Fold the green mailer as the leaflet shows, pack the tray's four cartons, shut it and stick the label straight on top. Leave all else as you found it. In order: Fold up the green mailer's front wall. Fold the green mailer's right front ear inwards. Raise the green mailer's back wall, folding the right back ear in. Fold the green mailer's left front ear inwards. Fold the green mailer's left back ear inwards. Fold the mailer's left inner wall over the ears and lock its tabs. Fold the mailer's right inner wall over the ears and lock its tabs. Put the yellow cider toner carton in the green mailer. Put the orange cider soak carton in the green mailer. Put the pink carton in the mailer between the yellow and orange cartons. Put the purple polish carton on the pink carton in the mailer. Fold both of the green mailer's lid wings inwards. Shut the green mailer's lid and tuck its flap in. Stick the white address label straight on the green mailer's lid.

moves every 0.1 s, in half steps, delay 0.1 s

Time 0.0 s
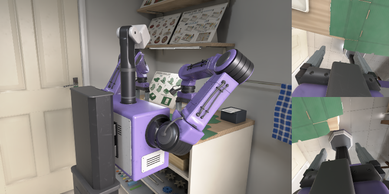C512 R549580494500600500561500421094e567511413 L494582593500600500561500421094e480504513

hold
R500496500 L500496500
R500484500e500486500 L500486500e500486500
R500470500e500468500 L500470500e500468500
R500454500e500454500 L500452500e500454500
R500442498e498448498 L500442500e498448498
R500440500e498448498 L500440500e498448498
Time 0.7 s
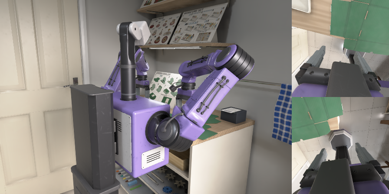C512 R549575494500600500561500421094e567506413 L494577593500600500561500421094e480500513

R500442500e498448498 L500442500e498448498
R500448500e498450500 L500448498e500450500
R500452500e500450500 L500452500e500450500
R500450500e500450500 L500450500e500450500
R500450500e500450500 L500450500e500450500
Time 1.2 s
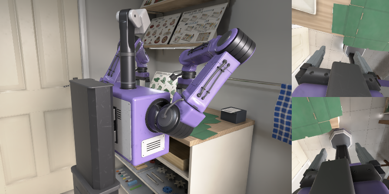C512 R549562494500600500561500421094e566495412 L494564593500600500561500421094e480488513

R500452500e500450500 L500452500e500450500
R500452500e500450500 L500452500e500450500
R500456500e502452502 L500456500e502450500
R500464500e504454501 L500464500e504454501
R500480500e504470501 L498478500e504468501
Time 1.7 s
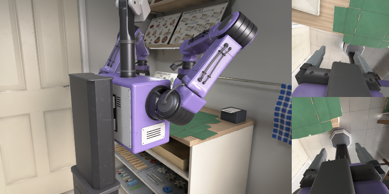C512 R549551494500600500561500421094e566483412 L494553593500600500561500421094e480477513

R500492500 L500492500
hold
R500498500
hold
hold
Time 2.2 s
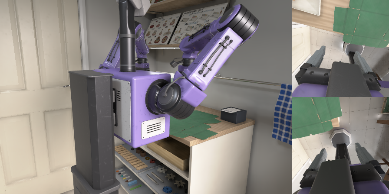C512 R549548494500600500561500421094e567479413 L494551593500600500561500421094e481473513

R499510518499470496500 L543524477500504500500
R500522540499438494500 L588550456500506500500e503502493
R500534557499416492500 L622570435500510500500e492496501
R503536560499412492500 L625572429500510500500e480490515
R499534559499412490500 L617570420500510500500e489496518
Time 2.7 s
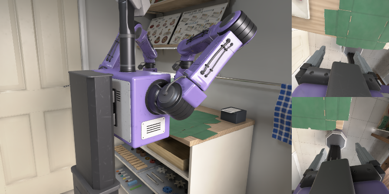C512 R549552501504600500586497448094e570482420 L509560585500600500558500418094e481473512

R496532557499412490500 L612568412500510498500e497502523
R499532559499412490500 L612566408500510498500e510508525
R501534559500412490500 L614568412500510498500e525518533
R501534561500412490500 L623570429500508498500e545532542
R500532557500418490500 L632570450500508498500e564550547
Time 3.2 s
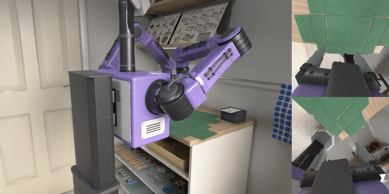C512 R549560514510599503598489516094e575492434 L535576566499600500551501414094e482474517

R500520540499444494500 L640568473500508498500e575568557
L636564490500510498500
L595544498
R500500498502500500500
L510502499
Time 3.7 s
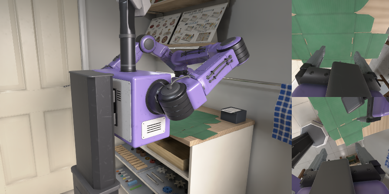C512 R549564521512599506588487546094e577499441 L562589561499600500546500411094e498489528

R496498499
L498498500500500498500
L500500502 B500500501
B500500511
B500500528
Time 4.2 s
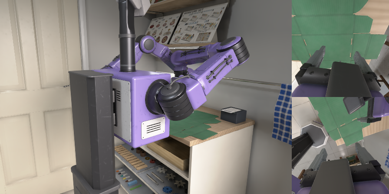C512 R549563521512599507588486545094e577499441 L562589561500600500546500411094e499490528

L496500503 B500500546
R494500503 B500500557
R495500505 L495500505 B500500558
B500500548
L502498498 B500500531
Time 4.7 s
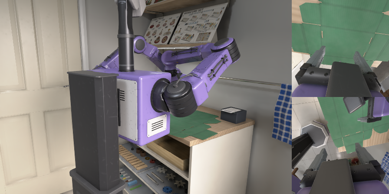C512 R535563533511599508579486560094e577499458 L541589575500600500561500421094e486490531

hold
R505500495 L505498495
hold
hold
hold
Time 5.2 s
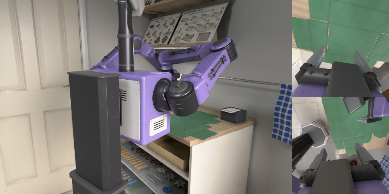C512 R533563535510599509577486563094e576499463 L537589577500600500564500423094e482489532

hold
L500500500
hold
hold
hold
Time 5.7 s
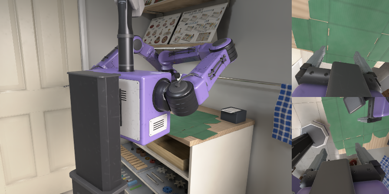C512 R533563535511599509577486563094e576499463 L537589577500600500563500423094e482490532

R500542500 L500530500
R500584500e511536519 L500556500
R500618500e514552526 L500554500
R503620504e512556528 L502528502
R500618500500498500500e508556527
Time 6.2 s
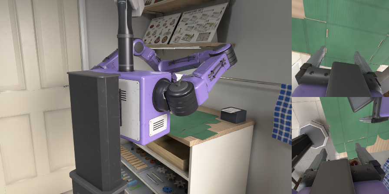C512 R533578535511599509577486563094e578504466 L537597577500600500564500423094e484493534

R498610498e506554525
R497574496e503538518
R500536500
hold
R500500500
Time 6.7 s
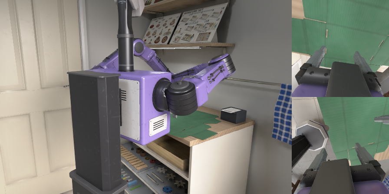C512 R533596535511599509576486563094e579514471 L537597577500600500564500423094e484493534

hold
hold
hold
R500528500 L498546500
R498550498 L496586499e515542530
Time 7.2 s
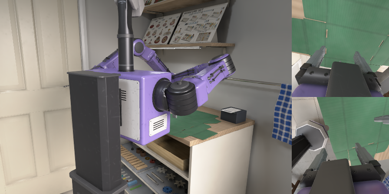C512 R532596535511599509576486563094e579514471 L537597577500600500564500423094e484493534

R498550498 L496592499e513546534
L500558500
L500530500
L497520496
L498518498
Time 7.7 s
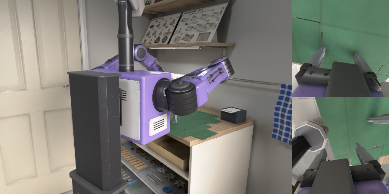C512 R532603535511599509576486563094e579518472 L537612577500600500564500423094e487501539

L498524498
L498526498
hold
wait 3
R503502506
R503502508
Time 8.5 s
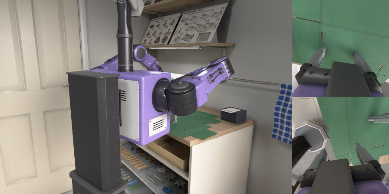C512 R532603534511599509576486563094e579518472 L537612577501600501564500423094e487501539

R503504508
hold
R503502506
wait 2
R509530505493506507500
R515556508486510512500e505546509
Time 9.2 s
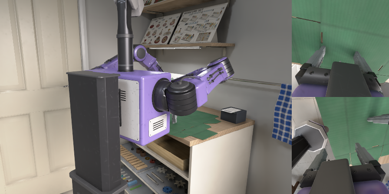C512 R532603535511599509576486563094e579518473 L537612577501600501564500423094e487501539

R518558509e507552509
R514536510493504505500e503532506
R510514511
R510506511500500500497
R510502511500500500500
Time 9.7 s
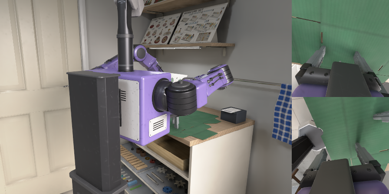C512 R535612536505600502580495560094e579525474 L537612577501600501564500423094e487501539

hold
R507500507500500500497
hold
hold
hold
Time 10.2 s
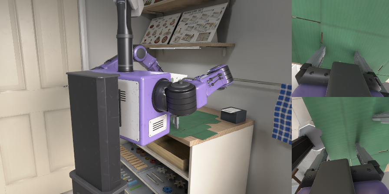C512 R535612537505600502579495561090e579526474 L537612577501600501564500423094e487501539

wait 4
R507498507504502501500
R507494507509500505500
R507494507511500508500
R507494507513500508500
R507498507513500508500
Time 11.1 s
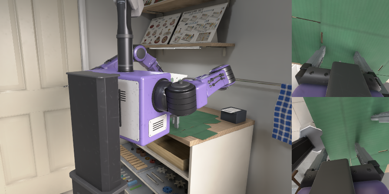C512 R535611537502600506579495561090e582526472 L537612577501600501564500423094e487501539

R507496507515498506500
R505496507516496500500
R503492508517494493500
R503490508516494487500e501488496
R503488508516494483497
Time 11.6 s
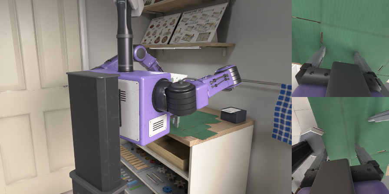C512 R535610537499598517578490562090e585525468 L537612577501600501564500423094e487501539

R503486508517492479500
R501484508519492477500
R501482508519494477500
R503480506517496479500
R503478506517498479500
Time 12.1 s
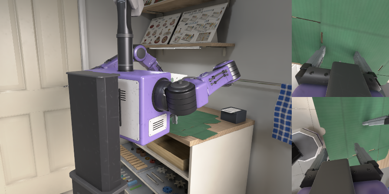C512 R534607537511595529572472563088e583520469 L537612577501600501564500423094e487501539

R505476505517498479497e486476504
R505474509516500483500
R510470513510500488500
R517464516505502493500
R521462521501502496500
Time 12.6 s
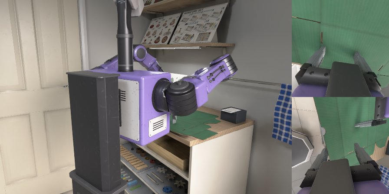C512 R534601537524588542566453559087e580515469 L537612577501600501564500423094e487501539

R530466528492506501500
R540472534483508509507
R553482545472512514500e510516499
R560492550466510519500
R565504553466508517500
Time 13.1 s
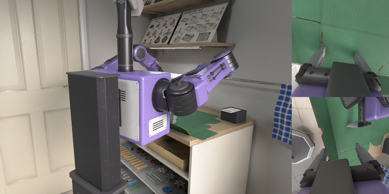C512 R540594542523592532570461560094e581512468 L537612577501600501564500423094e487501539

R565514553470506515500
R560522550477504511500
R556530548485502510500e493548523
R546534540493500507500
R537530531
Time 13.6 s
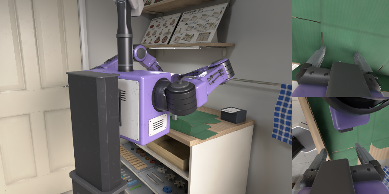C512 R553596552512599510576485563094e579521473 L537612577501600501564500423094e487501539

R523522519
R511508506
R494470475
R483438440
R482436406e544438427
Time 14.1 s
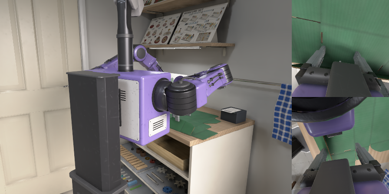C512 R556598554510599508576487563094e580523474 L537612577501600501564500423094e487501539

R488458382e550452414
R496490369e552470405
R503516370e548484406
R512556395e542514429
R524584434e532534457
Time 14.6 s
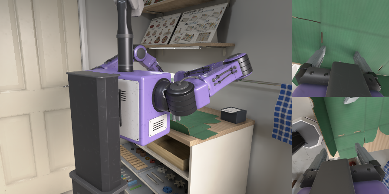C512 R554590528511599510576485563094e590513454 L537612577501600501564500423094e487501539

R543570488e520538485
R558532534e507526503
R558498566e495514521
R546488578e486512539
R523486588
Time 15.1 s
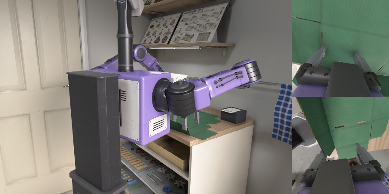C512 R563600525511599509576486563094e594519450 L537612577501600501564500423094e487501539

R502488593
R476492595
R469492588502504500500
R514480553502514502500e480502529
R571466518503530504497e510496484
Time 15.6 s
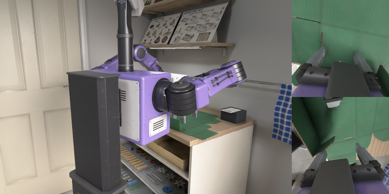C512 R563598544511599508576486563094e586521465 L537612577501600501564500423094e487501539

R601472499501558508500e518494473
R589488503502580512497e506492489
R567506514500594514500e495500507
R554510522502598514497e490500514
R550514521502600514500e491508518
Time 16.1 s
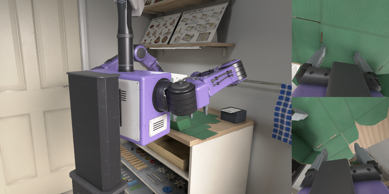C512 R579593547507600505597492522087e587520463 L537612577501600501564500423094e487501539

R548516521502600514497
R546520521500598514500
R546528523500596514497
R539554520502584512500
R533576517501568508497e494546517
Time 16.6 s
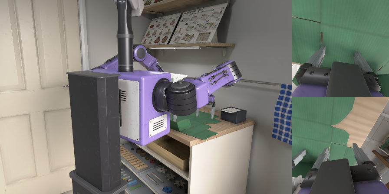C512 R589596551499600503584502447079e584522468 L537612577501600501564500423094e487501539

R520566511501540506500
R509536509500518502497
hold
R501502504500498498497
R503502504500498500500
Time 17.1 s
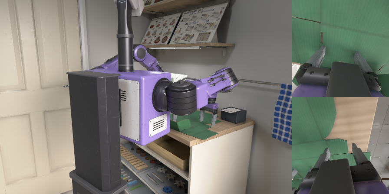C512 R593606553496600505563506423073e583529471 L537612577501600501564500423094e487501539

hold
R503506504
R499520504498494502500
R495534507496490503500
R493536509
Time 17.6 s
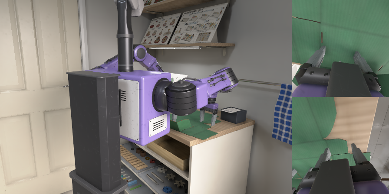C512 R593607553496600505564506424070e583529471 L537612577501600501564500423094e487501539

R494526511
R496514513500498500500
R494508513500498500497
hold
R498504510
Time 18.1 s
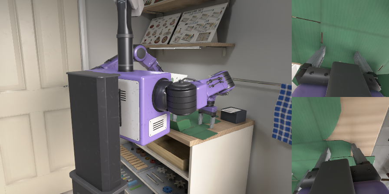C512 R592612554495600503567506426070e581533474 L537612577501600501564500423094e487501539

R497504509500500502497
hold
hold
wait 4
R497500509506500497500
R497496509507500495500
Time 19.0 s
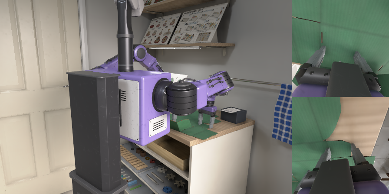C512 R592612554495600503567505426066e580533475 L537612577501600501564500423094e487501539

R497494509511500492500
R497494509511500490500
R497496509513500490500
R497496509513502490500
R497496509513504492500
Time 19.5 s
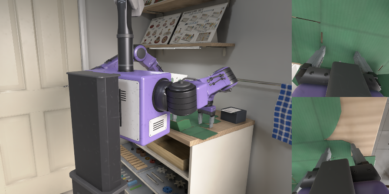C512 R592610554503599509567505426066e583528471 L537612577501600501564500423094e487501539

R497494509513508494500
R498492510514510496500
R498488510516510502500e515484478
R496476511524508511500e530490457
R494462513532506522500e542496441
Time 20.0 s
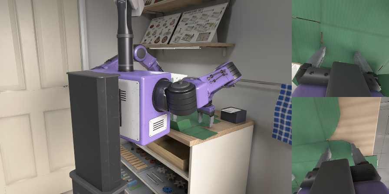C512 R592609555510598519563509423066e585522468 L537612577501600501564500423094e487501539

R489448520537504529500e542498433
R484442525535500531500
R477448534524498525500
R473466538507494517497
R479492546482490505496
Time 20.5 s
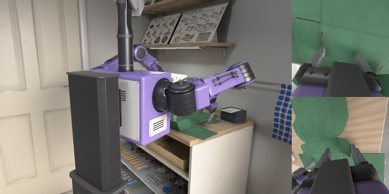C512 R589597558493590542557538427065e592522456 L537612577501600501564500423094e487501539

R483510547465488495500
R489512536471492492497
R493508519
hold
hold
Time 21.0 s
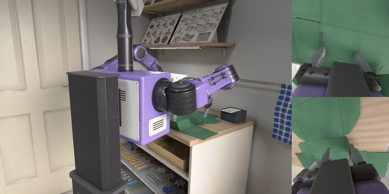C512 R585597566491596527562526426058e583525470 L537612577501600501564500423094e487501539

hold
R503504504498500500500
hold
hold
hold
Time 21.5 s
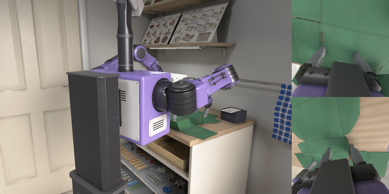C512 R586597565492596527562526426058e583525470 L537612577501600501564500423094e487501539

hold
hold
R501504504
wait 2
R502516502477498495495
R502524500456496490478
R504524497454496487500
R509514495468498487477
R513506492482500491500
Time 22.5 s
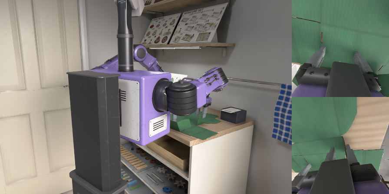C512 R586600565496600507564509424037e573530480 L537612577501600500564500423094e487501539

hold
hold
hold
R503504506500500498495
hold
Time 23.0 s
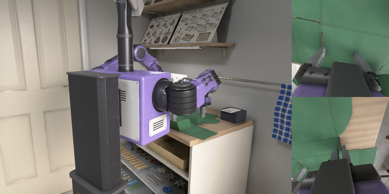C512 R587600563500600500564500423014e570532483 L537612577501600501564500423094e487501539

R503504504500500500497
hold
R501504504500500500497
hold
R500502502
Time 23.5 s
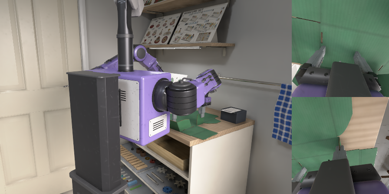C512 R587600563500600500564500423002e570532483 L537612577501600501564500423094e487501539

R493496497500500500504
R484488488502500498500
R470482478502500498500e535452464
R461480471503500495500e536448460
R457484468505500493500
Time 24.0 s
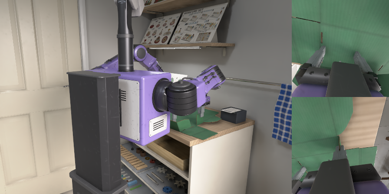C512 R585598562503600503564500423003e574526479 L537612577500600500563500423094e487501539

R453490469507498493500
R453498469507498493500
R455506470505496495500
R513504516496500503504 L503502504500500500500
R526504526
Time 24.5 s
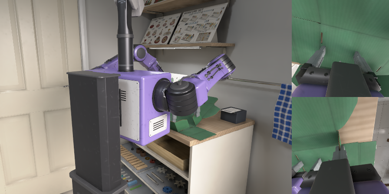C512 R577596554512599509563500422003e579514471 L536612577500600500563500422093e487501539

hold
L501504504500500500500
hold
L500504498
L500508500
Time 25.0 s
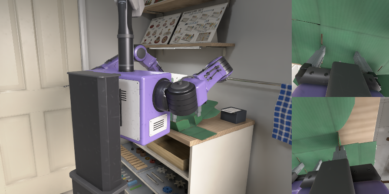C512 R580596557508600506563500422002e577518474 L537612578500600500562500422094e487501539

L500512500
R500500502502500500504 L500516500
L500518500
R500500502
hold
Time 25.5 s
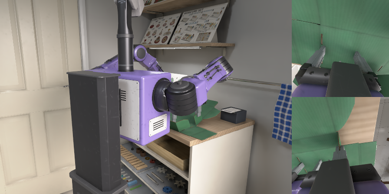C512 R580596557508599507563500422002e577517474 L537612578500600500563500422094e487501539

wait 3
R500500500
R495500497500498500500e507500493
R493498493
R491498491
R489498492
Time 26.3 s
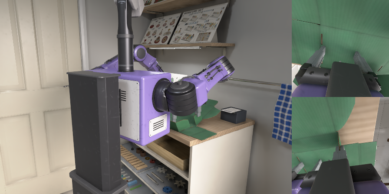C512 R580596556509599508563501422002e578517472 L537612577500600500562500422094e487501539

R487500492500498500500
R487500492
R487500492500498500500
R487502492498500500500
R487502492
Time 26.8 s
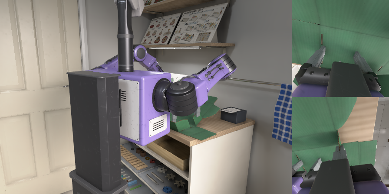C512 R578596554510599510563501422003e579515471 L536612577500600500561500421094e487501539

R485504492498498500500
R485504492498498500500
R485506492498498500500
R485506492
R485508492498498502500
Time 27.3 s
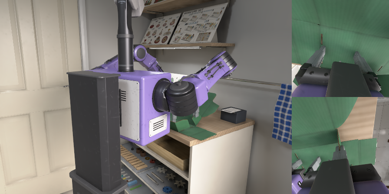C512 R575596553512599511563501422003e579512470 L536612577500600500561500421094e487501540

R484508490498498500500
R484510490500498500500
R485510492
R487512492500498500500
R487512494
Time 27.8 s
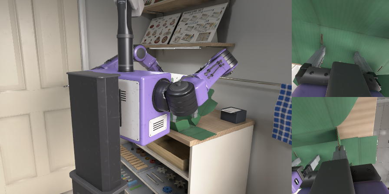C512 R573596551514598512563501422003e579510468 L536612577500600500561500421094e487501540

R489512494500498500500
R491512497498500500500
Re504508501
hold
hold
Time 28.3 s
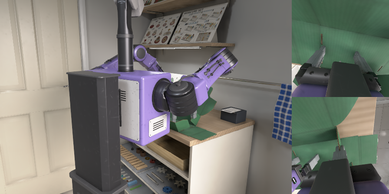C512 R572597550516598514563501422003e579509468 L536612577500600500561500421094e487501540

hold
L478472503498498498481
L454426505493498495460
L420398516490500489460
L392404522486500488460
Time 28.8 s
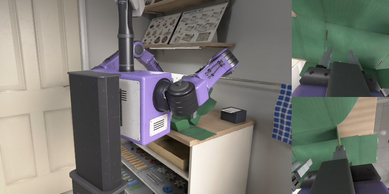C512 R572597550514598512563501422002e579509468 L532604578502600498562497421044e483496539

L368432524484500488460
L359454517482500489485
L352484498484500490500
L354510486487500494500
L378554480491500495500
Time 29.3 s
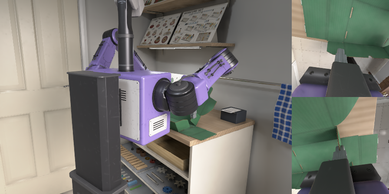C512 R572597550515598513563501422002e579509468 L502592581512598487561483422000e455481544

L417582486493500497500
L477568510
L532530536
L576496549
L597486542
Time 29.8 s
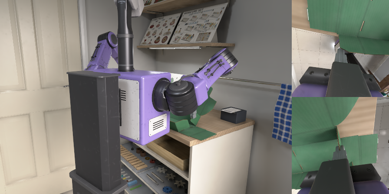C512 R571597550515598513563500422002e579509468 L492603582514598484560479423000e446485552

L610484518
L616490489
L606496454
L592498442
L578488494499500494500
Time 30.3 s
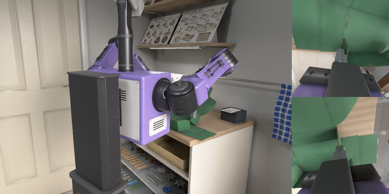C512 R571597550515598513563501422002e579509468 L516601581513598484560479423000e461490551

L571474566496500488500
L561468624499500482500
L552470646504502475500
L549472648510502470500
L544474641510500470500
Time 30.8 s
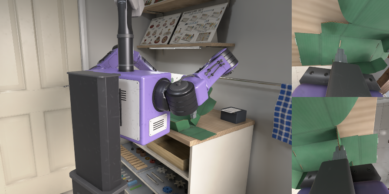C512 R572597550515598512563500422002e579509468 L531595599524596484557473422000e465499557

L529482599509500478500
hold
hold
hold
R500510498500498502490 L533506529505498495500
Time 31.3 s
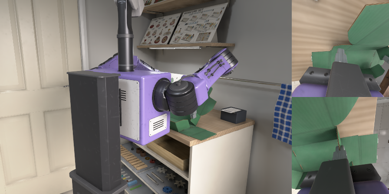C512 R571597550515598513563500422002e579510468 L536592615535593488553470421000e465510563

L558516552509496491500
L556532548509496491500
L530544524
R498510500498500500500 L507552505502500498500
L493552495
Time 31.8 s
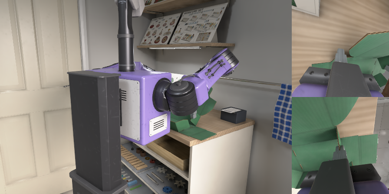C512 R572597550514598513563501423002e580509467 L544597622539592493553471421000e470522564

L473536482498500502500
L450514463495500507500
L436494439489500520500
L437490416484498531500
L458490393486498539500
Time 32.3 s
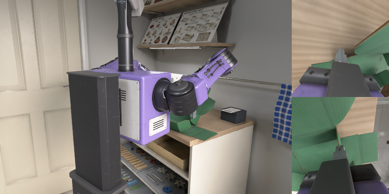C512 R571597550516598512564499423003e579509468 L534602615534594489555471422000e466516565

L486490379488500538500
L522494379496500529500
L537502393501500518510
L500502431504500512508
L445494474505502507531
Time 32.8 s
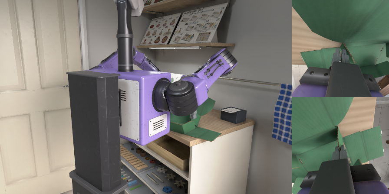C512 R571597549516598511564498423006e579510468 L534599590513598486562481424009e472501554

L408488532507500507500
L403498569507500507540
L411510592507500509535
L418518599510500511531
L432538585509500509500
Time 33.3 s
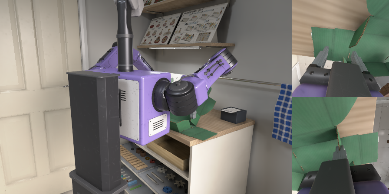C512 R571597550515598511563499423002e579510468 L515599600507599491562489423088e466495554

L446552569509500507500
L468546541
L485524520
hold
hold
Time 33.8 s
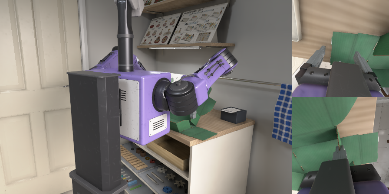C512 R571597550515598511563499423002e579510468 L506607611504600496563494422094e464502559

hold
L502502502
hold
L503504504
L505504503
hold
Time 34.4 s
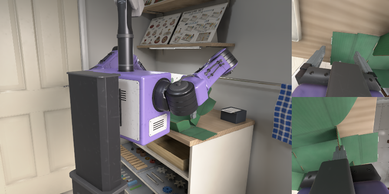C512 R571597550515598512563499423002e579510468 L506607611504600496563495422094e464502559

hold
hold
L494518485498502502500
L490532471
L491534469
L501524482498500502500
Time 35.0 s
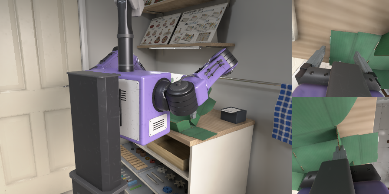C512 R571597550515598512563499423002e579510468 L506609609503600496562495422094e465502559

L507512491
L509506493498500500497
L509506493
L507504493
hold
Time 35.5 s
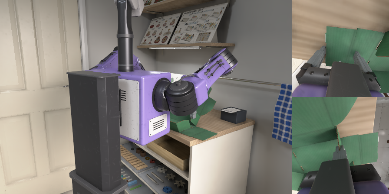C512 R571597550515598512563499423002e579510468 L506612606502600496562496422092e466502558

L505504495
hold
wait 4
L504500497501500496500
L504496497505500491500
L504494497506500487500
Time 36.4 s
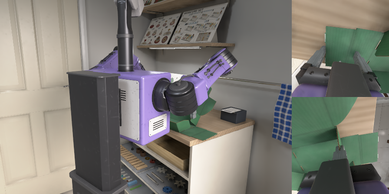C512 R571597550515598511563499423002e579510468 L506612606503600497563496422092e466502558

L506494497506500487500
L506496497508500487500
L506496497508500487500
L506494499508496485500
L508494499506494485500
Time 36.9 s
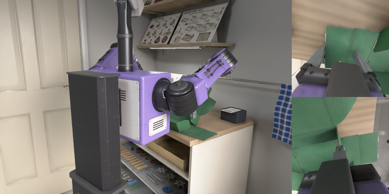C512 R571597550515598511563499423002e579510468 L506610606512599504563495422092e462497557

L508490501502490484500
L508486501500490486500
L508478499498492488500
L510468497
L511458492498498498500
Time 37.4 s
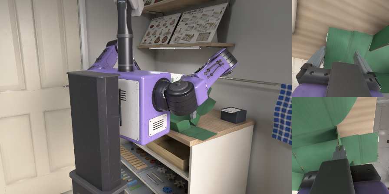C512 R571597550515598511563499422002e579510468 L507607606522597508567490427092e457494557

L515448490
L520438483
L524430474e500458460
L534422460498502498497e499456452
L545418449495504497500e497456450
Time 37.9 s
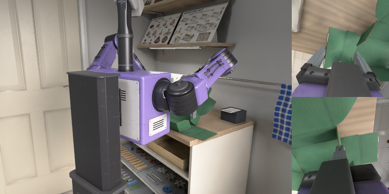C512 R571597550515598511563499422002e579510468 L510594602522597507568490427091e456487551

L557424437493506493504e495462454
L564434428491506493500e500468458
L567448423491504495500e508478462
L569462423490502500500e519484465
L564478428490502501500e528494470
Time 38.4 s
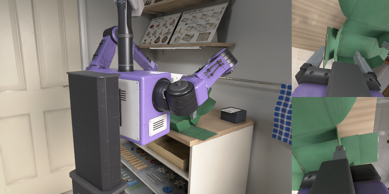C512 R571597550515598512563499423002e579510468 L523578587525597502565485425094e457479540

L559490436491502505500e535500475
L552502444491504507500
L545506451489504510500
L529508467
hold
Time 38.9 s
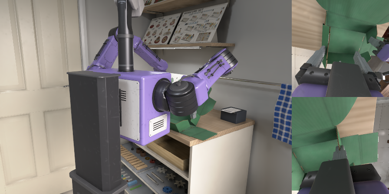C512 R571597550515598512563499423002e579510468 L535576573520598495564483425094e465479535

L504502499
hold
hold
hold
hold
R491512491511500490504
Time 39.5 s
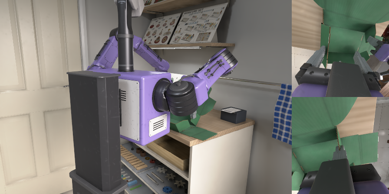C512 R571597550515598512563499423002e579510468 L535576572519598494564483425094e466480534

R479516481519500479500
R472524474526500470500
R467532471526500470500e459456508
R470538472524498472500e452468519
R474542476519498479500 L495500507500500500493
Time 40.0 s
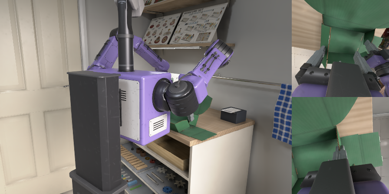C512 R567600546535590528563500422003e573501467 L535576573519598494564483425094e466480534

R481538485514498486500 L466498542497500507500
R489534492507500495500 L433496579496498511493
R495526497504500499500 L407498605492490513493
R500522500500500502500 L397500607491478509500
L396508588490448503500
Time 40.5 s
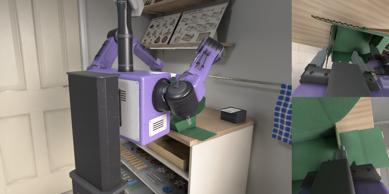C512 R564605543544582537564501423003e566498472 L523576586514599492568484428080e462481540

L401514566491420497504
L408520546493400495500
L414520535495394493506
L422524530495392491500
L425528527496394488503
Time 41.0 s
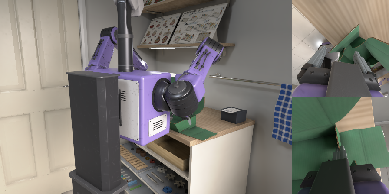C512 R564605543544582537564501423003e566498472 L501579599522598497597478487090e453479542

L434542520498394488500
L445558508500394490500
L464588491502394490500
L481602479506400489500
L491580479505432493500
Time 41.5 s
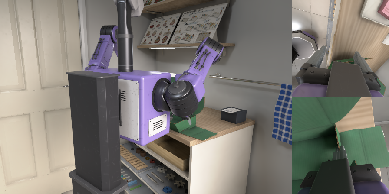C512 R564605543543582537564501423003e566498472 L488592601525595518571469563093e453477538

L496540488504468497500
hold
hold
hold
hold
hold
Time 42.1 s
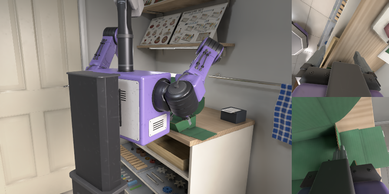C512 R564605543543582537564501423003e566498472 L487599598523594525555466576093e456479540

R502514500498500502490 L520482483495502497500
L539460464491502491500
R502516500 L556444441486502488500
R502518500 L562444428484500488500
R502520500 L563458420484500488500
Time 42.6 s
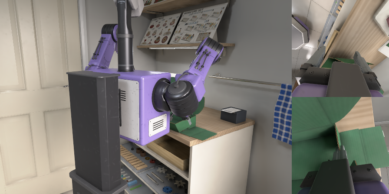C512 R564605543544582537564501423002e566498472 L493592591528594520554468577093e456476535

R502522500 L561478422486500488500
R502524500 L552504431486502490500
L542528443489502492500
L533542463
L525546480
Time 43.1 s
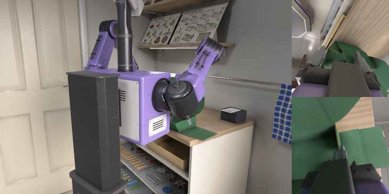C512 R564605543544582537564501423002e566499472 L505590575536593511552470580093e455472528

L529532504500502502500
L536512523
L544496536505500505500
L544492538507500507500
L539492533509500509500
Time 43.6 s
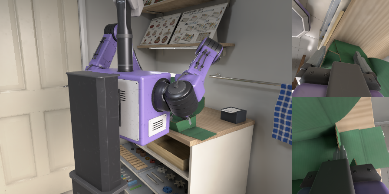C512 R564605543544582537564501423002e565499472 L511594577534593512552470580093e460476532

R502524500 L532494524509500509500
L520496515507500507500
L514500510505500503500
hold
hold
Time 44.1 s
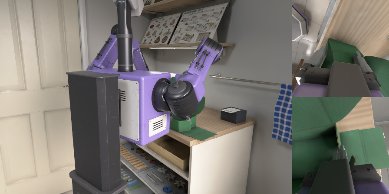C512 R564605543544582537563501423002e565499473 L516592580529594517554469578093e470478525

hold
L518502501507520505500
L534504497512538510500e523508489
L543506488513546516500
L543514473506542523500
L539524464496538527500e542526486
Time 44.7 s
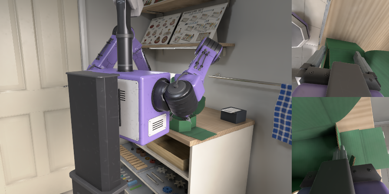C512 R564605543545582537563500422002e565498473 L519592580528594518567468566094e473479523

L537532464486536530500e534530513
L526540474480532531500e526536539
L513544490480526531500e525540547
L499548504484522527500e516540554
L486546516487520520500e507534558
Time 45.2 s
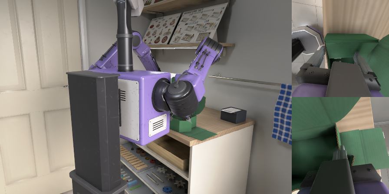C512 R564605543544582537563501423003e565498472 L525597573509599506587489548093e481485525

L472536518494534511500e487518550
L464522518497556507500
L468512527498582502500
L482504541498602502500
L504504554500614502500
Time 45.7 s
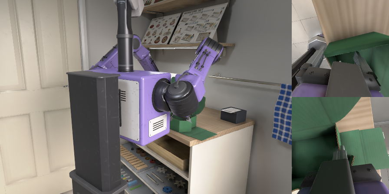C512 R564605543544582537563501423002e565498472 L520603576501600501599499515093e478488535

L521504560502614500495
L532506550507596493500
L534508537512574484483
L534508527515558476500
L534510523516548473490
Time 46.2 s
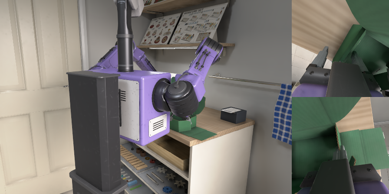C512 R564605543545581537563501423002e565498472 L523604586505600502579497439072e471493548

L528512514522532468500
R500524502 L523514507529512463490
R500518502 L518514501533500461500
R500512502500498502500 L513512504535496464474
R502506502502498500500 L509512509540498482500
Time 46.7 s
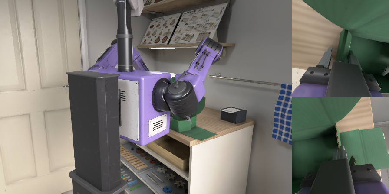C512 R564605543545582537563501423002e565498473 L529606589532593517562493422052e466491550

R502500502 L504508516542498498500
L502500514531500505500
R502500500502500500500 L499492508515500504493
L497488507
R496500503 L495492505500498500494
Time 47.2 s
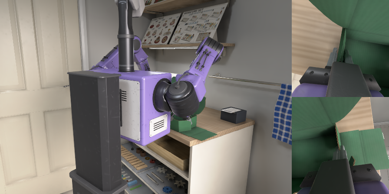C512 R565605543544581538564501423002e565498472 L530606591538584539562508422023e479489536

hold
hold
L500500500
hold
hold
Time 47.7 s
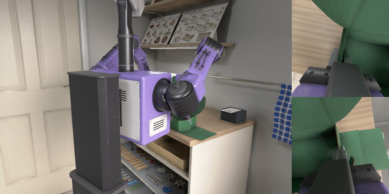C512 R564605543544581539564502423002e565498472 L530605591538584539562508422019e478489536

hold
hold
R500500498
R499498496 L500498498
R499498494
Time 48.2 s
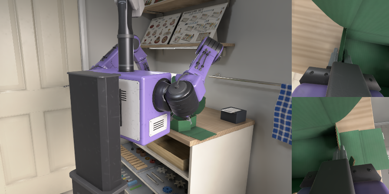C512 R564605543544581539564502423002e565498472 L530605591538584539562508422019e478489536

L498498498
hold
hold
hold
L498502502502502502496
L497506505
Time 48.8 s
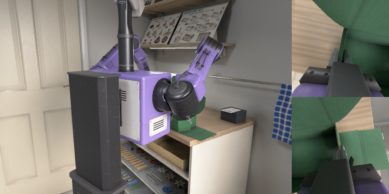C512 R564605543544581539564502423002e565497472 L529605591538584539562508422019e478488536

L497512505502502500500
L498518502
L498524500500500500496
L500524500
L500510500
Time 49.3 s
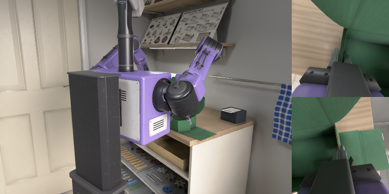C512 R564605542545581538564500423002e565497472 L529607592539584538561508421017e478490538

L500494500
L500490500
L500490500504500501500
L498506498
L498522500
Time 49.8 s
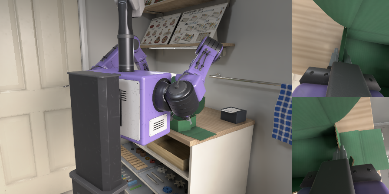C512 R564605543545581538564501423002e565497472 L529606592538584538561508421016e478489537

L500534502
L500538502
L500540502
hold
hold
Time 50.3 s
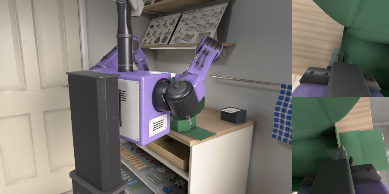C512 R564605542545581537564500423002e565497472 L529608591538585537560508421017e478491539

hold
L501532504
hold
L501534504
L501536504
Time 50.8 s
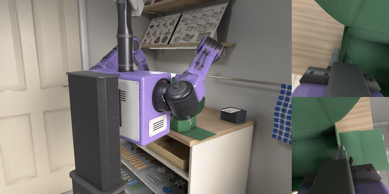C512 R564605542545581537564500423002e565498472 L529609591537585537561508421016e479491539

hold
L501536504
hold
hold
L503528504505500495510
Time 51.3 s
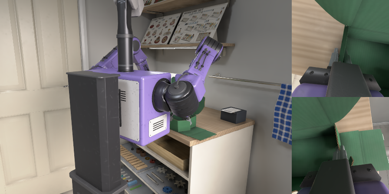C512 R564605542545581537564500423002e565498472 L529609591537585537561508421017e479491539

L503522504505500495504
L503516504
L503512504
L505498503
L505486503
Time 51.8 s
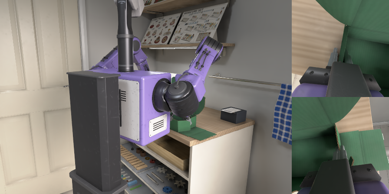C512 R564605542545581537564501423002e565497472 L529609591536585537561509421021e479491538

L505486503
hold
hold
hold
hold
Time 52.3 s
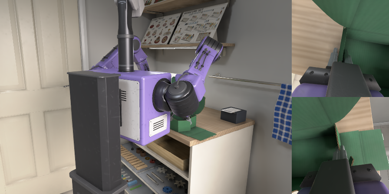C512 R564605542545581538564501423002e565497472 L529607591538584539561509421021e479490536

L500500500
R501496510498504502523
R504488528493508507500
R495484547489510510500
R477488564490506512500e494530527
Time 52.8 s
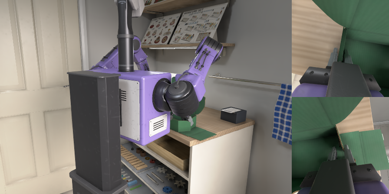C512 R565604544544582536562501422025e565498472 L529607591538584539561509421021e479490536

R472472543488502514500e505518509
R487436494485500519500e535486464
R517414439485500520500e558458418 L500504500500500500507
R548424402488500516500e571452392 L503508504500502500500
R570454384494500511503e569462380 L503502506500502500510
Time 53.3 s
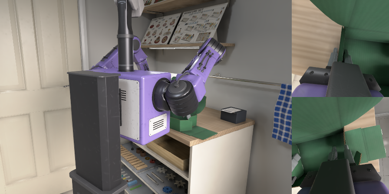C512 R562594548535590525560499420025e569497469 L529607592538584539561508421024e479490536

R583476380e564474377 L503482506
R582506385493500509500e565498383 L497450494489502510500
R572536390485500519500e568528399 L488410475471504525500
R558574400475500532500e568560429 L489388457461522538506
R538608417466500546500e566588468 L506396445467556539500
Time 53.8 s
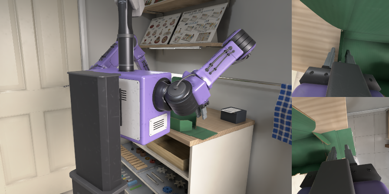C512 R579589523526594520560500420028e585494442 L529600591534588533559507420034e472485539

R524614444467500547500e552590498 L525426440479588534506
R512592472478500532500e530566514 L540458441489606524500
R505560491e513536516 L546478441496614517506
R497536496e504518514 L546484441500616510500
R498522498 L547484436501616508508
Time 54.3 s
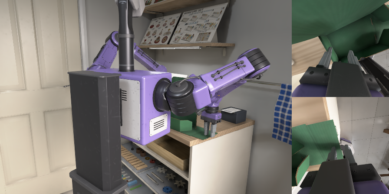C512 R585610511499600501560502420028e595510440 L535584578520598502499503400052e457486550

R500512498500502500500 L554486429499614506500
R500512498498502500503 L568492415496600503508
R500512498498500500503 L583496396493572497500
L593500381489542494508
L598502374486518490500
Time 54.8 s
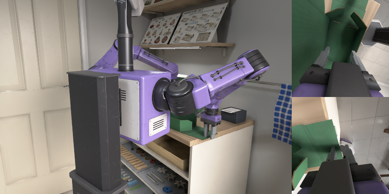C512 R584612511499600502560502420030e595511441 L548581560512598487426501433068e465496555

L597516376486506488504
L592538383486500488500
L571564408489498492500
L543582447
L518586483
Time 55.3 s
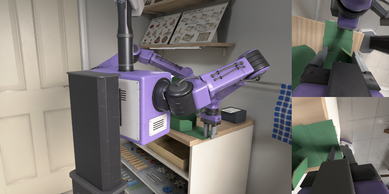C512 R584612511499600502560502420030e595511441 L568587533517596477420500440080e481503547

L504578501
L496560513
L484542525502498500500
L471532539504500501497
L467526547505500503497e476506526
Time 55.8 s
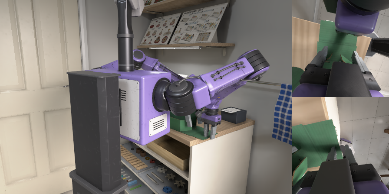C512 R584612511499600502560502420030e595511441 L570602531518595476420500440080e486510548

L465528550505500503483e478508526
L469528547503498504500
L472528541503500504477
L476526532
L484524525502500500486
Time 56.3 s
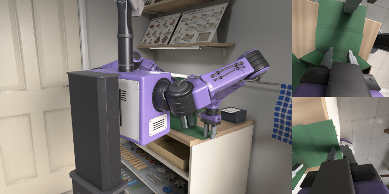C512 R584612511499600502560502420030e595511441 L562608541516596479421500439036e482512553

L492524515500500500500
R494502503498500500510 L497522507
R488486512
R480474527500500502540
R478468540504500501540
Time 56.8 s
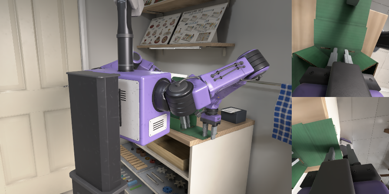C512 R583611511499600501560502420040e595510441 L560611544516597480420501439022e481513554

R477476536505500503525
R487488522
R496496511
hold
hold
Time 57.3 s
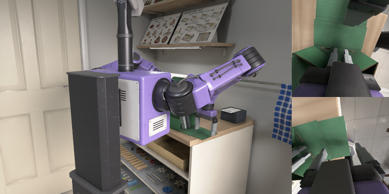C512 R579606516498600504560504420094e593508444 L560611544516597480420500439022e481513554

hold
R503502504
R503502506
R505504507
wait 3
R509518521498490502500e506524513
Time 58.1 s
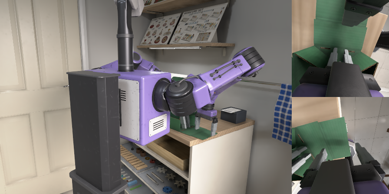C512 R580606517498600504560504420094e593508444 L560611544516597480420500439022e481513554

R514532536498482502500
R512536537498484502500
R504526524
R496514515
R494506511500500500497
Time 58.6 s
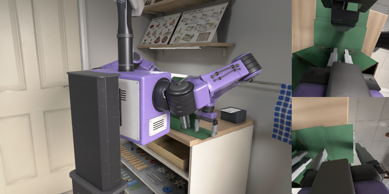C512 R581612522496600503567504426094e593514449 L560611544516597479420500439022e481513554

R496502511500500500496
R497500509
hold
hold
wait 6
R499498506504498499500
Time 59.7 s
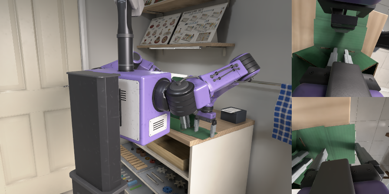C512 R580612523497600502566504425091e592514451 L560611544516597480420500439022e481513554

R499494506507500495500
R499492506511500490500
R499494506510500488500
R499496506510500488500
R499496506511502490500
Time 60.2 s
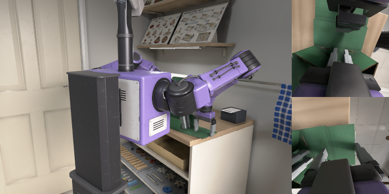C512 R581611523503600508567504426091e592511449 L560611544516597480421500439022e481513554

R499496508513504492500e499488490
R499494508513508494497e500490488
R501490508514510496500
R501486508514512498500
R500478510
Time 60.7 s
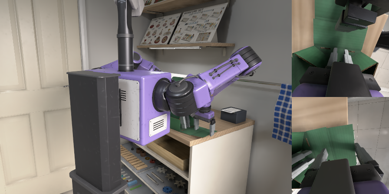C512 R581609523510598517563507423089e591508447 L560611544516597480421500439022e481513554

R496468511506506501500
R492458513
R490448516
R485436522509500509500e500484472
R480424529518500513497e508492456
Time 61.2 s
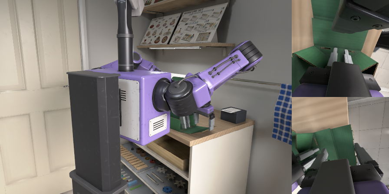C512 R580600525511597521561510421089e590503445 L560611544516597480421500439022e481513554

R475422534525498520496e514500447
R473426534528496522500e517506449
R473438536530496522497e519514453
R473450534532496522500
R477464534529498520497
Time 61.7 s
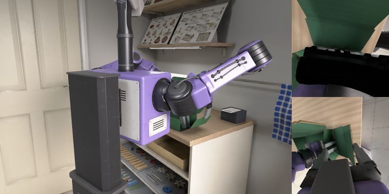C512 R574583531496592539559534427083e593503434 L560611544516597480421500439022e481513554

R478472532525498518500
R485484524516500514500
R496496511507500507497
R514506488489500496500
R535514462471498482497
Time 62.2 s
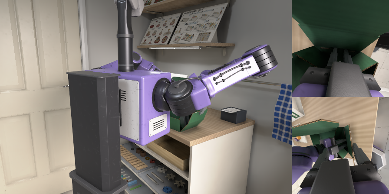C512 R570578535487585552555550433077e595506430 L560611544516597480421500439022e481513554

R559526434451496473500e484474515
R573538418439496471497e482474525
R569538423440496479500e485482533
R556528441450498487500e487486534
R533516467469498495500e491494524
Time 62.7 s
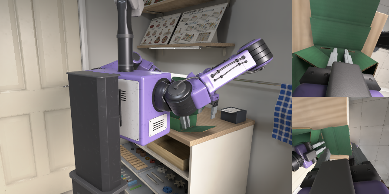C512 R583584520502598517563512423072e592502433 L560611544516597480421500439022e481513554

Re496498515
R506504497494500499500
R502502502
hold
R503502504500500500460 L501516504500500500497
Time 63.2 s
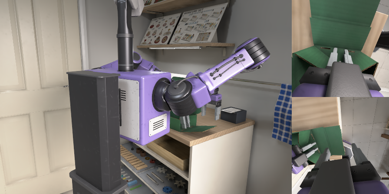C512 R586586517504600507564503423072e591501436 L560611544516597480421500439022e481513554

R503502504500500500460 L509508507500496500497
R503502504500500500460 L520500509500492502494
R503502504500500500485 L528494500507492507500
L532486483516496512514
L533476465523498517500
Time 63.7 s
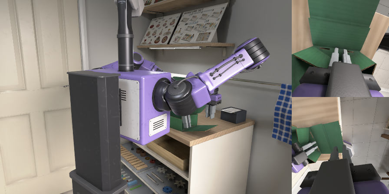C512 R586586518504600507564503423016e591501436 L563610545514597482423499436015e483513553

R499500496500500500500 L531466461527500520516
L524450468520500515500
L512432484511500508507
L492406511
L469392539498500498513
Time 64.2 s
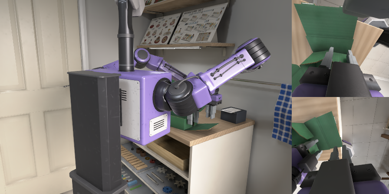C512 R586586517504600507564503423016e591501436 L568600539503600497423500436045e492508539

L438416574498500498500
L412456602500500502513
L397490621503500506500e418476559
L396506627505500505509e422488558
L402532616505500505500e433504555
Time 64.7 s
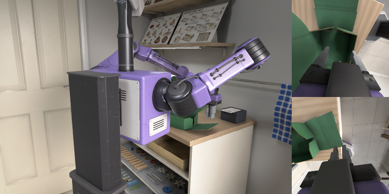C512 R586586517504600507564503423016e591501436 L552586558503600498423501436080e477497546

L414564600
L440606570503500504500
L466630542
L486610516
L497568505
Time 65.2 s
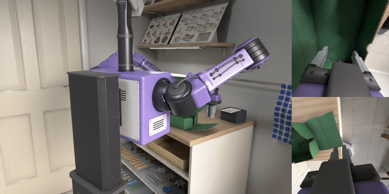C512 R586586518504600507564503423016e591501436 L538605576500600500423500436079e469503557

L500532500
R498498498 L498522498
L498520498
L500522500
hold
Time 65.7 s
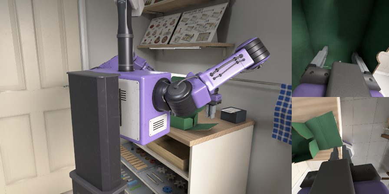C512 R586586517504600507564503423016e591501436 L537612576500600500423500436079e472508558

L500522500
hold
hold
R548530513492490503500
R590562521486480504500
R596606522487480506500e524578551
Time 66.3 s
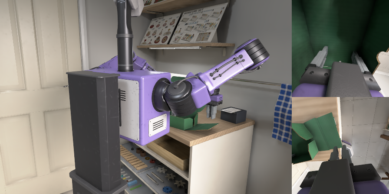C512 R590588518503600505566502425016e592502436 L537612576500600500423500436079e472508558

R560618521493486505500e519578548
R503558534503492510500e510546527
R462476554515496516500e499506508
R443426563524500523500e500490488
R437432564528500526500
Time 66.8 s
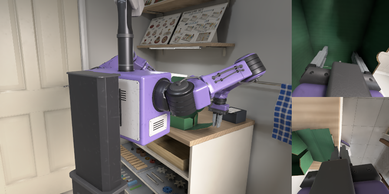C512 R596598525494600505572508431013e595514445 L537612576500600501423500436079e472508558

R437452564526500526500
R439462564524500525500
R441470562517500520500
R444478559512500514507
R448484554505500505500e486500539
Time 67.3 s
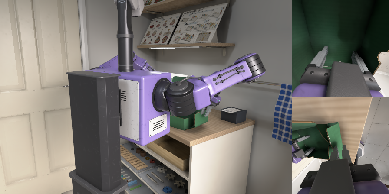C512 R582588538477595522569532435016e595514445 L537612576500600500423500436079e472508558

R453490550498500498515e479496546
R455498547493500493500
R457506547490500489512
R458514545488500488500
R464522540488500486507
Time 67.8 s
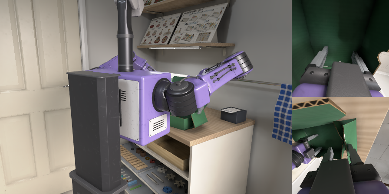C512 R571586548480596519570527434050e589512456 L537612576500600500423500436079e472508558

R469530535488500488500
R476536530490500489500
R487540522493500491500
R500544514495502491504e486520526
R510550511506504487500
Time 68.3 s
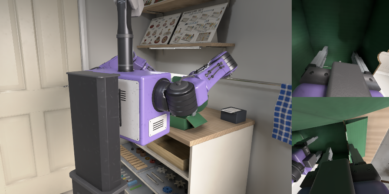C512 R565592555490599511572515432062e580513469 L537612576500600500423500436079e472508558

R514558512517504481500
R516558510526504474500
R517544506530504471494
R516534500529504467500e477456497
R516528498527504466489
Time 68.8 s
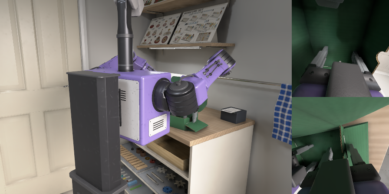C512 R568603556508596526572512431056e578511470 L537612576500600500423500436079e472508558

R518520497521504464500
R516516498515502465482
R518512499503500463500
R517510504492500461500
R517502504492502471500
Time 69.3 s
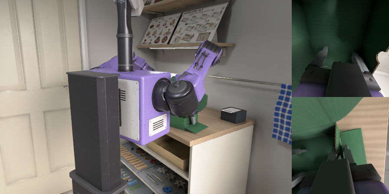C512 R571606554534586537573500431026e565501475 L537612576500600500423500436079e472508558

R512496502494502485494
R510490499
R510490499498500500495
R510494499500500500500
L498524500
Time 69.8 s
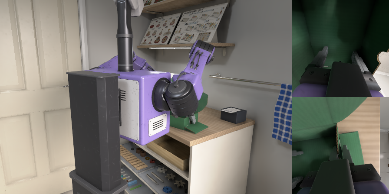C512 R572605555543584534572491431019e559500478 L537611576500600500423500436079e472508558

hold
hold
hold
hold
hold
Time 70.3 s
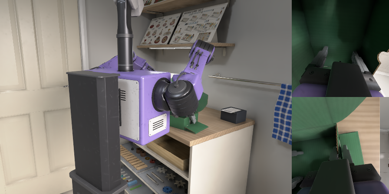C512 R572605555543584534572491431019e559500478 L537612576500600500423500436079e472508558

hold
hold
hold
hold
hold
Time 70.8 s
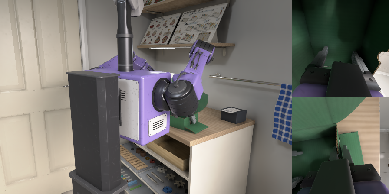C512 R572605554543584534572491431019e559500478 L538612576500600500423500436079e472508558

hold
hold
hold
R505496503498500500511
R503494506
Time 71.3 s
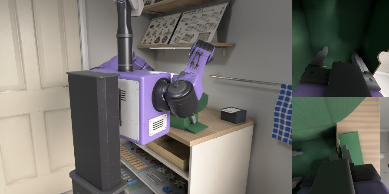C512 R572605554543584534572491431019e559500478 L538612576500600500423500436079e472508558

R499482506
R497472505498500502500e510490486
R496448501490500514500e535486466
R497428494482502529513e563490450
R499416482479500546500e583496435
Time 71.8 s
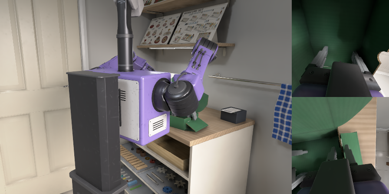C512 R571598554539587531572492431042e561498475 L538612576500600500423500436079e472508558

R502418471482500555519e590506426
R518434457487496561500e598522412
R535450450493496562518e599540408
R554468443497494559500e595554407
R558480445500494555500
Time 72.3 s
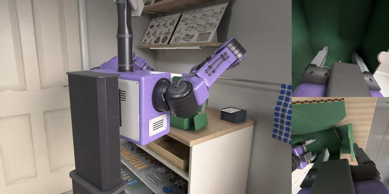C512 R574582545499598521572516432080e581500457 L538612576500600500423500436079e472508558

R543490463501494536500
R522498485501498518500
hold
hold
hold
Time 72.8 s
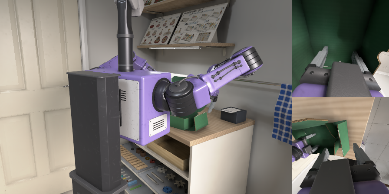C512 R581579539479595522569531434080e592508446 L538612576500600500423500436079e472508558

R503536504493500497483
R501570504489500492480
R499594504488500490500
R499594506493500491500e497528533
R501596504495500495500e502538528
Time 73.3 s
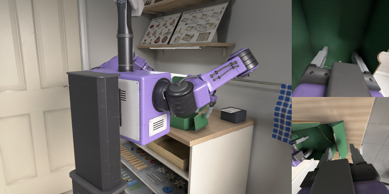C512 R581591539483597516570524433060e591509451 L538612576500600500423500436079e472508558

R501592504495500497504e501540530
R499574506497500496500e498532527
R494552511500500498514
R483530521
R476516528500500500504
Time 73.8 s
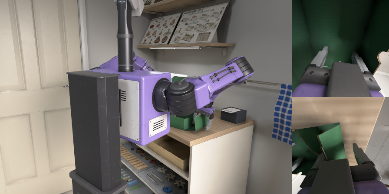C512 R580608540485598514571520432078e590517457 L538612576500600500423500436079e472508558

R474506530
R481500523
R488500514
R493500509
hold
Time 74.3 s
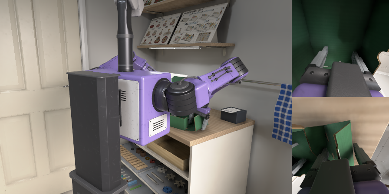C512 R575608544486598514571520432082e588518462 L538612576500600500423500436079e472508558

R501502506
hold
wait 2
R501502504500500500497
R499502506
hold
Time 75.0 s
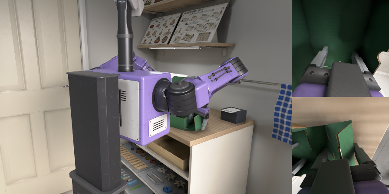C512 R575608545486598514571520432081e587518462 L538612576500600500423500436079e472508558

R499502506500500500497
hold
R497502507500500502497
hold
hold
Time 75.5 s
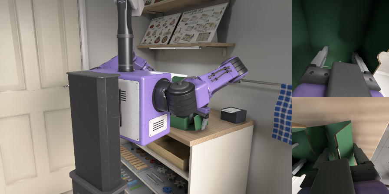C512 R575608545486598514571519432076e587518462 L538612576500600500423500436079e472508558

hold
R495496509
R495490509
R494484511
R492482511
R490480514500500502497
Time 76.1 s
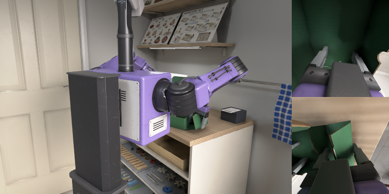C512 R575606545486598514571520432075e587517462 L537612576500600500423500436079e472508558

R488480514500500502496
R488480516
R488484516
R488486516502500500497
R490488514
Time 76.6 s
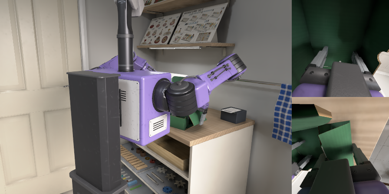C512 R573601547486598513571519432072e586514463 L537612576500600500423500436079e472508558

R492494511500500502497
Re504508499
hold
hold
hold
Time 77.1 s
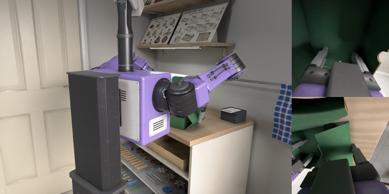C512 R572599548486598514571520432068e585514463 L537612576500600500423500436079e472508558

R499494506510500511508
R497486509519500521500
R498480510527500528500
R496478511527500528508
R494478511527500528500
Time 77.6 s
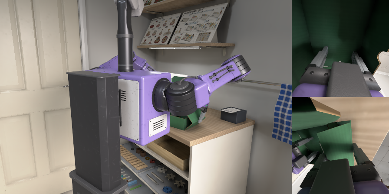C512 R571597549476594523568533435077e589516458 L537612576500600500423500436079e472508558

R494478511527500528509
R495480509526500526500
R499484506522500525500
R495486509515500516500
R492488513505500507500
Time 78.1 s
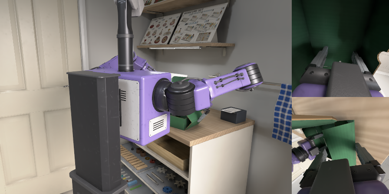C512 R570592550458581541559559444094e596523448 L537612576500600500423500436079e472508558

R485492520495500495500e491492520
R483500523486500486492
R483508521479500479500
R485512519476500475489
R490516516474500474500
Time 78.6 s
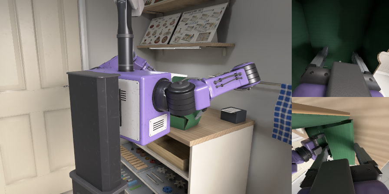C512 R567590553461584538561554442086e594521452 L537612576500600500423500436079e472508558

R494516511473500472491
R499516508473500472500
R501512506476500475500
R503508504483500484500
hold
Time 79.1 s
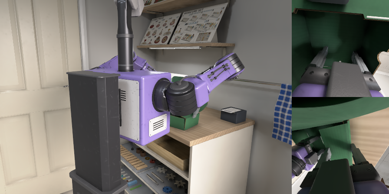C512 R565593554480596520570528434066e584513465 L537612576500600500423500436079e472508558

R503504504
R503504504500500498500
hold
hold
hold
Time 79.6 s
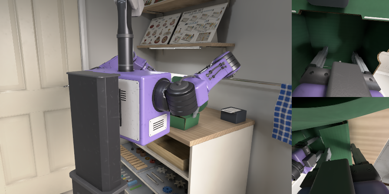C512 R565593554483597516571523433066e581512467 L537612576500600500423500436079e472508558

hold
R501504504
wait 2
R497506509495500497496
R496508511491500491494
R498514510488500488500
R503522510494502485500
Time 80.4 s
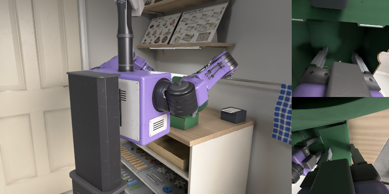C512 R564594555487598513571519432061e580512469 L537612576500600500423500436079e472508558

R511534508504504483500e493502507
R515542508515504480500e499492496
R517546506525504476500
R517544504530504471492
R518536499530504469500
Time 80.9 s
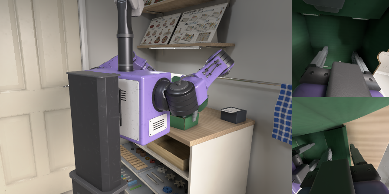C512 R567601556503598521572513431061e577511471 L537612576500600500423500436079e472508558

R518528497525504466485
R519520495521504464500
R518514495513502464484e412458532
R518512497502502461500e416478535
R518508501492500461500
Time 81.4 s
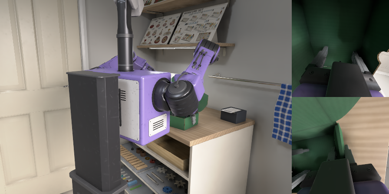C512 R570606555529588538573505431028e563500475 L537612576500600500423500436079e472508558

R520504499489500469500
R520500497491500483490
R518498497495502493500
R519496495495502495490
R518496497495502495490
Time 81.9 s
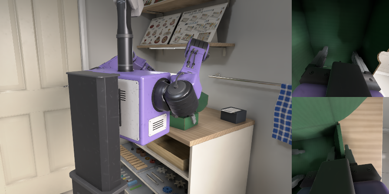C512 R571606555540584535573494432028e554498479 L538612576500600500423500436079e472508558

R514498500495502495490
R500504502500500500500 L505502503500500500500
hold
hold
R500504500498500498495
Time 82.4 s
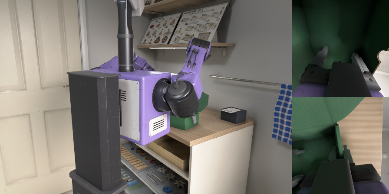C512 R572605555539584537573496432022e555497478 L538612576500600500423500436079e472508558

R498504502 L498502500
R498504502495500497490
R504502499493502495500
R510502497488502490490
R512502496
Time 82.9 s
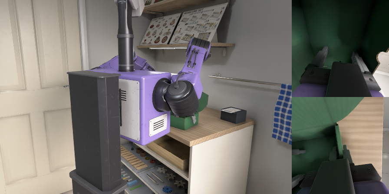C512 R572605555539584537573496432019e555497478 L538611576500600500423500436079e472508558

R513504494491502491500 L500504500
hold
hold
hold
R504506497493502493496
R504510497
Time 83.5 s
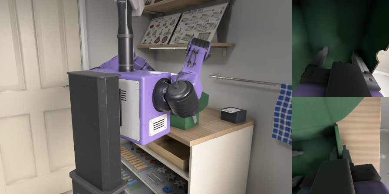C512 R573605555541584535573493432017e555497478 L538611576500600500423500436079e472508558

R504516497
R504522497
R504532497495500495506e500524516
R502540498495500497506e510528513
R502522498e521520503
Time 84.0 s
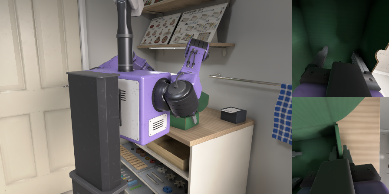C512 R573606554542584534573491432020e554499479 L537612576500600500423500436079e472508558

R502498500496500499506e517504493 L505502503
R502492500
hold
R500506498
R502522498498500498506
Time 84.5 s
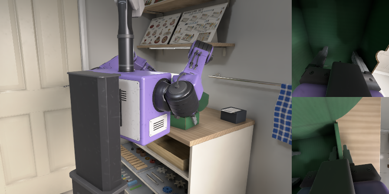C512 R573607554542584533573490432019e558500478 L538611576500600500423500436079e472508558

R502534500
R502540500
R502542500497502496506
R502540500497502496500
hold
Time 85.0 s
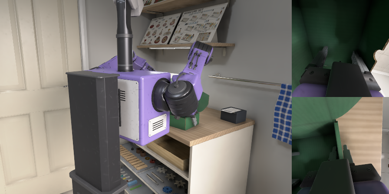C512 R573608554541585533573492432020e558502479 L537611575500600500423500436079e472508558

hold
hold
hold
hold
R502524502501500492490
R502514502
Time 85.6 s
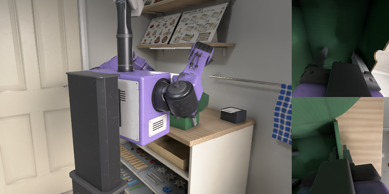C512 R573609554540586533573492432020e559502479 L538611575500600500423500436079e472508558

R502504502
R502498502e487496506
R502496502
R502496502
hold
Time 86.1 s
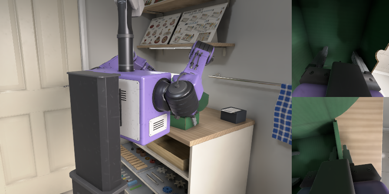C512 R573608554540585534572493431018e559501478 L538611576500600500423500436079e472508558

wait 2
R500500502501500494500
R500500502502500498500
R500500502504500499500
R500500502506498499500
R500500502506498499500
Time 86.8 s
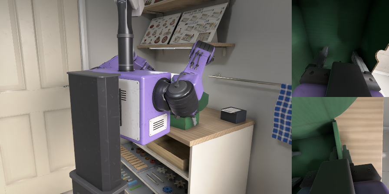C512 R573608554539586534572495431017e559501478 L538611576500600500423500436079e472507558

R500498502506498501500
hold
hold
hold
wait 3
R502500502501498496490
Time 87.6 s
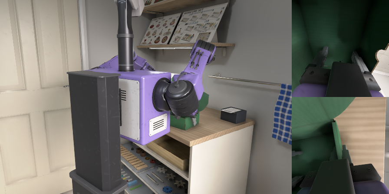C512 R573608554537585537572499431015e560500477 L538611576500600500423500436079e472507558

hold
hold
hold
hold
hold
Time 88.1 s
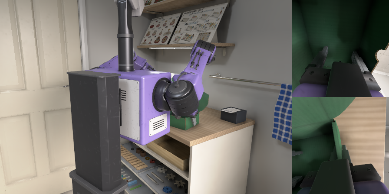C512 R573608554536585537572499431014e560500477 L538611576500600500423500436079e472507558

hold
R500498500
R500496500
hold
hold
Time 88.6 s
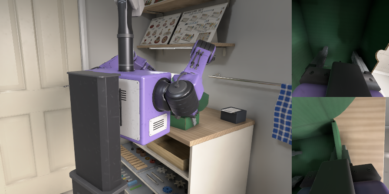C512 R573608554537585537572499431013e560500477 L538611576500600500423500436078e472507558

R500496502
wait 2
R500502502504498497506
R500508500
R500512500
R500516500500500498506
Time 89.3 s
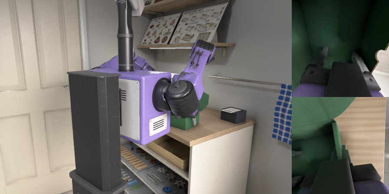C512 R573608554537585538573499431014e559500477 L538611576500600500423500436079e472508558

R500522500
R500526498
R500530498
R500532498
hold
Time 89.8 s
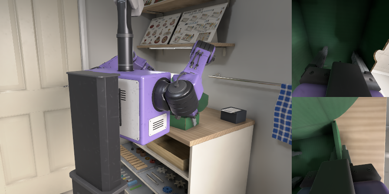C512 R573609554536586536572499431014e560500478 L538612576500600500423500436079e472508558

R500530500
hold
hold
R504482501497500490522e490490498 L507460521500488500500
R506434497488500490526e501472478 L512418539500478500500
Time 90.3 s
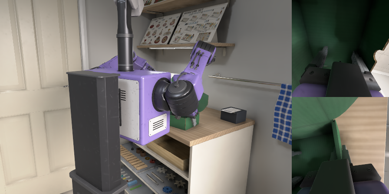C512 R573609554535586536573499431014e561501477 L538611576500600500424500436079e472508558

R494390487481502507500e530456447 L506378542500480500500
R478380459478502528500e557458425 L487372520500490500500
R486414423482502531500e567462411 L454392493
R505460396489500522500 L423426471
R489498384494500511500 L398458457
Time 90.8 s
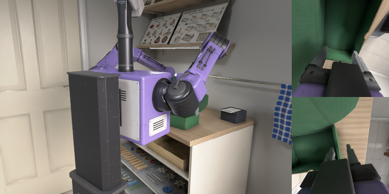C512 R571590545525594523572497431040e569494465 L534587581501600500431501428079e465498556

R454516384e495454440 L392476452
R433524381e477452453 L418490464498500500500
R440524382e475456457 L457496480
R463520417e481470470
R488512457e492488487
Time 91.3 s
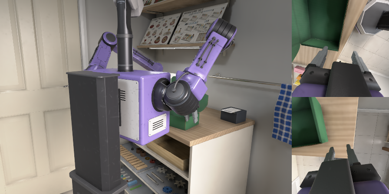C512 R561593519523595522573498431040e569483451 L517582573501600500431501428079e447486553

hold
hold
hold
hold
hold
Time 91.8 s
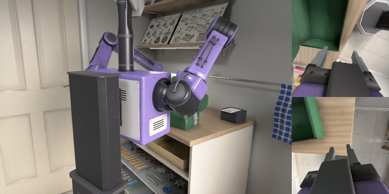C512 R561594516523595521572498431040e568481449 L518583573501600500431500428079e447486553

hold
R500502498
hold
hold
hold
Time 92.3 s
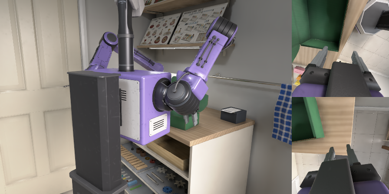C512 R561594516522595521572498431040e568481449 L518583573500600500431500428079e447486553

hold
hold
B500500497
B500500491
B500500484
B500500477
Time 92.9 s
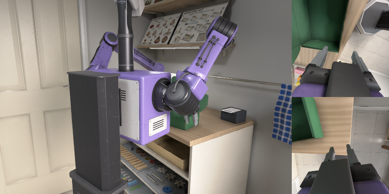C512 R562594515523595520571498430040e568481448 L519583572501600500430500429079e448486553

R502500498 B500500470
B500500464
L502500500 B500500458
B500500452
R502500498500502500500 L502500498 B500500446
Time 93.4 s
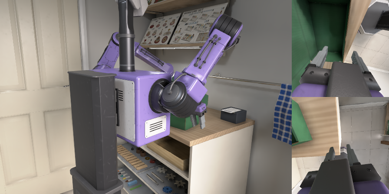C512 R569594503525595518562498422040e567481437 L534583566500600500422500438079e460486555

B500500441
B500500436
B500500431
B500500427
B500500423
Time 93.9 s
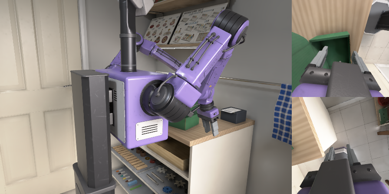C512 R579594479528595511542498409040e562481417 L559583548500600500410500457079e483486555

B500500420
L502500498 B500500417
B500500415
B500500413
B500500411
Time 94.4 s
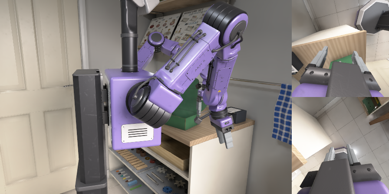C512 R583594447530595503514498401040e549481392 L584583518500600499401500485079e513486547

B500500410
B500500410
B500500410
B500500411
B500500412
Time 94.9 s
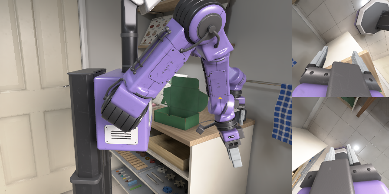C512 R576594411530595493482498402040e527481370 L600583479500600500402500517079e542486529

B500500414
B500500416
B500500419
B500500422
B500500425
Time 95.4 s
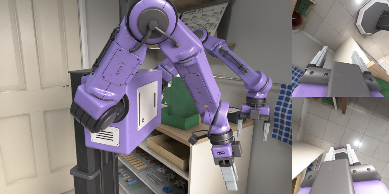C512 R560594382526595484454498411040e501481357 L603583439500600500411500546079e563486504

B500500430
B500500434
L500500502 B500500440
B500500445
B500500450
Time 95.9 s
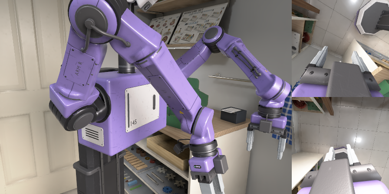C512 R542594363522595479434498425040e477481353 L597583408500600500425500566079e573486479

L500498502 B500500456
B500500462
L500500502 B500500469
R502500502 B500500475
L500500502 B500500482
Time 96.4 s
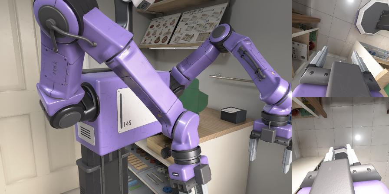C512 R529594354518595476424498435040e463481353 L590583391500600500435500576079e577486464

L503500504 B500500488
hold
R500500502 L500500502 B494500499
B483500501
B470500501
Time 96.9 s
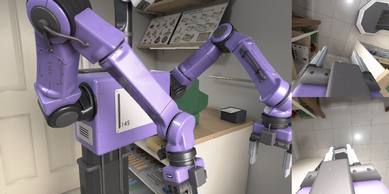C512 R526594353517595475422498437040e459481354 L588583388499600500437500578079e577486461

B459500500
B449500500
B440500500
B435500500
B432500500
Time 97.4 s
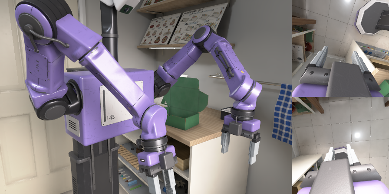C512 R509594371518595475422498437040e444481370 L571583407500600500437500578079e562486477

B431500500
B433500500
B438500499
B444500500
B453500500
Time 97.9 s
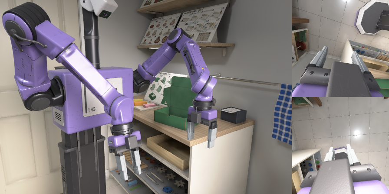C512 R486594397518595475422498437040e421481396 L548582432500600499437500578079e539486502

B464500500
B476500499
R503502495 B488500500
B497500503
B500500510
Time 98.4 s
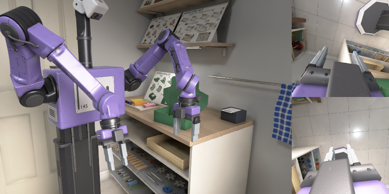C512 R476594407518595475422498437040e410481408 L538582443500600499437501578079e527486515

B501500519
B500500529
R501498504500498500500 L501498506 B500500537
B500500545
R502500502 B500500552
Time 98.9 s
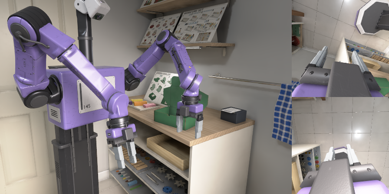C512 R485594412520595477428498430040e417481407 L544583453500600500430500572079e526486523

B500500559
B500500565
L499498504500498500500 B500500571
B500500576
R500500502 B500500580
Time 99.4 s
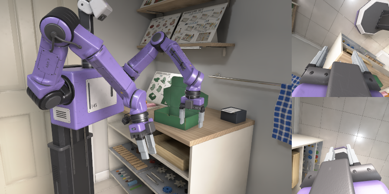C512 R504594429525595482446498416040e438482408 L552583483500600500415500553079e520486545

B500500583
B500500586
B500500587
B500500587
B500500587
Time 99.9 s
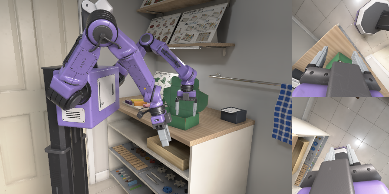C512 R523594457529595490474498403040e465482418 L553583523500600500403500525079e503486572

B500500586
B500500583
B500500579
B500500575
B500500571
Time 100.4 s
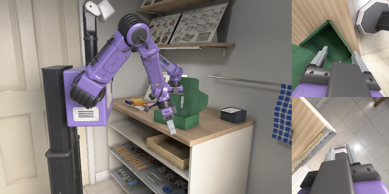C512 R532594489530595499504498400040e489482434 L541583560500600499400500496079e479486593

B500500565
B500500559
B500500551
L502500498 B500500544
B500500536
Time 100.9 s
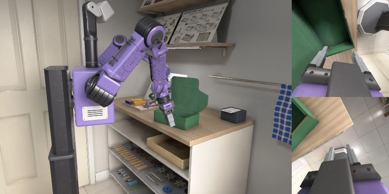C512 R533594513530595506525498403040e503482451 L526583585500600499403500475079e457486604

R502500498 B500500527
B500500518
R501500496 B500500509
L501500496500502500500
hold
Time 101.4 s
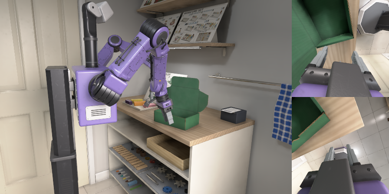C512 R532594521529595508532498405040e507482459 L520583592500600499405500467079e448486607

hold
hold
hold
L468504543500482500490
L436506584500464500480
L413508618500450500500
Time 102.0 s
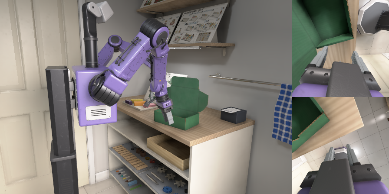C512 R532594521529595508532498405040e507482458 L519583593500600500406500466070e448486607

L412510625500448500495
L422510629500448502500
L437510633500448502500e442512533
L452510639500448502500e461520534
L463512645500448502500e476524532
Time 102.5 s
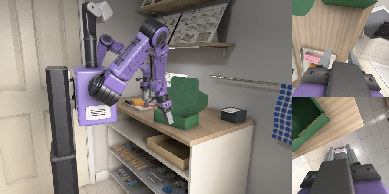C512 R532594521529595508532498405040e507482458 L501585621501600499426500432054e430485615

L470512650502446502500e492528529
L472512652502446502500e502532528
L474510650502446502500e508538529
L474508650502448500500
L470510648502448500500
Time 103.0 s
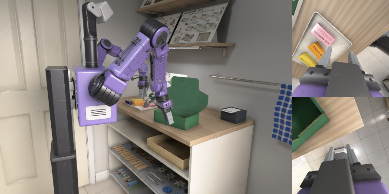C512 R532594521529595508532498405040e507482458 L494588654500600499460499408054e428492623

L464512649502448500500
L457512646502446500500
L455514642502446500500
L455528630502450500500
L460542613502458500500
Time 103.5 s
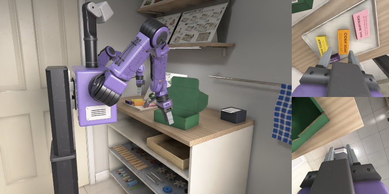C512 R532594521529595508532498405040e507482458 L486590687500600499501499400054e433505630

L475536575502472500500
L489520536
hold
hold
hold
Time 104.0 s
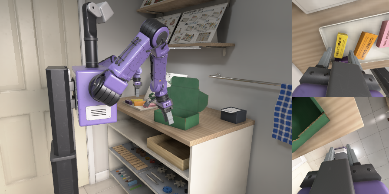C512 R532594521529595508532498405040e507482458 L480596703500600499521499402054e438519634

L498522502
L499546506
L497564505
L498562502
L498548500
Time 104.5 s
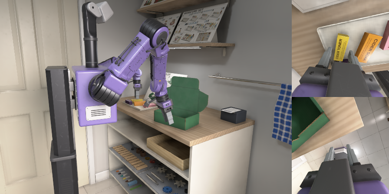C512 R532594521529595508532498405040e507482458 L480602703500600500520500402054e439523634

L500532500
hold
L500506500
hold
L500500500500500500471
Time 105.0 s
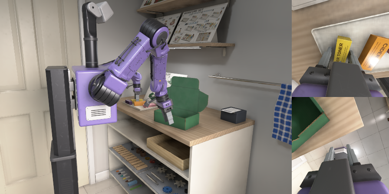C512 R532594521529595508532498405040e507482458 L480610703500600500520500402054e440527635

hold
hold
hold
hold
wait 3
L502454486500498500500
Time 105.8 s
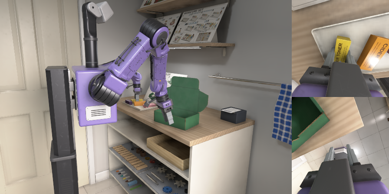C512 R532594521529595508532498405040e507482458 L480610703500600500521500402035e440527635

L507414465500496500500
L515406425500490500500
L519434386500486502500
L522462361498484502500e471390456
L523476357498482502500e480404450
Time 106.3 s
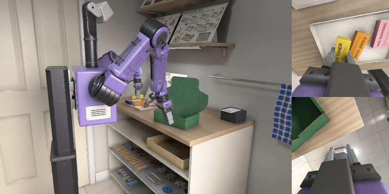C512 R532594521529595508532498405040e507482458 L482597692501600501525501403035e435508631

L525482357498482500500
L527482356498482500500
L529480354498482500500
L533480354498482500500
L535482355498480500500
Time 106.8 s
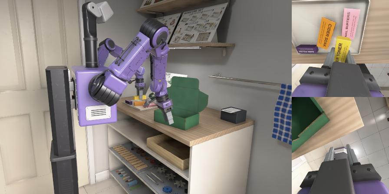C512 R532594521529595508532498405040e507482458 L488592660500600501539501408035e433489618

L535482355498480500500
L535482357498482500500
L535482357498482500500e523464426
L541482358498482500500e525472427
L550482361498482500500e531478427
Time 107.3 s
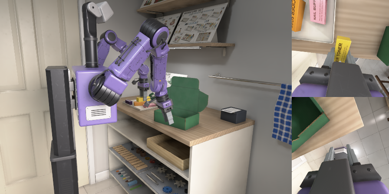C512 R532594521529595508532498405040e507482458 L496588628500600501552500414035e439477600

L570482372498482500500e544490429
L586484384498482500500e555502433
L606486399500482500500e564518442
L616486410500482498500e569528449
L623490415500484498500e574540452
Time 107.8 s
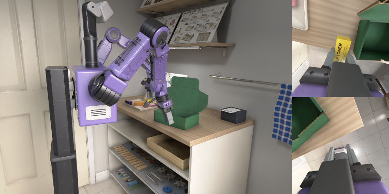C512 R532594521529595508532498405040e507481459 L512584600499600500564501423035e450476584

L620500421498484498500e576548456
L596540437498488498500e576558468
L564582456e572564483
L531622477500496498500
L513632492
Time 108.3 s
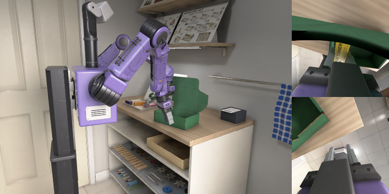C512 R532594521529595508532498405040e507481458 L535589585499600500572501430035e467487576

L502602500
L500560500
L500522498
L500508498500500500510
L500502498500500500509
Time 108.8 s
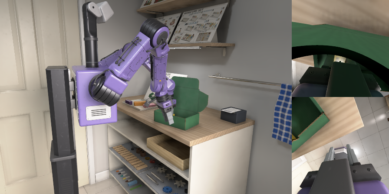C512 R532594521529595508532498405040e507481458 L537609584500600500572500431035e475498576

hold
hold
hold
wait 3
L498500502
hold
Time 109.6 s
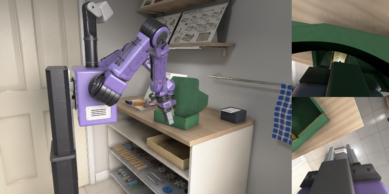C512 R532594521529595508532498405040e507482458 L537609584500600500572500431044e475498576

hold
hold
L498442498
L492388499500502500505
L466362519500506500500
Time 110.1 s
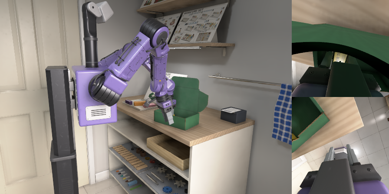C512 R532594521529595508532498405040e507482458 L537608584500600500572500431044e475497576

L436388546500512500511
L410434584500518500500
L399474610498524502504
L404500630498526502500
L416508640500526502500
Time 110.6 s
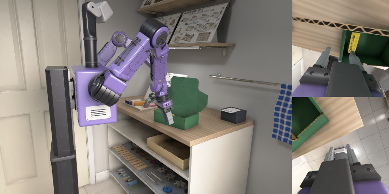C512 R532594521529595508532498405040e507482458 L523586596501600500565500424062e457480582

L431510648500526502500
L444510654500526502500
L453510661500526502500e462534597
L456510662502526500500
L454510663502526500500
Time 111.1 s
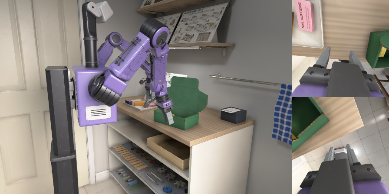C512 R532594521529595508532498405040e507481458 L508588629500600499548499412062e447482603

L449510659502528500500
L443510656502528502500
L438512653502526502500
L437528643502524500500
L442542624502522500500
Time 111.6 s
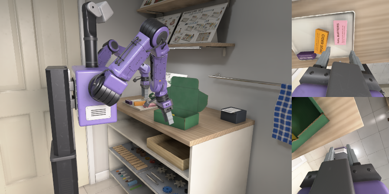C512 R532594521529595508532498405040e507481458 L496590665500600499528499404062e438494621

L459538579
L479520537
L495504509502502500500
hold
hold
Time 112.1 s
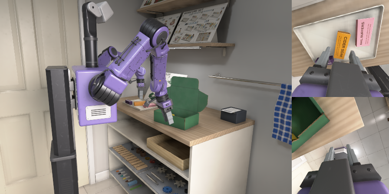C512 R532594521529595508532498405040e507481458 L488596682500600499519499402062e436503628

L500524500
L500546500500502500500
L500562498
L500560498
L500548498e506528511
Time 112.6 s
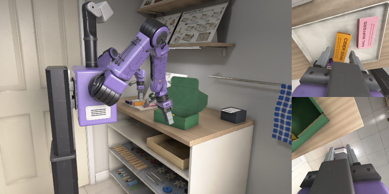C512 R532594521529595508532498405040e507481458 L488602682500600500517500402062e437506629

L500532500
L500516500
L500506500
hold
hold
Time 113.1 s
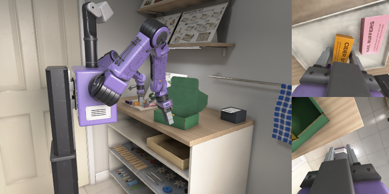C512 R532594521529595508532498405040e507482458 L488610681500600500517500402062e438510631

L500500500500500500472
hold
hold
hold
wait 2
L506452483500498500500
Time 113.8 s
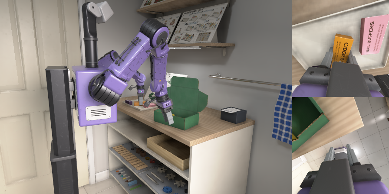C512 R532594521529595508532498405040e507482458 L489610681500600500517500402044e438510631

L510412462500494500500
L524404419500490500500
L530436380500486502500
L541464356498482502500
L544476352498480500500
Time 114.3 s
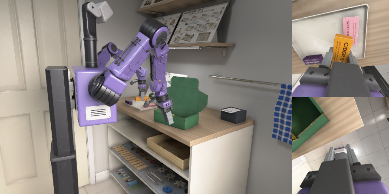C512 R532594521529595508532498405040e507482458 L493595666500600501524501403044e437497624

L546478351498480500500e524442434
L544474352498482500500
L546466351498482500500
L549462353498480500500
L551460355498480500500
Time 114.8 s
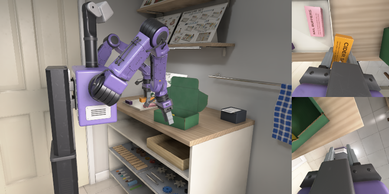C512 R532594521529595508532498405040e507481459 L503590633500600500538500408044e443484608

L553462356498480500500
L553460356498482500500
L551460357500482500500
L555462358500480500500
L564466361498480500500
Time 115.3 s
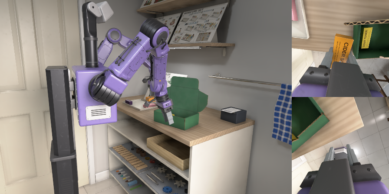C512 R532594521529595508532498405040e507481459 L515581601500600501552501414044e449476588

L582478370498480500500
L600490384498482500500
L616504400498482498500
L628514410498482498500e587576473
L633522419500484498500e594596492
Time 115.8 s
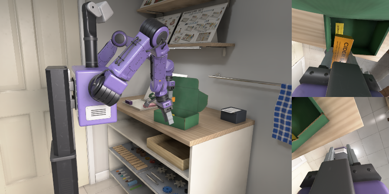C512 R532594521529595508532498405040e507481459 L536578575499600500564501423044e461481571

L630532424500484498500e594616506
L606562441500486498500e582620508
L575598460499490496500e566618510
L539630480e548602507
L515638490499498496500
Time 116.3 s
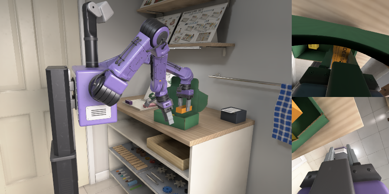C512 R532594521529595508532498405040e507481458 L560591561499600500572501430044e481506571

L502606498
L500562500
L500524500
L500508498500500500510
L500502500500500500508
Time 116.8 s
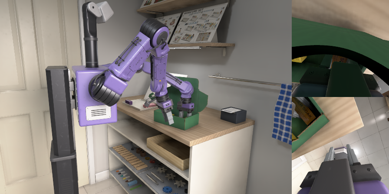C512 R532594521529595508532498405040e507482458 L561609561500600500572500431044e485519571

L500500500
hold
hold
hold
L497440496e489464510
L491384497500500500503
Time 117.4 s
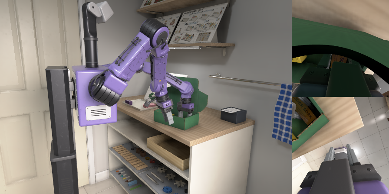C512 R532594521529595508532498405040e507482458 L561609561500600500572500430052e485519571

L471346506500502500500
L439356521500504500507
L407378542500506502500
L388400559498506502505
L376416573498508502500
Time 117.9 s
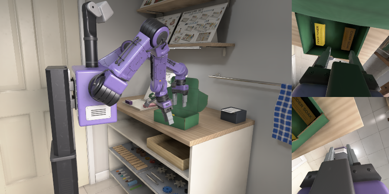C512 R532594521529595508532498405040e507481459 L549579565501600501570500429066e474496576

L375426584498510502500e383414566
L386442602500512502500e390440573
L403458622501512504500e402466577
L426480641501512504500e425490580
L444496654501512504503e443510581
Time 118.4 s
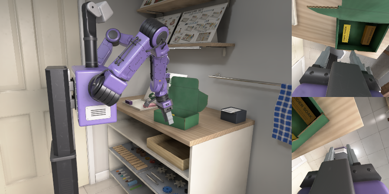C512 R532594521529595508532498405040e507481458 L525565588501600500564499423065e449477591

L458508662500512502500
L460512664500512502500
L462518663500512502500
L464528661500512502500e476546570
L467548657502512502500e486556569
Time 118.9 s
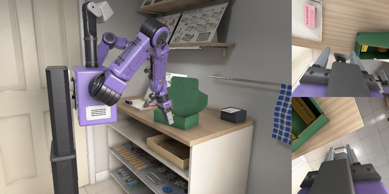C512 R532594521529595508532498405040e507481458 L515567624500600499556499417065e438482608

L470566652502510500500e496564567
L475584643502510500500e507570560
L478594637502510500500e517576556
L480608622502510500500e524582549
L482610606502508500500e526582541
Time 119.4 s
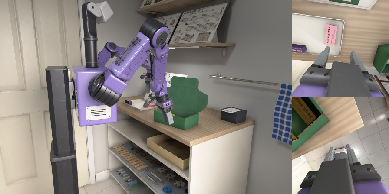C512 R532594521529595508532498405040e507482458 L509584656500600499549499413068e438496623

L486582567e518560526
L495540531
hold
hold
hold
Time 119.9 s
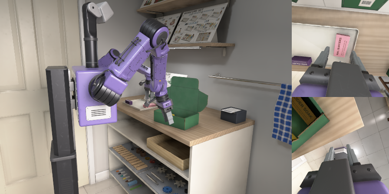C512 R532594521529595508532498405040e507482458 L507596667500600500547500412068e441508628

L500524500
L500548498
L500564498
L502560498
L502548498
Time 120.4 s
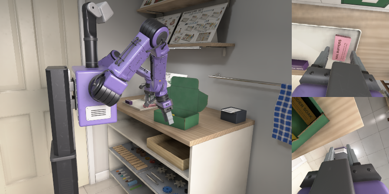C512 R532594521529595508532498405040e507482458 L507605667500600500547500412068e443510629

L500532498
L500516500
hold
hold
hold
L498500500500500500471
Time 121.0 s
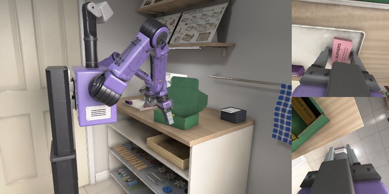C512 R532594521529595508532498405040e507482458 L508610667500600500547500412068e445514629

L498500500
hold
hold
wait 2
L496454484
L490414463500498500500
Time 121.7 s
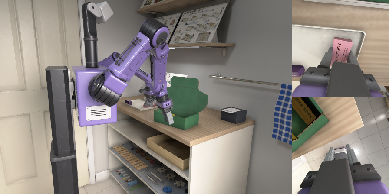C512 R532594521529595508532498405040e507482458 L507610667500600500547500412048e445514629

L480406424500494500500e447416482
L469436387500492502500e448418476
L465464364498490502500
L472476355498490502500
L488480352498488502500
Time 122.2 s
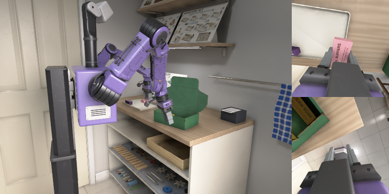C512 R532594521529595508532498405040e507481458 L503595649501600501551500414048e435497625

L506478351498488502500e514444443
L527478354498488500500e530456441
L543476358498488500500e543466439
L554478362498486500500e555472433
L560478363498486500500e558478431
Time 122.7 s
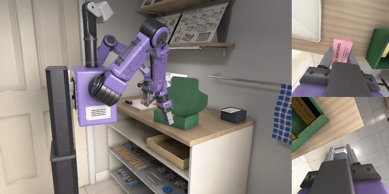C512 R532594521529595508532498405040e507482458 L505591617500600501558500419048e439485611

L571478370498486500500e564488430
L585478378500488498500e570500431
L603478391500488498500
L615482406498490498500
L627484418498490498500
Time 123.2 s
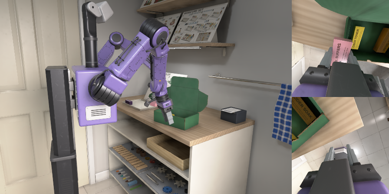C512 R532594521529595508532498405040e507481459 L522586589500600501567501425048e454483595

L626496426498490498500
L603536442500492498500
L571582459500494498500
L537620480e557580487
L515632492
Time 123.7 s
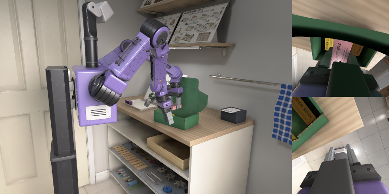C512 R532594521529595508532498405040e507481459 L546590574499600500572501430048e473496583

L504604497
L500562500
L500524500
L498508498500500500510
L500502498500500500500
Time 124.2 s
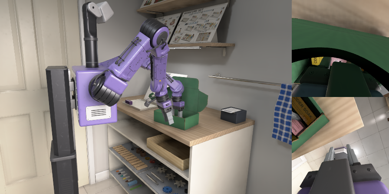C512 R532594521529595508532498405040e507482458 L548610573500600500572500431048e480508583

hold
L500500500
hold
hold
L498444498
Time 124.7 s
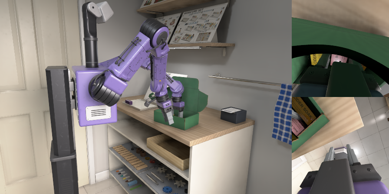C512 R532594521529595508532498405040e507482458 L548610573500600500572500431058e480508582

L492390499500498500497
L472356512500492500500
L442370533500484502496
L414402563500474502500e413410539
L396434587500468502497
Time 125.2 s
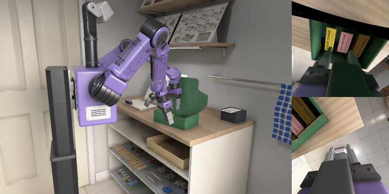C512 R532594521529595508532498405040e507482458 L542587576501600500576500435053e471494583

L386458602498462502500
L385468608498460502500
L390480616500460502500
L399492624500460502500e417476543
L411508633500458502500e434492548
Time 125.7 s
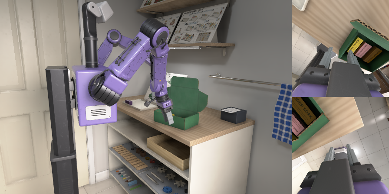C512 R532594521529595508532498405040e507481458 L520578597501600500590499457050e449478593

L420518639500458502497
L424524643500458502500
L427526645500460502500
L427524645500460502500e469520549
L427524645502458502500e471526551
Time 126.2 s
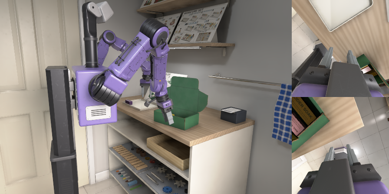C512 R532594521529595508532498405040e507482458 L500582631500600499600500491047e437479604

L424524643502458500500
L424524643502458500500
L420518639502458502500
L416512638502458502500e475536546
L409508635502458502500
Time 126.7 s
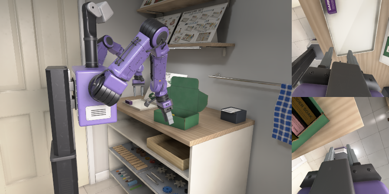C512 R532594521529595508532498405040e507482458 L483587663500600499597500523047e431485615

L407508633502460500500
L412524625502462500500
L423538609500466502500
L450534570500478502500
L475518534
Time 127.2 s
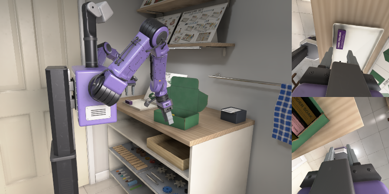C512 R532594521529595508532498405040e507481458 L464592690500600499587500550047e426496626

hold
hold
hold
L500522502
L500546502e502522514
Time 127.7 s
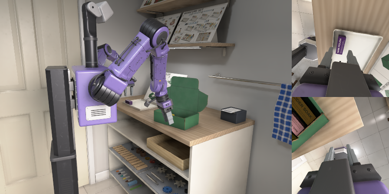C512 R532594521529595508532498405040e507481458 L463593692500600500586500552047e426499628

L500564500e505532518
L500562500e504532516
L500548500
L500532500
L502516500
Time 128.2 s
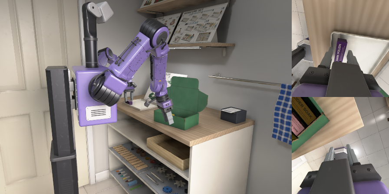C512 R532594521529595508532498405040e507482458 L463605692500600499585501552047e427505631

hold
hold
hold
L500498498500500500472
hold
L500500500
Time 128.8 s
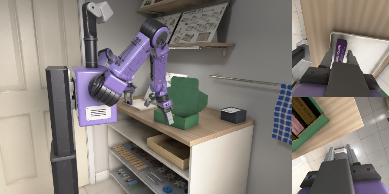C512 R532594521529595508532498405040e507482458 L463607692500600500586500552031e428506632

hold
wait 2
L506454485500502500500
L513414466500508500500
L529408427502520500500
L540438389500528500500e490420447
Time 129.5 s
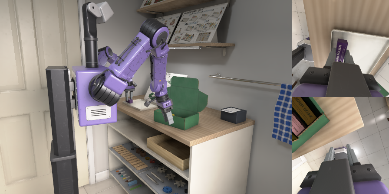C512 R532594521529595508532498405040e507482458 L464600690500600500586500550029e427501629

L551466367500534500500e496430446
L556478362498536500500e502442447
L560484363498538500500e510452448
L565484365498538500500e517460451
L573482366498540500500e524466456
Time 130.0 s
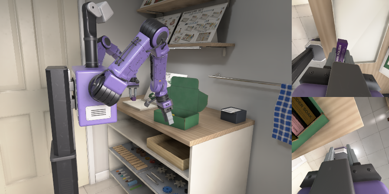C512 R532594521529595508532498405040e507482458 L475591663500600501596499527029e426485616

L577482369498540500500e530474459
L582484372498540500500e537480462
L584486376498538500500e541488463
L586484376498538500500e545492465
L588484375498538500500e547496465
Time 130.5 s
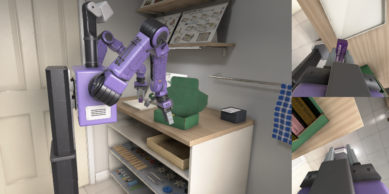C512 R532594521529595508532498405040e507481459 L492587634500600500600500497029e434479606

L588484375500538500500e551498464
L589484377500540498500
L593484381498540498500
L596484382498540498500
L603484389498538500500
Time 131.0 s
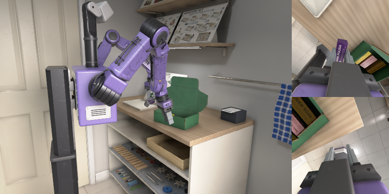C512 R532594521529595508532498405040e507481459 L512584607500600501594500467029e446479598

L607484393500538500500
L612484396500538498500e577544462
L612490400498538498500
L606512409498534498500
L589542422498528498500
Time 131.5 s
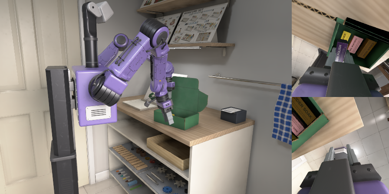C512 R532594521529595508532498405040e507482458 L536580583499600501581501441029e462486588

L557588449500518498500
L526616474
L507600493
L500562500
hold
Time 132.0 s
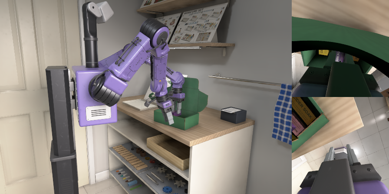C512 R532594521529595508532498405040e507482458 L548598573499600500572501431029e476501582

L498508500500500500510
L500502498500500500509
hold
hold
hold
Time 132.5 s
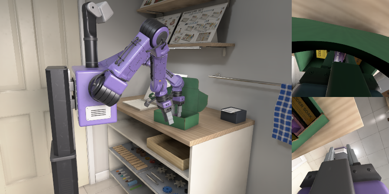C512 R532594521529595508532498405040e507482458 L548601573500600500572500431038e477503582

hold
R498460498490496528500e536530444 L497448496
R495420495482492557500e555550419 L493400495500502500500e467450507
R493418495485490559500 L471366494500516500500e442422519
R493454495493492535500 L439372495500536500500e424416530
L406382504500556500500
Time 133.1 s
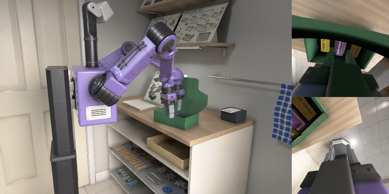C512 R531584520505600501536499407040e514488448 L547587572500600500570500429038e472495583

L389394513500568500500
L410426509500554502500
L454462503501530504500
L488492500501510504500
hold
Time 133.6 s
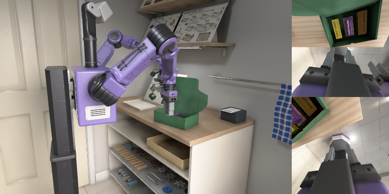C512 R530582520500600500537500407040e514489447 L528567574501600500538500408038e453480592

hold
hold
hold
R498498500
R498498502 L500498500
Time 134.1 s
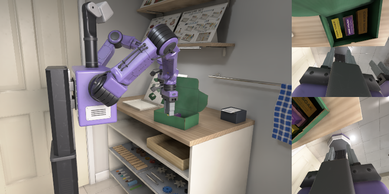C512 R531582520500600500537500407040e514489447 L528567574500600500537500407038e453480592

hold
L498498500
hold
hold
hold
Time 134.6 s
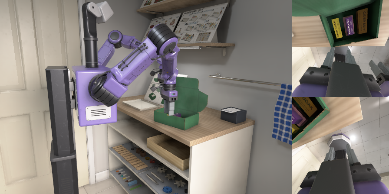C512 R530582521500600500537500407040e514488448 L528567574500600500537500407038e452480592

B500500504
B500500516
B500500534
L497500505 B500500550
B500500558
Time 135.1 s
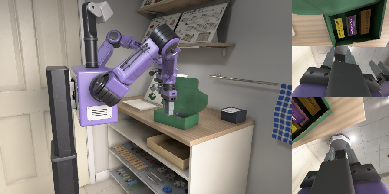C512 R530582525500600501541501409040e516488452 L525567577500600501541500409038e449480593

R499500504 B500500555
B500500542
B500500523
B506500507
R503500493 L503500495 B519500500
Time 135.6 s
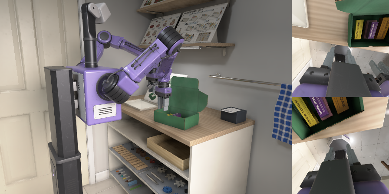C512 R524582543500600500555500417040e524488468 L511567595500600500555500417038e433480596

L506502499 B530500501
B532500502
B522500502
hold
hold
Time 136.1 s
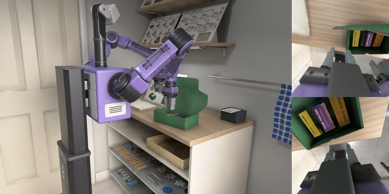C512 R536583550500600500556500417040e534488475 L522568602499600500556500417038e443480603

hold
hold
hold
hold
hold
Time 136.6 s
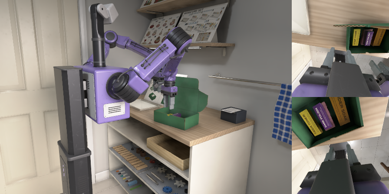C512 R534582549500600501556500417040e534488475 L521567601500600500556500417038e443480603

hold
hold
hold
hold
R540492482500472500500 L507500517500530500500
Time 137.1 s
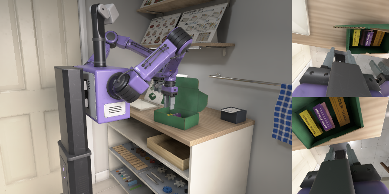C512 R534582549500600501556500417040e534488475 L521567601500600500556500417038e443480603

R573482461502442500500 L508494529500560498500
R601474446502422502500e541552413 L512484541499582496500
R605476446502418502500e536558420 L516476540497586496503
R608476449502416500500e530556433 L516468542497586496500
R605476456502416498500e522550446 L515466544497584496500
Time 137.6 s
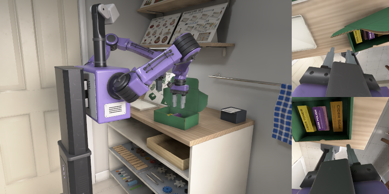C512 R550578542499600502584502446040e540496462 L523564607502600499515499401040e442485611

R605474458502416498500e520548461 L513474545499584496500
R604474464502418500500 L512492543499584496500
R604476478502418500500 L512522541500586498500
R605476498502418500500 L512546539500580498500
R602476531502418498500 L508542529500556498500
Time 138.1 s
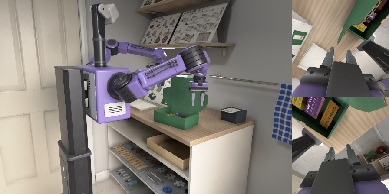C512 R573572533497600503600503509040e545507454 L526561617503600496450498413041e442493620

R598474562502420498500e523528600 L504522516
R588476590502426498500e518534633 L501504504e499510508
R580480599502434500500
R554488577502454500500
R525494543502476498500
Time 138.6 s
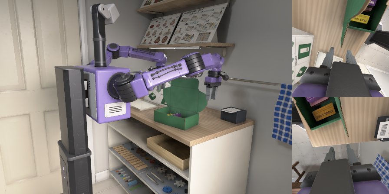C512 R595567546495600502577503564040e549514477 L527566620503600495431498428041e443499624

R504498514
hold
hold
hold
hold
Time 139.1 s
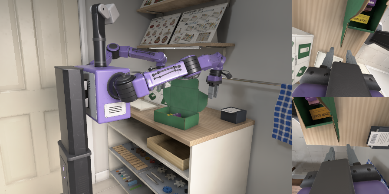C512 R598566551495600502569502572040e548516485 L527566620503600495431499428041e443499624

R503500504 L500502502
R502500502 L502502500
R502502502
hold
L502500502
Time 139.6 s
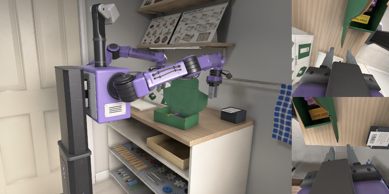C512 R599566552495600502570502572040e548516486 L528566620503600495431498428041e443499624

hold
L500500500
R496500503 L503500495
R475502520502506500500 L521504481502502500500
R455506539502510498500 L541508465502502498500
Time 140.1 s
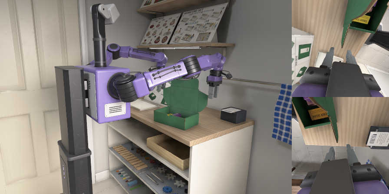C512 R599567552495600502570502572040e548516486 L528567620503600495431498428041e443499624

R453508539 L543510463
R470508527500504500460 L530506473500500498460
R486504514 L514502486
L505500495500500500500
hold
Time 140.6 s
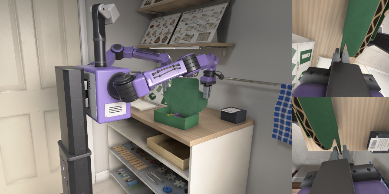C512 R591568558496600503573501569003e547514487 L535568614503600496430499428003e450500620

R498500502 L502502498
Le498520514
Le498538529
Le497554537
Le499558535
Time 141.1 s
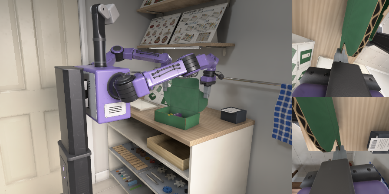C512 R591568558496600503573501569002e547514487 L535568614503600496430499428002e450503622

Le501560530
Le502560526
R494500499502518500500 L499502492500478498500e497540519
R489500496502548500500 L492502485500444498500e489506510
R482500491502570500500 L489502477500422498500e486482502
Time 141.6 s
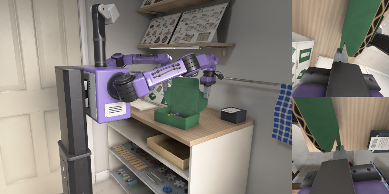C512 R591568558497600503577501564002e547514487 L534568614503600497435500424002e450515628

R478500491502574500500 L490502475500420498500e487472496
R474500492500570502500 L492502475498428500500e493474493
R474500492500568502500 L492502477498432500500e495472491
R475500494500566502500e493476481 L494502477498434500500e498472488
R475500496500564500500e492478485 L496502476500434502500e502472484
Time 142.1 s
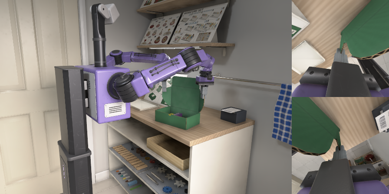C512 R586568556499600505599500514002e546508481 L532568608505600499488500401002e448509628

R477498497500564500500e491478491 L498502476500434502500
R478498499500564500500 L498502476500434502500
R472500502502574500500 L500502472500426500500
R464502503504588497500 L503504465502412498500e513460464
R458506502511592494500 L504508459506410489500e510456460
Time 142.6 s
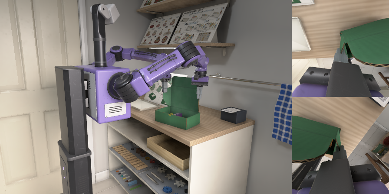C512 R579568556502600505593500463003e543502478 L533568602506600502540500408002e449503623

R457510498519582489500 L502514457511420482500e504454459
R462518488529556479500 L492522459522444472500e490450459
R466526475536528470500 L480530463531472465500e482446460
R471534468539508464500e473470417 L471538466538492460500e479444455
R473538468539500462500e470470434 L469542470539500462500e489446441
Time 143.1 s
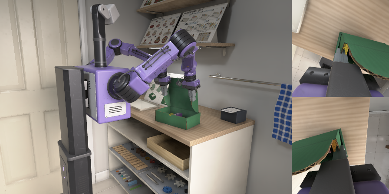C512 R570572555523595522566501425002e536491469 L532572592521595523576499435002e449492613

R476538473535500464500e466470463 L472542476537500464500e503454429
R479534479532500469500e473474482 L475538482532500469500e513464425
R484526486521500481500e485486492 L482530489521500477500
Re495496497
R497506496502500500500 L496508499503498495500
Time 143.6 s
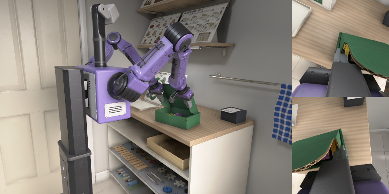C512 R565579550545578545567504426002e530485460 L527579587543579544575496434002e450482599

hold
hold
R500502500498500502522
hold
hold
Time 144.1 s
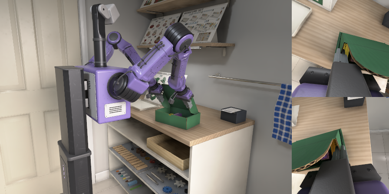C512 R565580550545577545568504426021e531486459 L527580587543578545575496434002e450482597

L498502502498500500500
hold
R486486488
R465468467500500500495
R476454449493498505500e462482435
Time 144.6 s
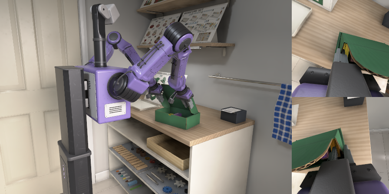C512 R564579548544578545567504426021e530485459 L527580587543578545575496434002e450481597

R514454443479494511500e487512425
R550458446470490519500e520544428
R561450450466488527489e530552445
R551414460467490537500e519530477
R524376482474490542494e506500511
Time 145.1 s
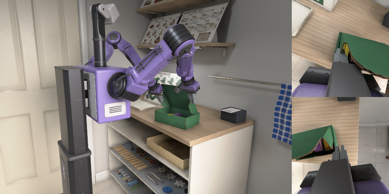C512 R569567536532589532571500430006e529489444 L526580587543578546576496435002e450481597

R490350514484490543500e495478537
R459364549494490539500e495468557
R428416588498494529500e494466578
R408468617501496520500e496468594
R397502633502496514500e495474602
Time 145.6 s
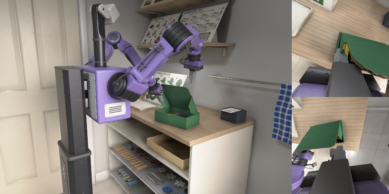C512 R563541544503597525573515434000e528486451 L526580587543578546576496435002e450481597

R407508619504498512500e494482592
R439508576
hold
hold
hold
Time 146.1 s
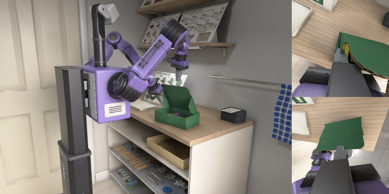C512 R548542563497596526573520435000e527481468 L526580587543578545575496434002e450481597

hold
R501500504
hold
Le504516528
L502504500e507538560
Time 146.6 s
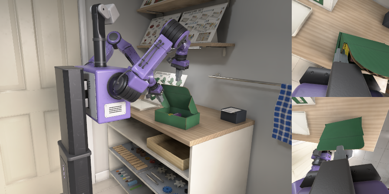C512 R548542563497596527573520435000e527482468 L526580587543578545576496435002e450481597

Le509558584
Le507570588
R500500500 Le509578584
Le506582578
Le503568560
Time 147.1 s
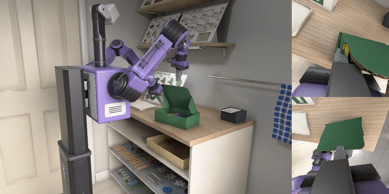C512 R548542563497596527573520435000e527482468 L526580587543578546576496435002e452493612

L502502502
hold
hold
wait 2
R501500504 L500502502 B500500499
R499500506500498500500 L499502504 B500500496
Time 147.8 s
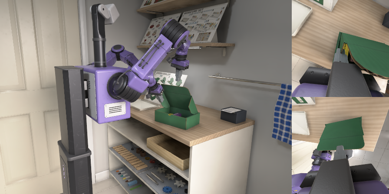C512 R548542563497596527573520435000e527482468 L526580587543578546576496435002e452501619

R497500509 L495502509498498500500 B500500491
R497500509500496500500 L495502509 B500500486
R496500511 L493502509500498500500 B500500483
R494502515500496500500 L491502509500498500500 B500500480
R491502522500494500500 L488502516498496500500 B500500480
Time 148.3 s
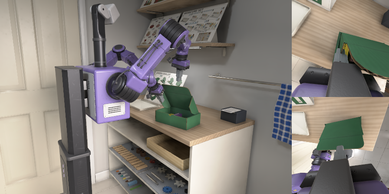C512 R549542561497596527572520434000e526482466 L528580586544578545575496433002e455501619

R490500526500494500500 L485502520498494500500e484504517 B500500480
R488500530500494500500 L481502523498494500500e483504519 B500500483
R488500530500494500500 L483502523498494500500e483504519 B500500486
R490500526500492500500 L483502521 B500500491
R489500524500494500500 L485502520498496500500
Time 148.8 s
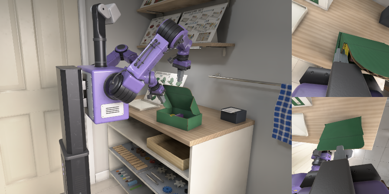C512 R550542559498596527571520432000e523482466 L529580584545578544573496432002e459500620

R489500522500494500500 L485502520498494500500
R491500522 L487502518
R494500515 L490502514
L495502507500498500500
hold
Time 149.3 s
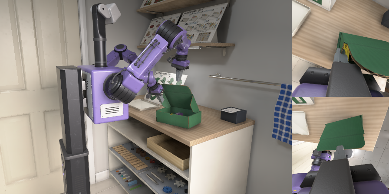C512 R549542562497596526573520434000e523482469 L527580587544578545575496434002e457500622

hold
hold
R499518496500494500500 L500500502500500500500
R499534492500488500500
R498540488500488500500 L500500500
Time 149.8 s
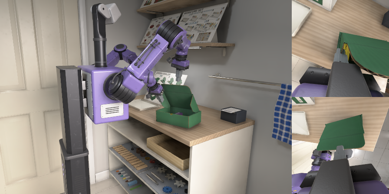C512 R548543563497596527573520435000e523482469 L527580587544578545575496434002e457500622

R499530490 L500500500500500500522
R497518494
hold
hold
L498498498
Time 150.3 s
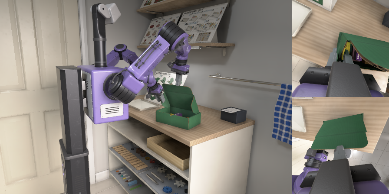C512 R548549560496596527577520439000e525484467 L526579587543578545575497434024e457500622

L481480479
R500504502 L460462466496504503500
L443454498484524517503e413480539
L439458552469546533521e348520592
R496510499502500498500 L460468597453560539500
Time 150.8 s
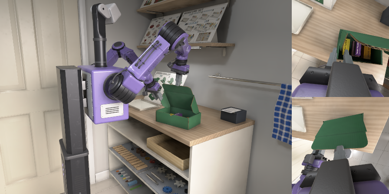C512 R548549560495596527577521439000e525484467 L521574583543580541572497431027e451496622

R489518492503500495500 L492482619441562535519
R485524484507500495500 L539500622437552528500
R487524480507500495500 L581514611442538519516
R491518483507500495500 L612526588452526515500e577550503
R499512490 L627532566457520512505e617542484
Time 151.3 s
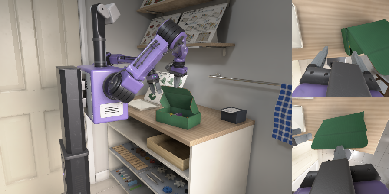C512 R545552558499595530577520440000e524483462 L521571607528595487540477412081e427513641

L630536515467514509500e635540468
L629536458476508504504e634532451
L626536412486504500500e632528436
L626536394490502500504e624534423
L625536390492502499500
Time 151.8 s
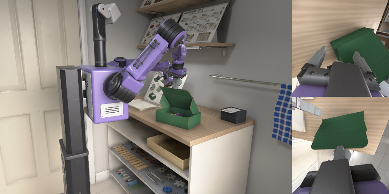C512 R544553557500595532578520440000e523482460 L550578608518590461533457416090e456522633

L623538392492502499500
L593528417493502497500
L552516454
L516504485500500498500
hold
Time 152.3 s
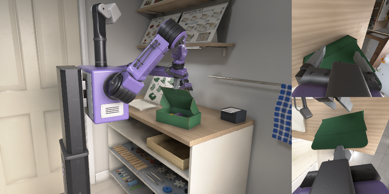C512 R545553557500595532578520440000e523482460 L573585588517587455531452418094e479530612

hold
hold
hold
hold
L502498498
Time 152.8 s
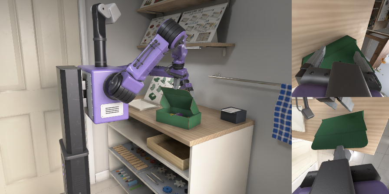C512 R545553557500595532578520440000e523482460 L573585588517588455531452418094e479530612

hold
hold
hold
L486516490
L474528478
R503500506502500498500 L470530474
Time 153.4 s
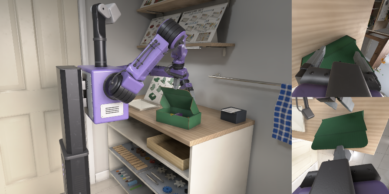C512 R545553557500595532578520440000e523482460 L572585587517588455531452418094e479530612

R505502507505500495500 L474518478
R500520498513500490500 L486506486
R490540487518502485500e494500462
R485556480520502483500
R489564483520500483500 L497504496498500502500
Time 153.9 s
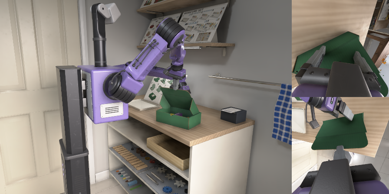C512 R544555556505592538579519441000e522482457 L568589583519588455531452418094e475529617

R497568492518500485500
R502566500514500488500
R505544505509500493500
R505520505
hold
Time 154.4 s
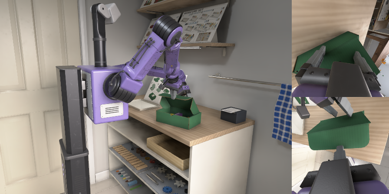C512 R541567553515586549581518444000e519480454 L568589583519587455532451419094e475529617

R503502504
hold
R503506504
R501524508502498498500
R502544512504498497500
R507552517502498500500 L499508494
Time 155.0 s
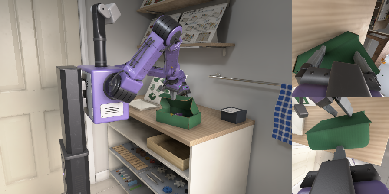C512 R541569553515586549581518444000e519480455 L568589583519587455532451419094e475529617

R513546518498500502500 L499510496
R519536517495500505500 L499512496
R521532517493500507500 L499516496
R520528513489500510500 L499522496
R515528506487500510500 L499526496
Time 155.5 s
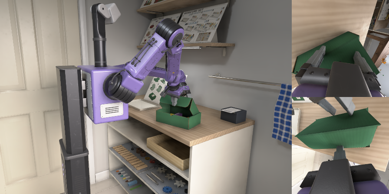C512 R544578556513587548581518444000e523482463 L568589583519587455531451419094e475529617

R508528499486500512500e532532509 L500530498e502520500
R503530493488500512500e526528508 L500534498
R501532494489500510500e520524509 L500534498
R501532494491500507500e514518512 L499534496
R499528494491500507500e512516512 L500534498
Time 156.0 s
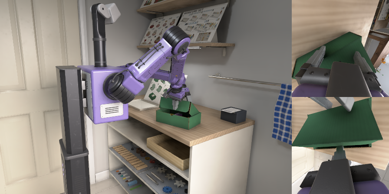C512 R544585556505592539579520443000e530489465 L568593583519587454532450419094e475532618

R499524494491502507500e512512510 L500536498
L500536498
L500534498
hold
hold
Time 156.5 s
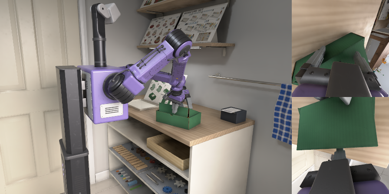C512 R543589554501594534578520441000e532491467 L568596583519587454531450419094e476533617

hold
R507500505
hold
R507498503
R497488494 L500522498
R487474484498500500500 L500524498
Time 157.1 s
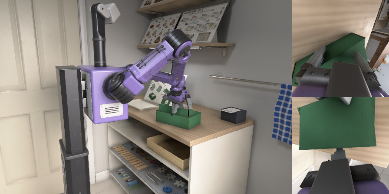C512 R543589554501594533578520441000e532491467 L568596583519586453531450419094e476534617

R480450489484502502500 L500524498
R480436503471504506500
R505450536473502506500
R533484560 L500510500
R541532555 L505490503
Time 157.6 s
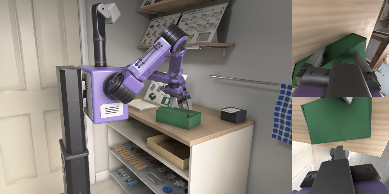C512 R540579554500598522577514438000e528486469 L568598583519587454531450419094e476534617

R529564530e525540543 L507464507
R511574508e522536527 L512434510
R502566500 L504416512504498501500
R498548498 L477418522517484508500
R498534500 L448432530528472514500
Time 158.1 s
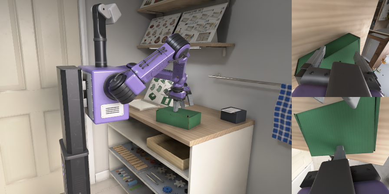C512 R546591561498598519577514438000e532494480 L569588584518588455532452419094e476530616

L452458528526474512500
L472482514
R500508500
hold
hold
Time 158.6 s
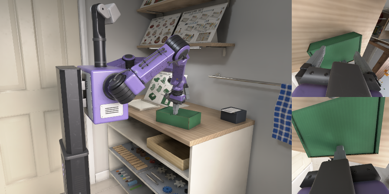C512 R546594561499598520577513438000e533495481 L562579589517594470546466418094e470517619

R522472485497496494500
R548440467494488489500
R586436441491478479500 L500500500
R609462419488470472500e505492441
R626486408487466468500e513504441
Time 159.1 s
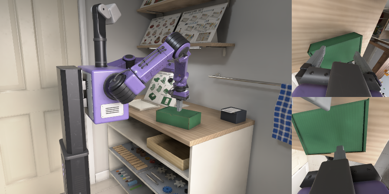C512 R553586556504599517581507442000e532492476 L562579589517594470546466418094e470517619

R630496408487466466500e514510443
R632498409485466466500e512512446
R630498408484466464500e510514448
R630496408484466464500e510518446
R630496408486464464500e510520446
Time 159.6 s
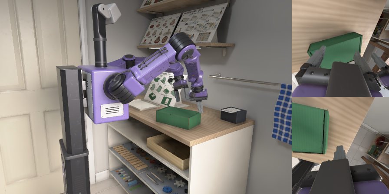C512 R582585536525596510592480467000e535495462 L562579589517594470546466418094e470517619

R630496410484464464500e510526446
R630496410484466464500e510530448
R630494410484466464500e510536448
R630492410486466464500e511538450
R630494410486464464500e511542452
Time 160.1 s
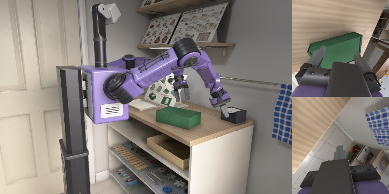C512 R611584515547587510588453496000e537501450 L562579589517594470546466418094e470517619

R621494415487468466500e512544460
R584496441490478475500
R540496472
hold
R500496502
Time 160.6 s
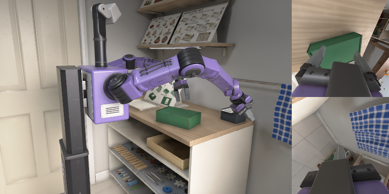C512 R634583500562577515575436518000e539509442 L562579588517594470546466418094e470517619

hold
B500500501
B500500509
B500500525
R499500504 L499500504 B500500543
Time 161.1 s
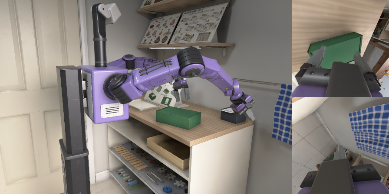C512 R634583501562577515574436518000e540509443 L561579589517594470547466418094e470517619

R497498509 B500500557
R497498509 L495500507500498500500 B500500566
R499498504500498500500 L496500503 B500500570
B500500568
B500500560
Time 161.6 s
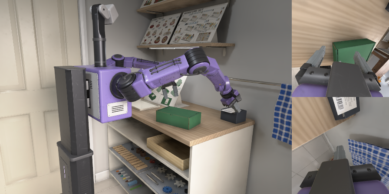C512 R631583543558577527569436533000e551509466 L543579614523594475562466430094e447517625

B500500547
B500500530
R501500496 L502500498
R503502491500502500500 L505500495
hold
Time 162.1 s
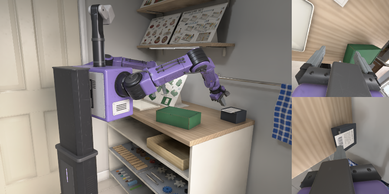C512 R624582572553577536563436543000e556509484 L526579630526594478572466440094e430517626

hold
R498498502
hold
hold
hold
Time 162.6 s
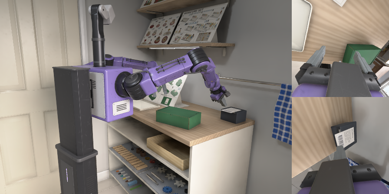C512 R625583570554577535564436542000e556509484 L527579629526594478572466439094e431517626

R502502500500500500540
R511514506500500500540
R518526511500500500540
R518526509500500500512
hold
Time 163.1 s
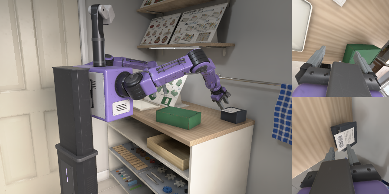C512 R626585571554577535564436542040e556510486 L527579629526594478572466439094e431517626

hold
hold
hold
hold
hold
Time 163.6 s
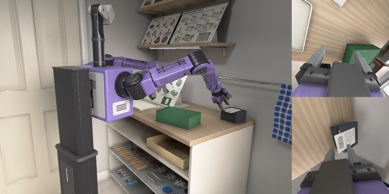C512 R628586571554577535564436542041e557511487 L527579629526594478572466439094e431517626

hold
hold
R499498496
hold
hold
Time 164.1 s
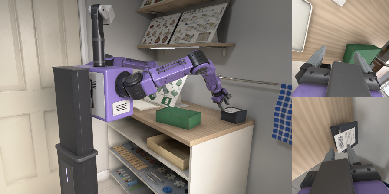C512 R628586571554577535564436542041e557511487 L527579629526594478572466439094e431517626

hold
R514522512
R528540522
R530548524
R525532518
R518506511
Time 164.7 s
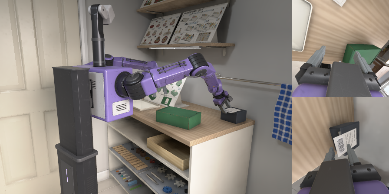C512 R631592574554577535564436542041e558515492 L527579629526594478572466439094e431517626

R513482508502498500500
R507472505
R502476502500500500487
R502484500
R500490500500500500486
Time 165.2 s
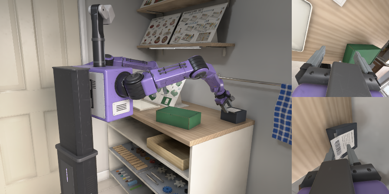C512 R634590576553577536564436543029e558517494 L527579629526594478572466439094e431517626

R498498498
R495502497
R495504497
hold
hold
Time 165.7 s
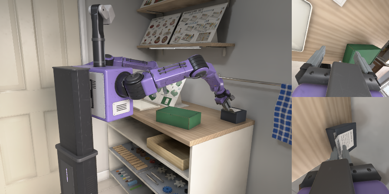C512 R634589575553577536564436543015e558516493 L527579629526594478572466439094e431517626

R500500500500500500485
hold
hold
hold
hold
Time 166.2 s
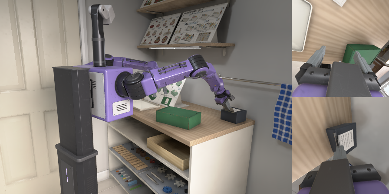C512 R634589575553577536564436542000e558516493 L527579629526594478572466439094e431517626

hold
R498496500
R502482502
R509464507
R520444513
R527438518
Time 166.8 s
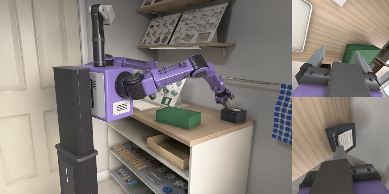C512 R634587576553577536564436543000e558516493 L527579629526594478572466439094e431517626

R534434521
R534428523
R527412518e496502525
R516402512
R507428503
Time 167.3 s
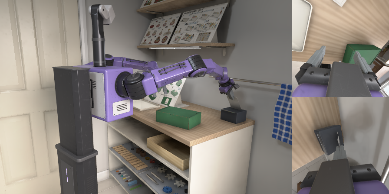C512 R641571580553577536564436543000e557516498 L527579629526594478572466439094e431517626

R502464500
hold
hold
hold
L444502504
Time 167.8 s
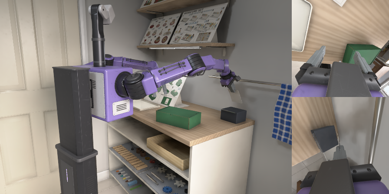C512 R642562581553577536564436543000e556515499 L527579629526594478572466439094e431517626

L388506507
L344506511e347478543
L336508511e341492532
L336508511e341506520
L350510509e353512506
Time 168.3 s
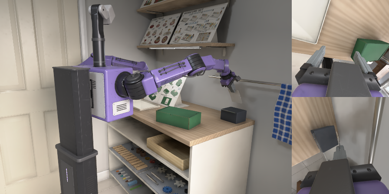C512 R642562581553577536564436543000e556515499 L504580630527594479572466439094e408513632

L397506503e401512499
hold
L488502500
L500502500
hold
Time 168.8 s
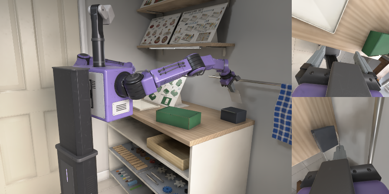C512 R642562581553577536564436543000e556515499 L484582631527594479572466439094e387515633

B500500499
R498498500 B496500492
B490500477
R501498496 L501498496 B483501459
R500496490 B478501444
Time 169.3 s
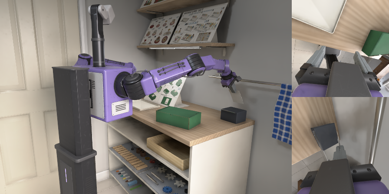C512 R642562575554577534565436541000e554515495 L486582630526594477570466438094e389515633

R500498488 L503496491 B473502434
R499498492 B470502429
B469502427
B471502432
R498498502500502500500 B474502438
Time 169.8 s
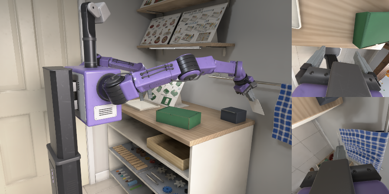C512 R642562514561577521573436525000e537515457 L502582604520594473554466423094e409515630

B479501449
R501502504 B485501464
R501502508 B492500481
L499502506
R503502510
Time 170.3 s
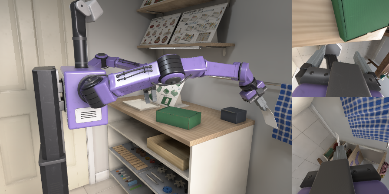C512 R632562473563577511576436512000e520514434 L509582584515594470541466415094e422515625

hold
hold
hold
R466498542502492498500
R432498587501482496500
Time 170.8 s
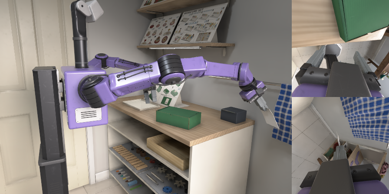C512 R632562474563577511576436512000e521515435 L509582585515594470541466415094e421515625

R407498619501476496500
R401498620501474496500e480460487
R403498620504474497500
R403500620504474497500
R405500622504474497500
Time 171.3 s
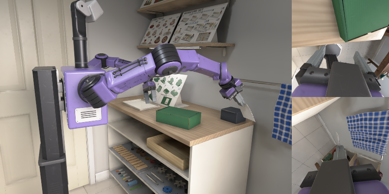C512 R614562497563574522570433523000e516505432 L509582585515594470541466415094e422515626

R403500622503474495500e490474526
R401498622501474496500e492478529
R401498620501474496500
R403496620503474495500
R405500620503474495500
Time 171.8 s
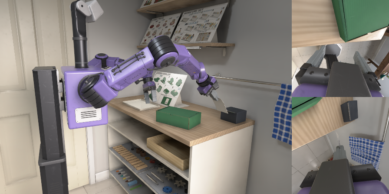C512 R592561524560572535562430535000e513499438 L509582585515594470541466415094e422515626

R403500620504474497500e492486554
R403498620504474497500e492492556
R402498618503474495500e493496560
R404502616503474495500
R409518609501476496500
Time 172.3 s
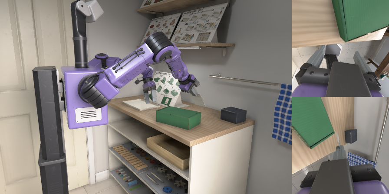C512 R570561552554569549552427545000e511495451 L509582585515594470541466415094e421515625

R421534595502478498500
R448530560502486498500
R478516528
hold
hold
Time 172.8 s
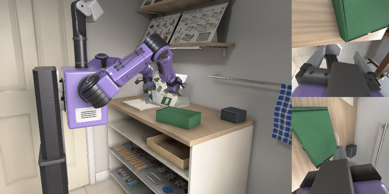C512 R555566570548567556543426551000e509495464 L509582585515594470541466415094e421515625

hold
R504524497500498500500e510514499
R503548495e514522502
R500558490
R496548486
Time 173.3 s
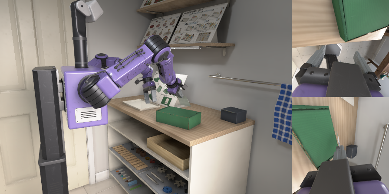C512 R555570570548567557543426551000e510497464 L509582585515594470541466415094e421515625

R487542482
R478544477
R478550477
R483554480
R490548485
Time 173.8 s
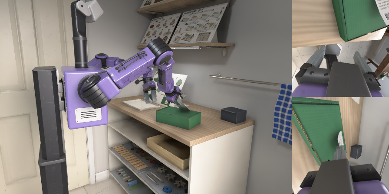C512 R553581565548567557543426551000e512500463 L509582585515594470541466415094e421515625

R492536489
R495524493
R495518495
hold
R498500498500500500514
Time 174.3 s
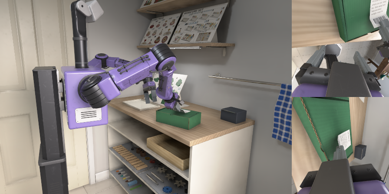C512 R551589563548567557543426551000e515505463 L509582585515594470541466415094e421515625

R498492498
R495486497
R490482489
R485478482
R482472476
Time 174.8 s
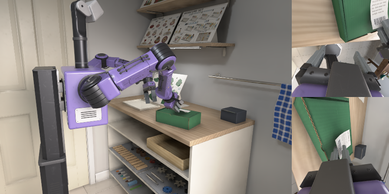C512 R550587562548567557543426551014e515504462 L509582585515594470541466415094e421515625

R480472475
R485478482
hold
hold
hold
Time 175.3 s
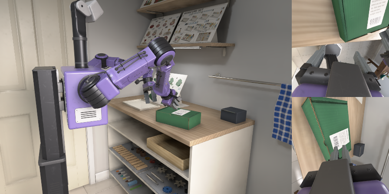C512 R547582558548567557543425551014e513499457 L509582585515594470541466415094e421515625

hold
R526512512491500507486e492498529
R548522523484500515500e488500556
R546546525486500512500e493514562
R522564515e506530542
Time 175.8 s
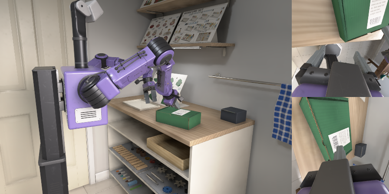C512 R551584560545571554546430554000e512499461 L509582584515594470541466415094e421515625

R505556503
R501526496500500500500
R499496496
R502486502
R525482529
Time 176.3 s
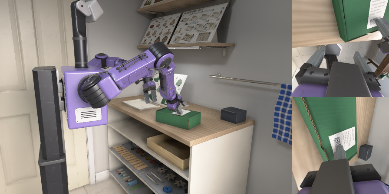C512 R553593561543574552548433557000e513503467 L509582585515594470541466415094e421515625

R542486552
R537504547
R520518523
R505518503
hold
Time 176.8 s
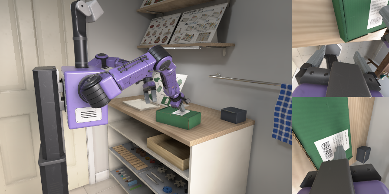C512 R559592569543574551548433557000e513507473 L509582585515594470541466415094e421515626

R500496498
R503486504
R522482527e507522507
R539486547e513550522
R537506543e510552527
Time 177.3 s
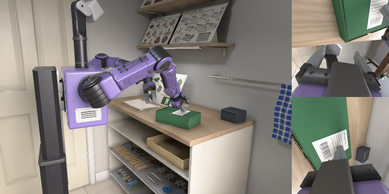C512 R561590570543574552548433557000e513508473 L509582585515594470541466415094e421515625

R520520523e505534519
R505518505
hold
R498496498
R498488498
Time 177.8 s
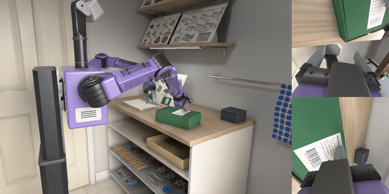C512 R565592576543574552548433557000e514515477 L509582585515594470541466415094e422515626

R500486500
R500488500
hold
hold
hold
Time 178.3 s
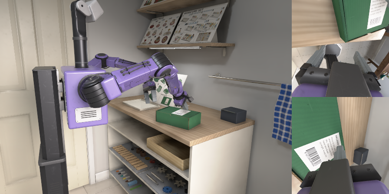C512 R565590576543574551548433557000e514514476 L509582585515594470541466415094e422515626

R493456491500500500519
R485412480500500500540
R475380469500500500539
R468380460500500500540e487432439
R463382457500500500540
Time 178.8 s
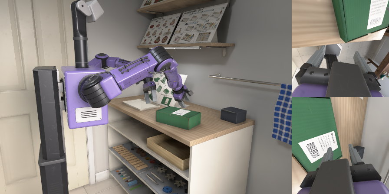C512 R563578573543574552548433557053e513505471 L509582585515594470541466415094e422515626

R465392457
R473428472
R486466486
hold
hold
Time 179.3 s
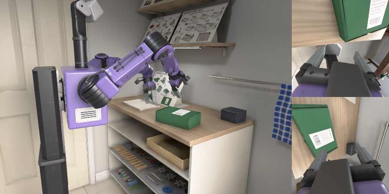C512 R556558565543574552548432556093e509494460 L509582585515594470541466415094e421515625

hold
L472460502
L444422506
L425392509
L425396509e422492508
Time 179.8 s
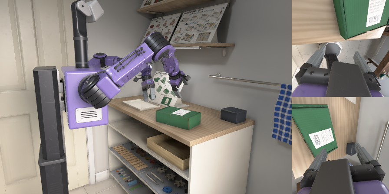C512 R557558565543574552548433557093e509494460 L505576585515594470541466415094e416513626

L448430506
L476468504
L496494501
hold
hold
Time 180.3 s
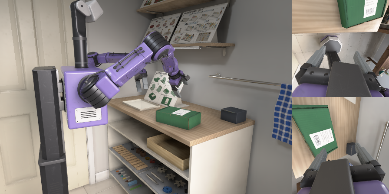C512 R557558565543574552548433557093e509494460 L495562587515594470541466415094e406513627

hold
hold
L498500500
hold
L498498500
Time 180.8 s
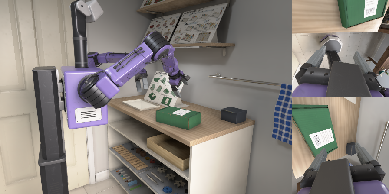C512 R557558565543574552548433557093e509494460 L495562587515594470541466415094e406512627

hold
hold
hold
hold
hold
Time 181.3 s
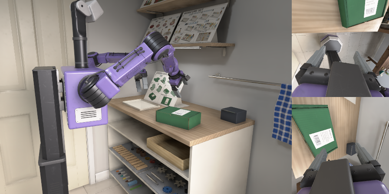C512 R557558565543574552548433557093e509494460 L494562587515594470541466415094e406512627

hold
hold
hold
hold
hold
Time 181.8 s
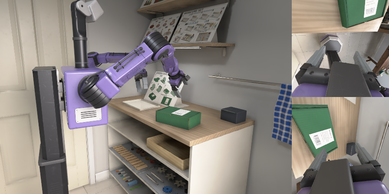C512 R557558565543574552548433557093e509494460 L494562587515594470541466415094e406512627

done
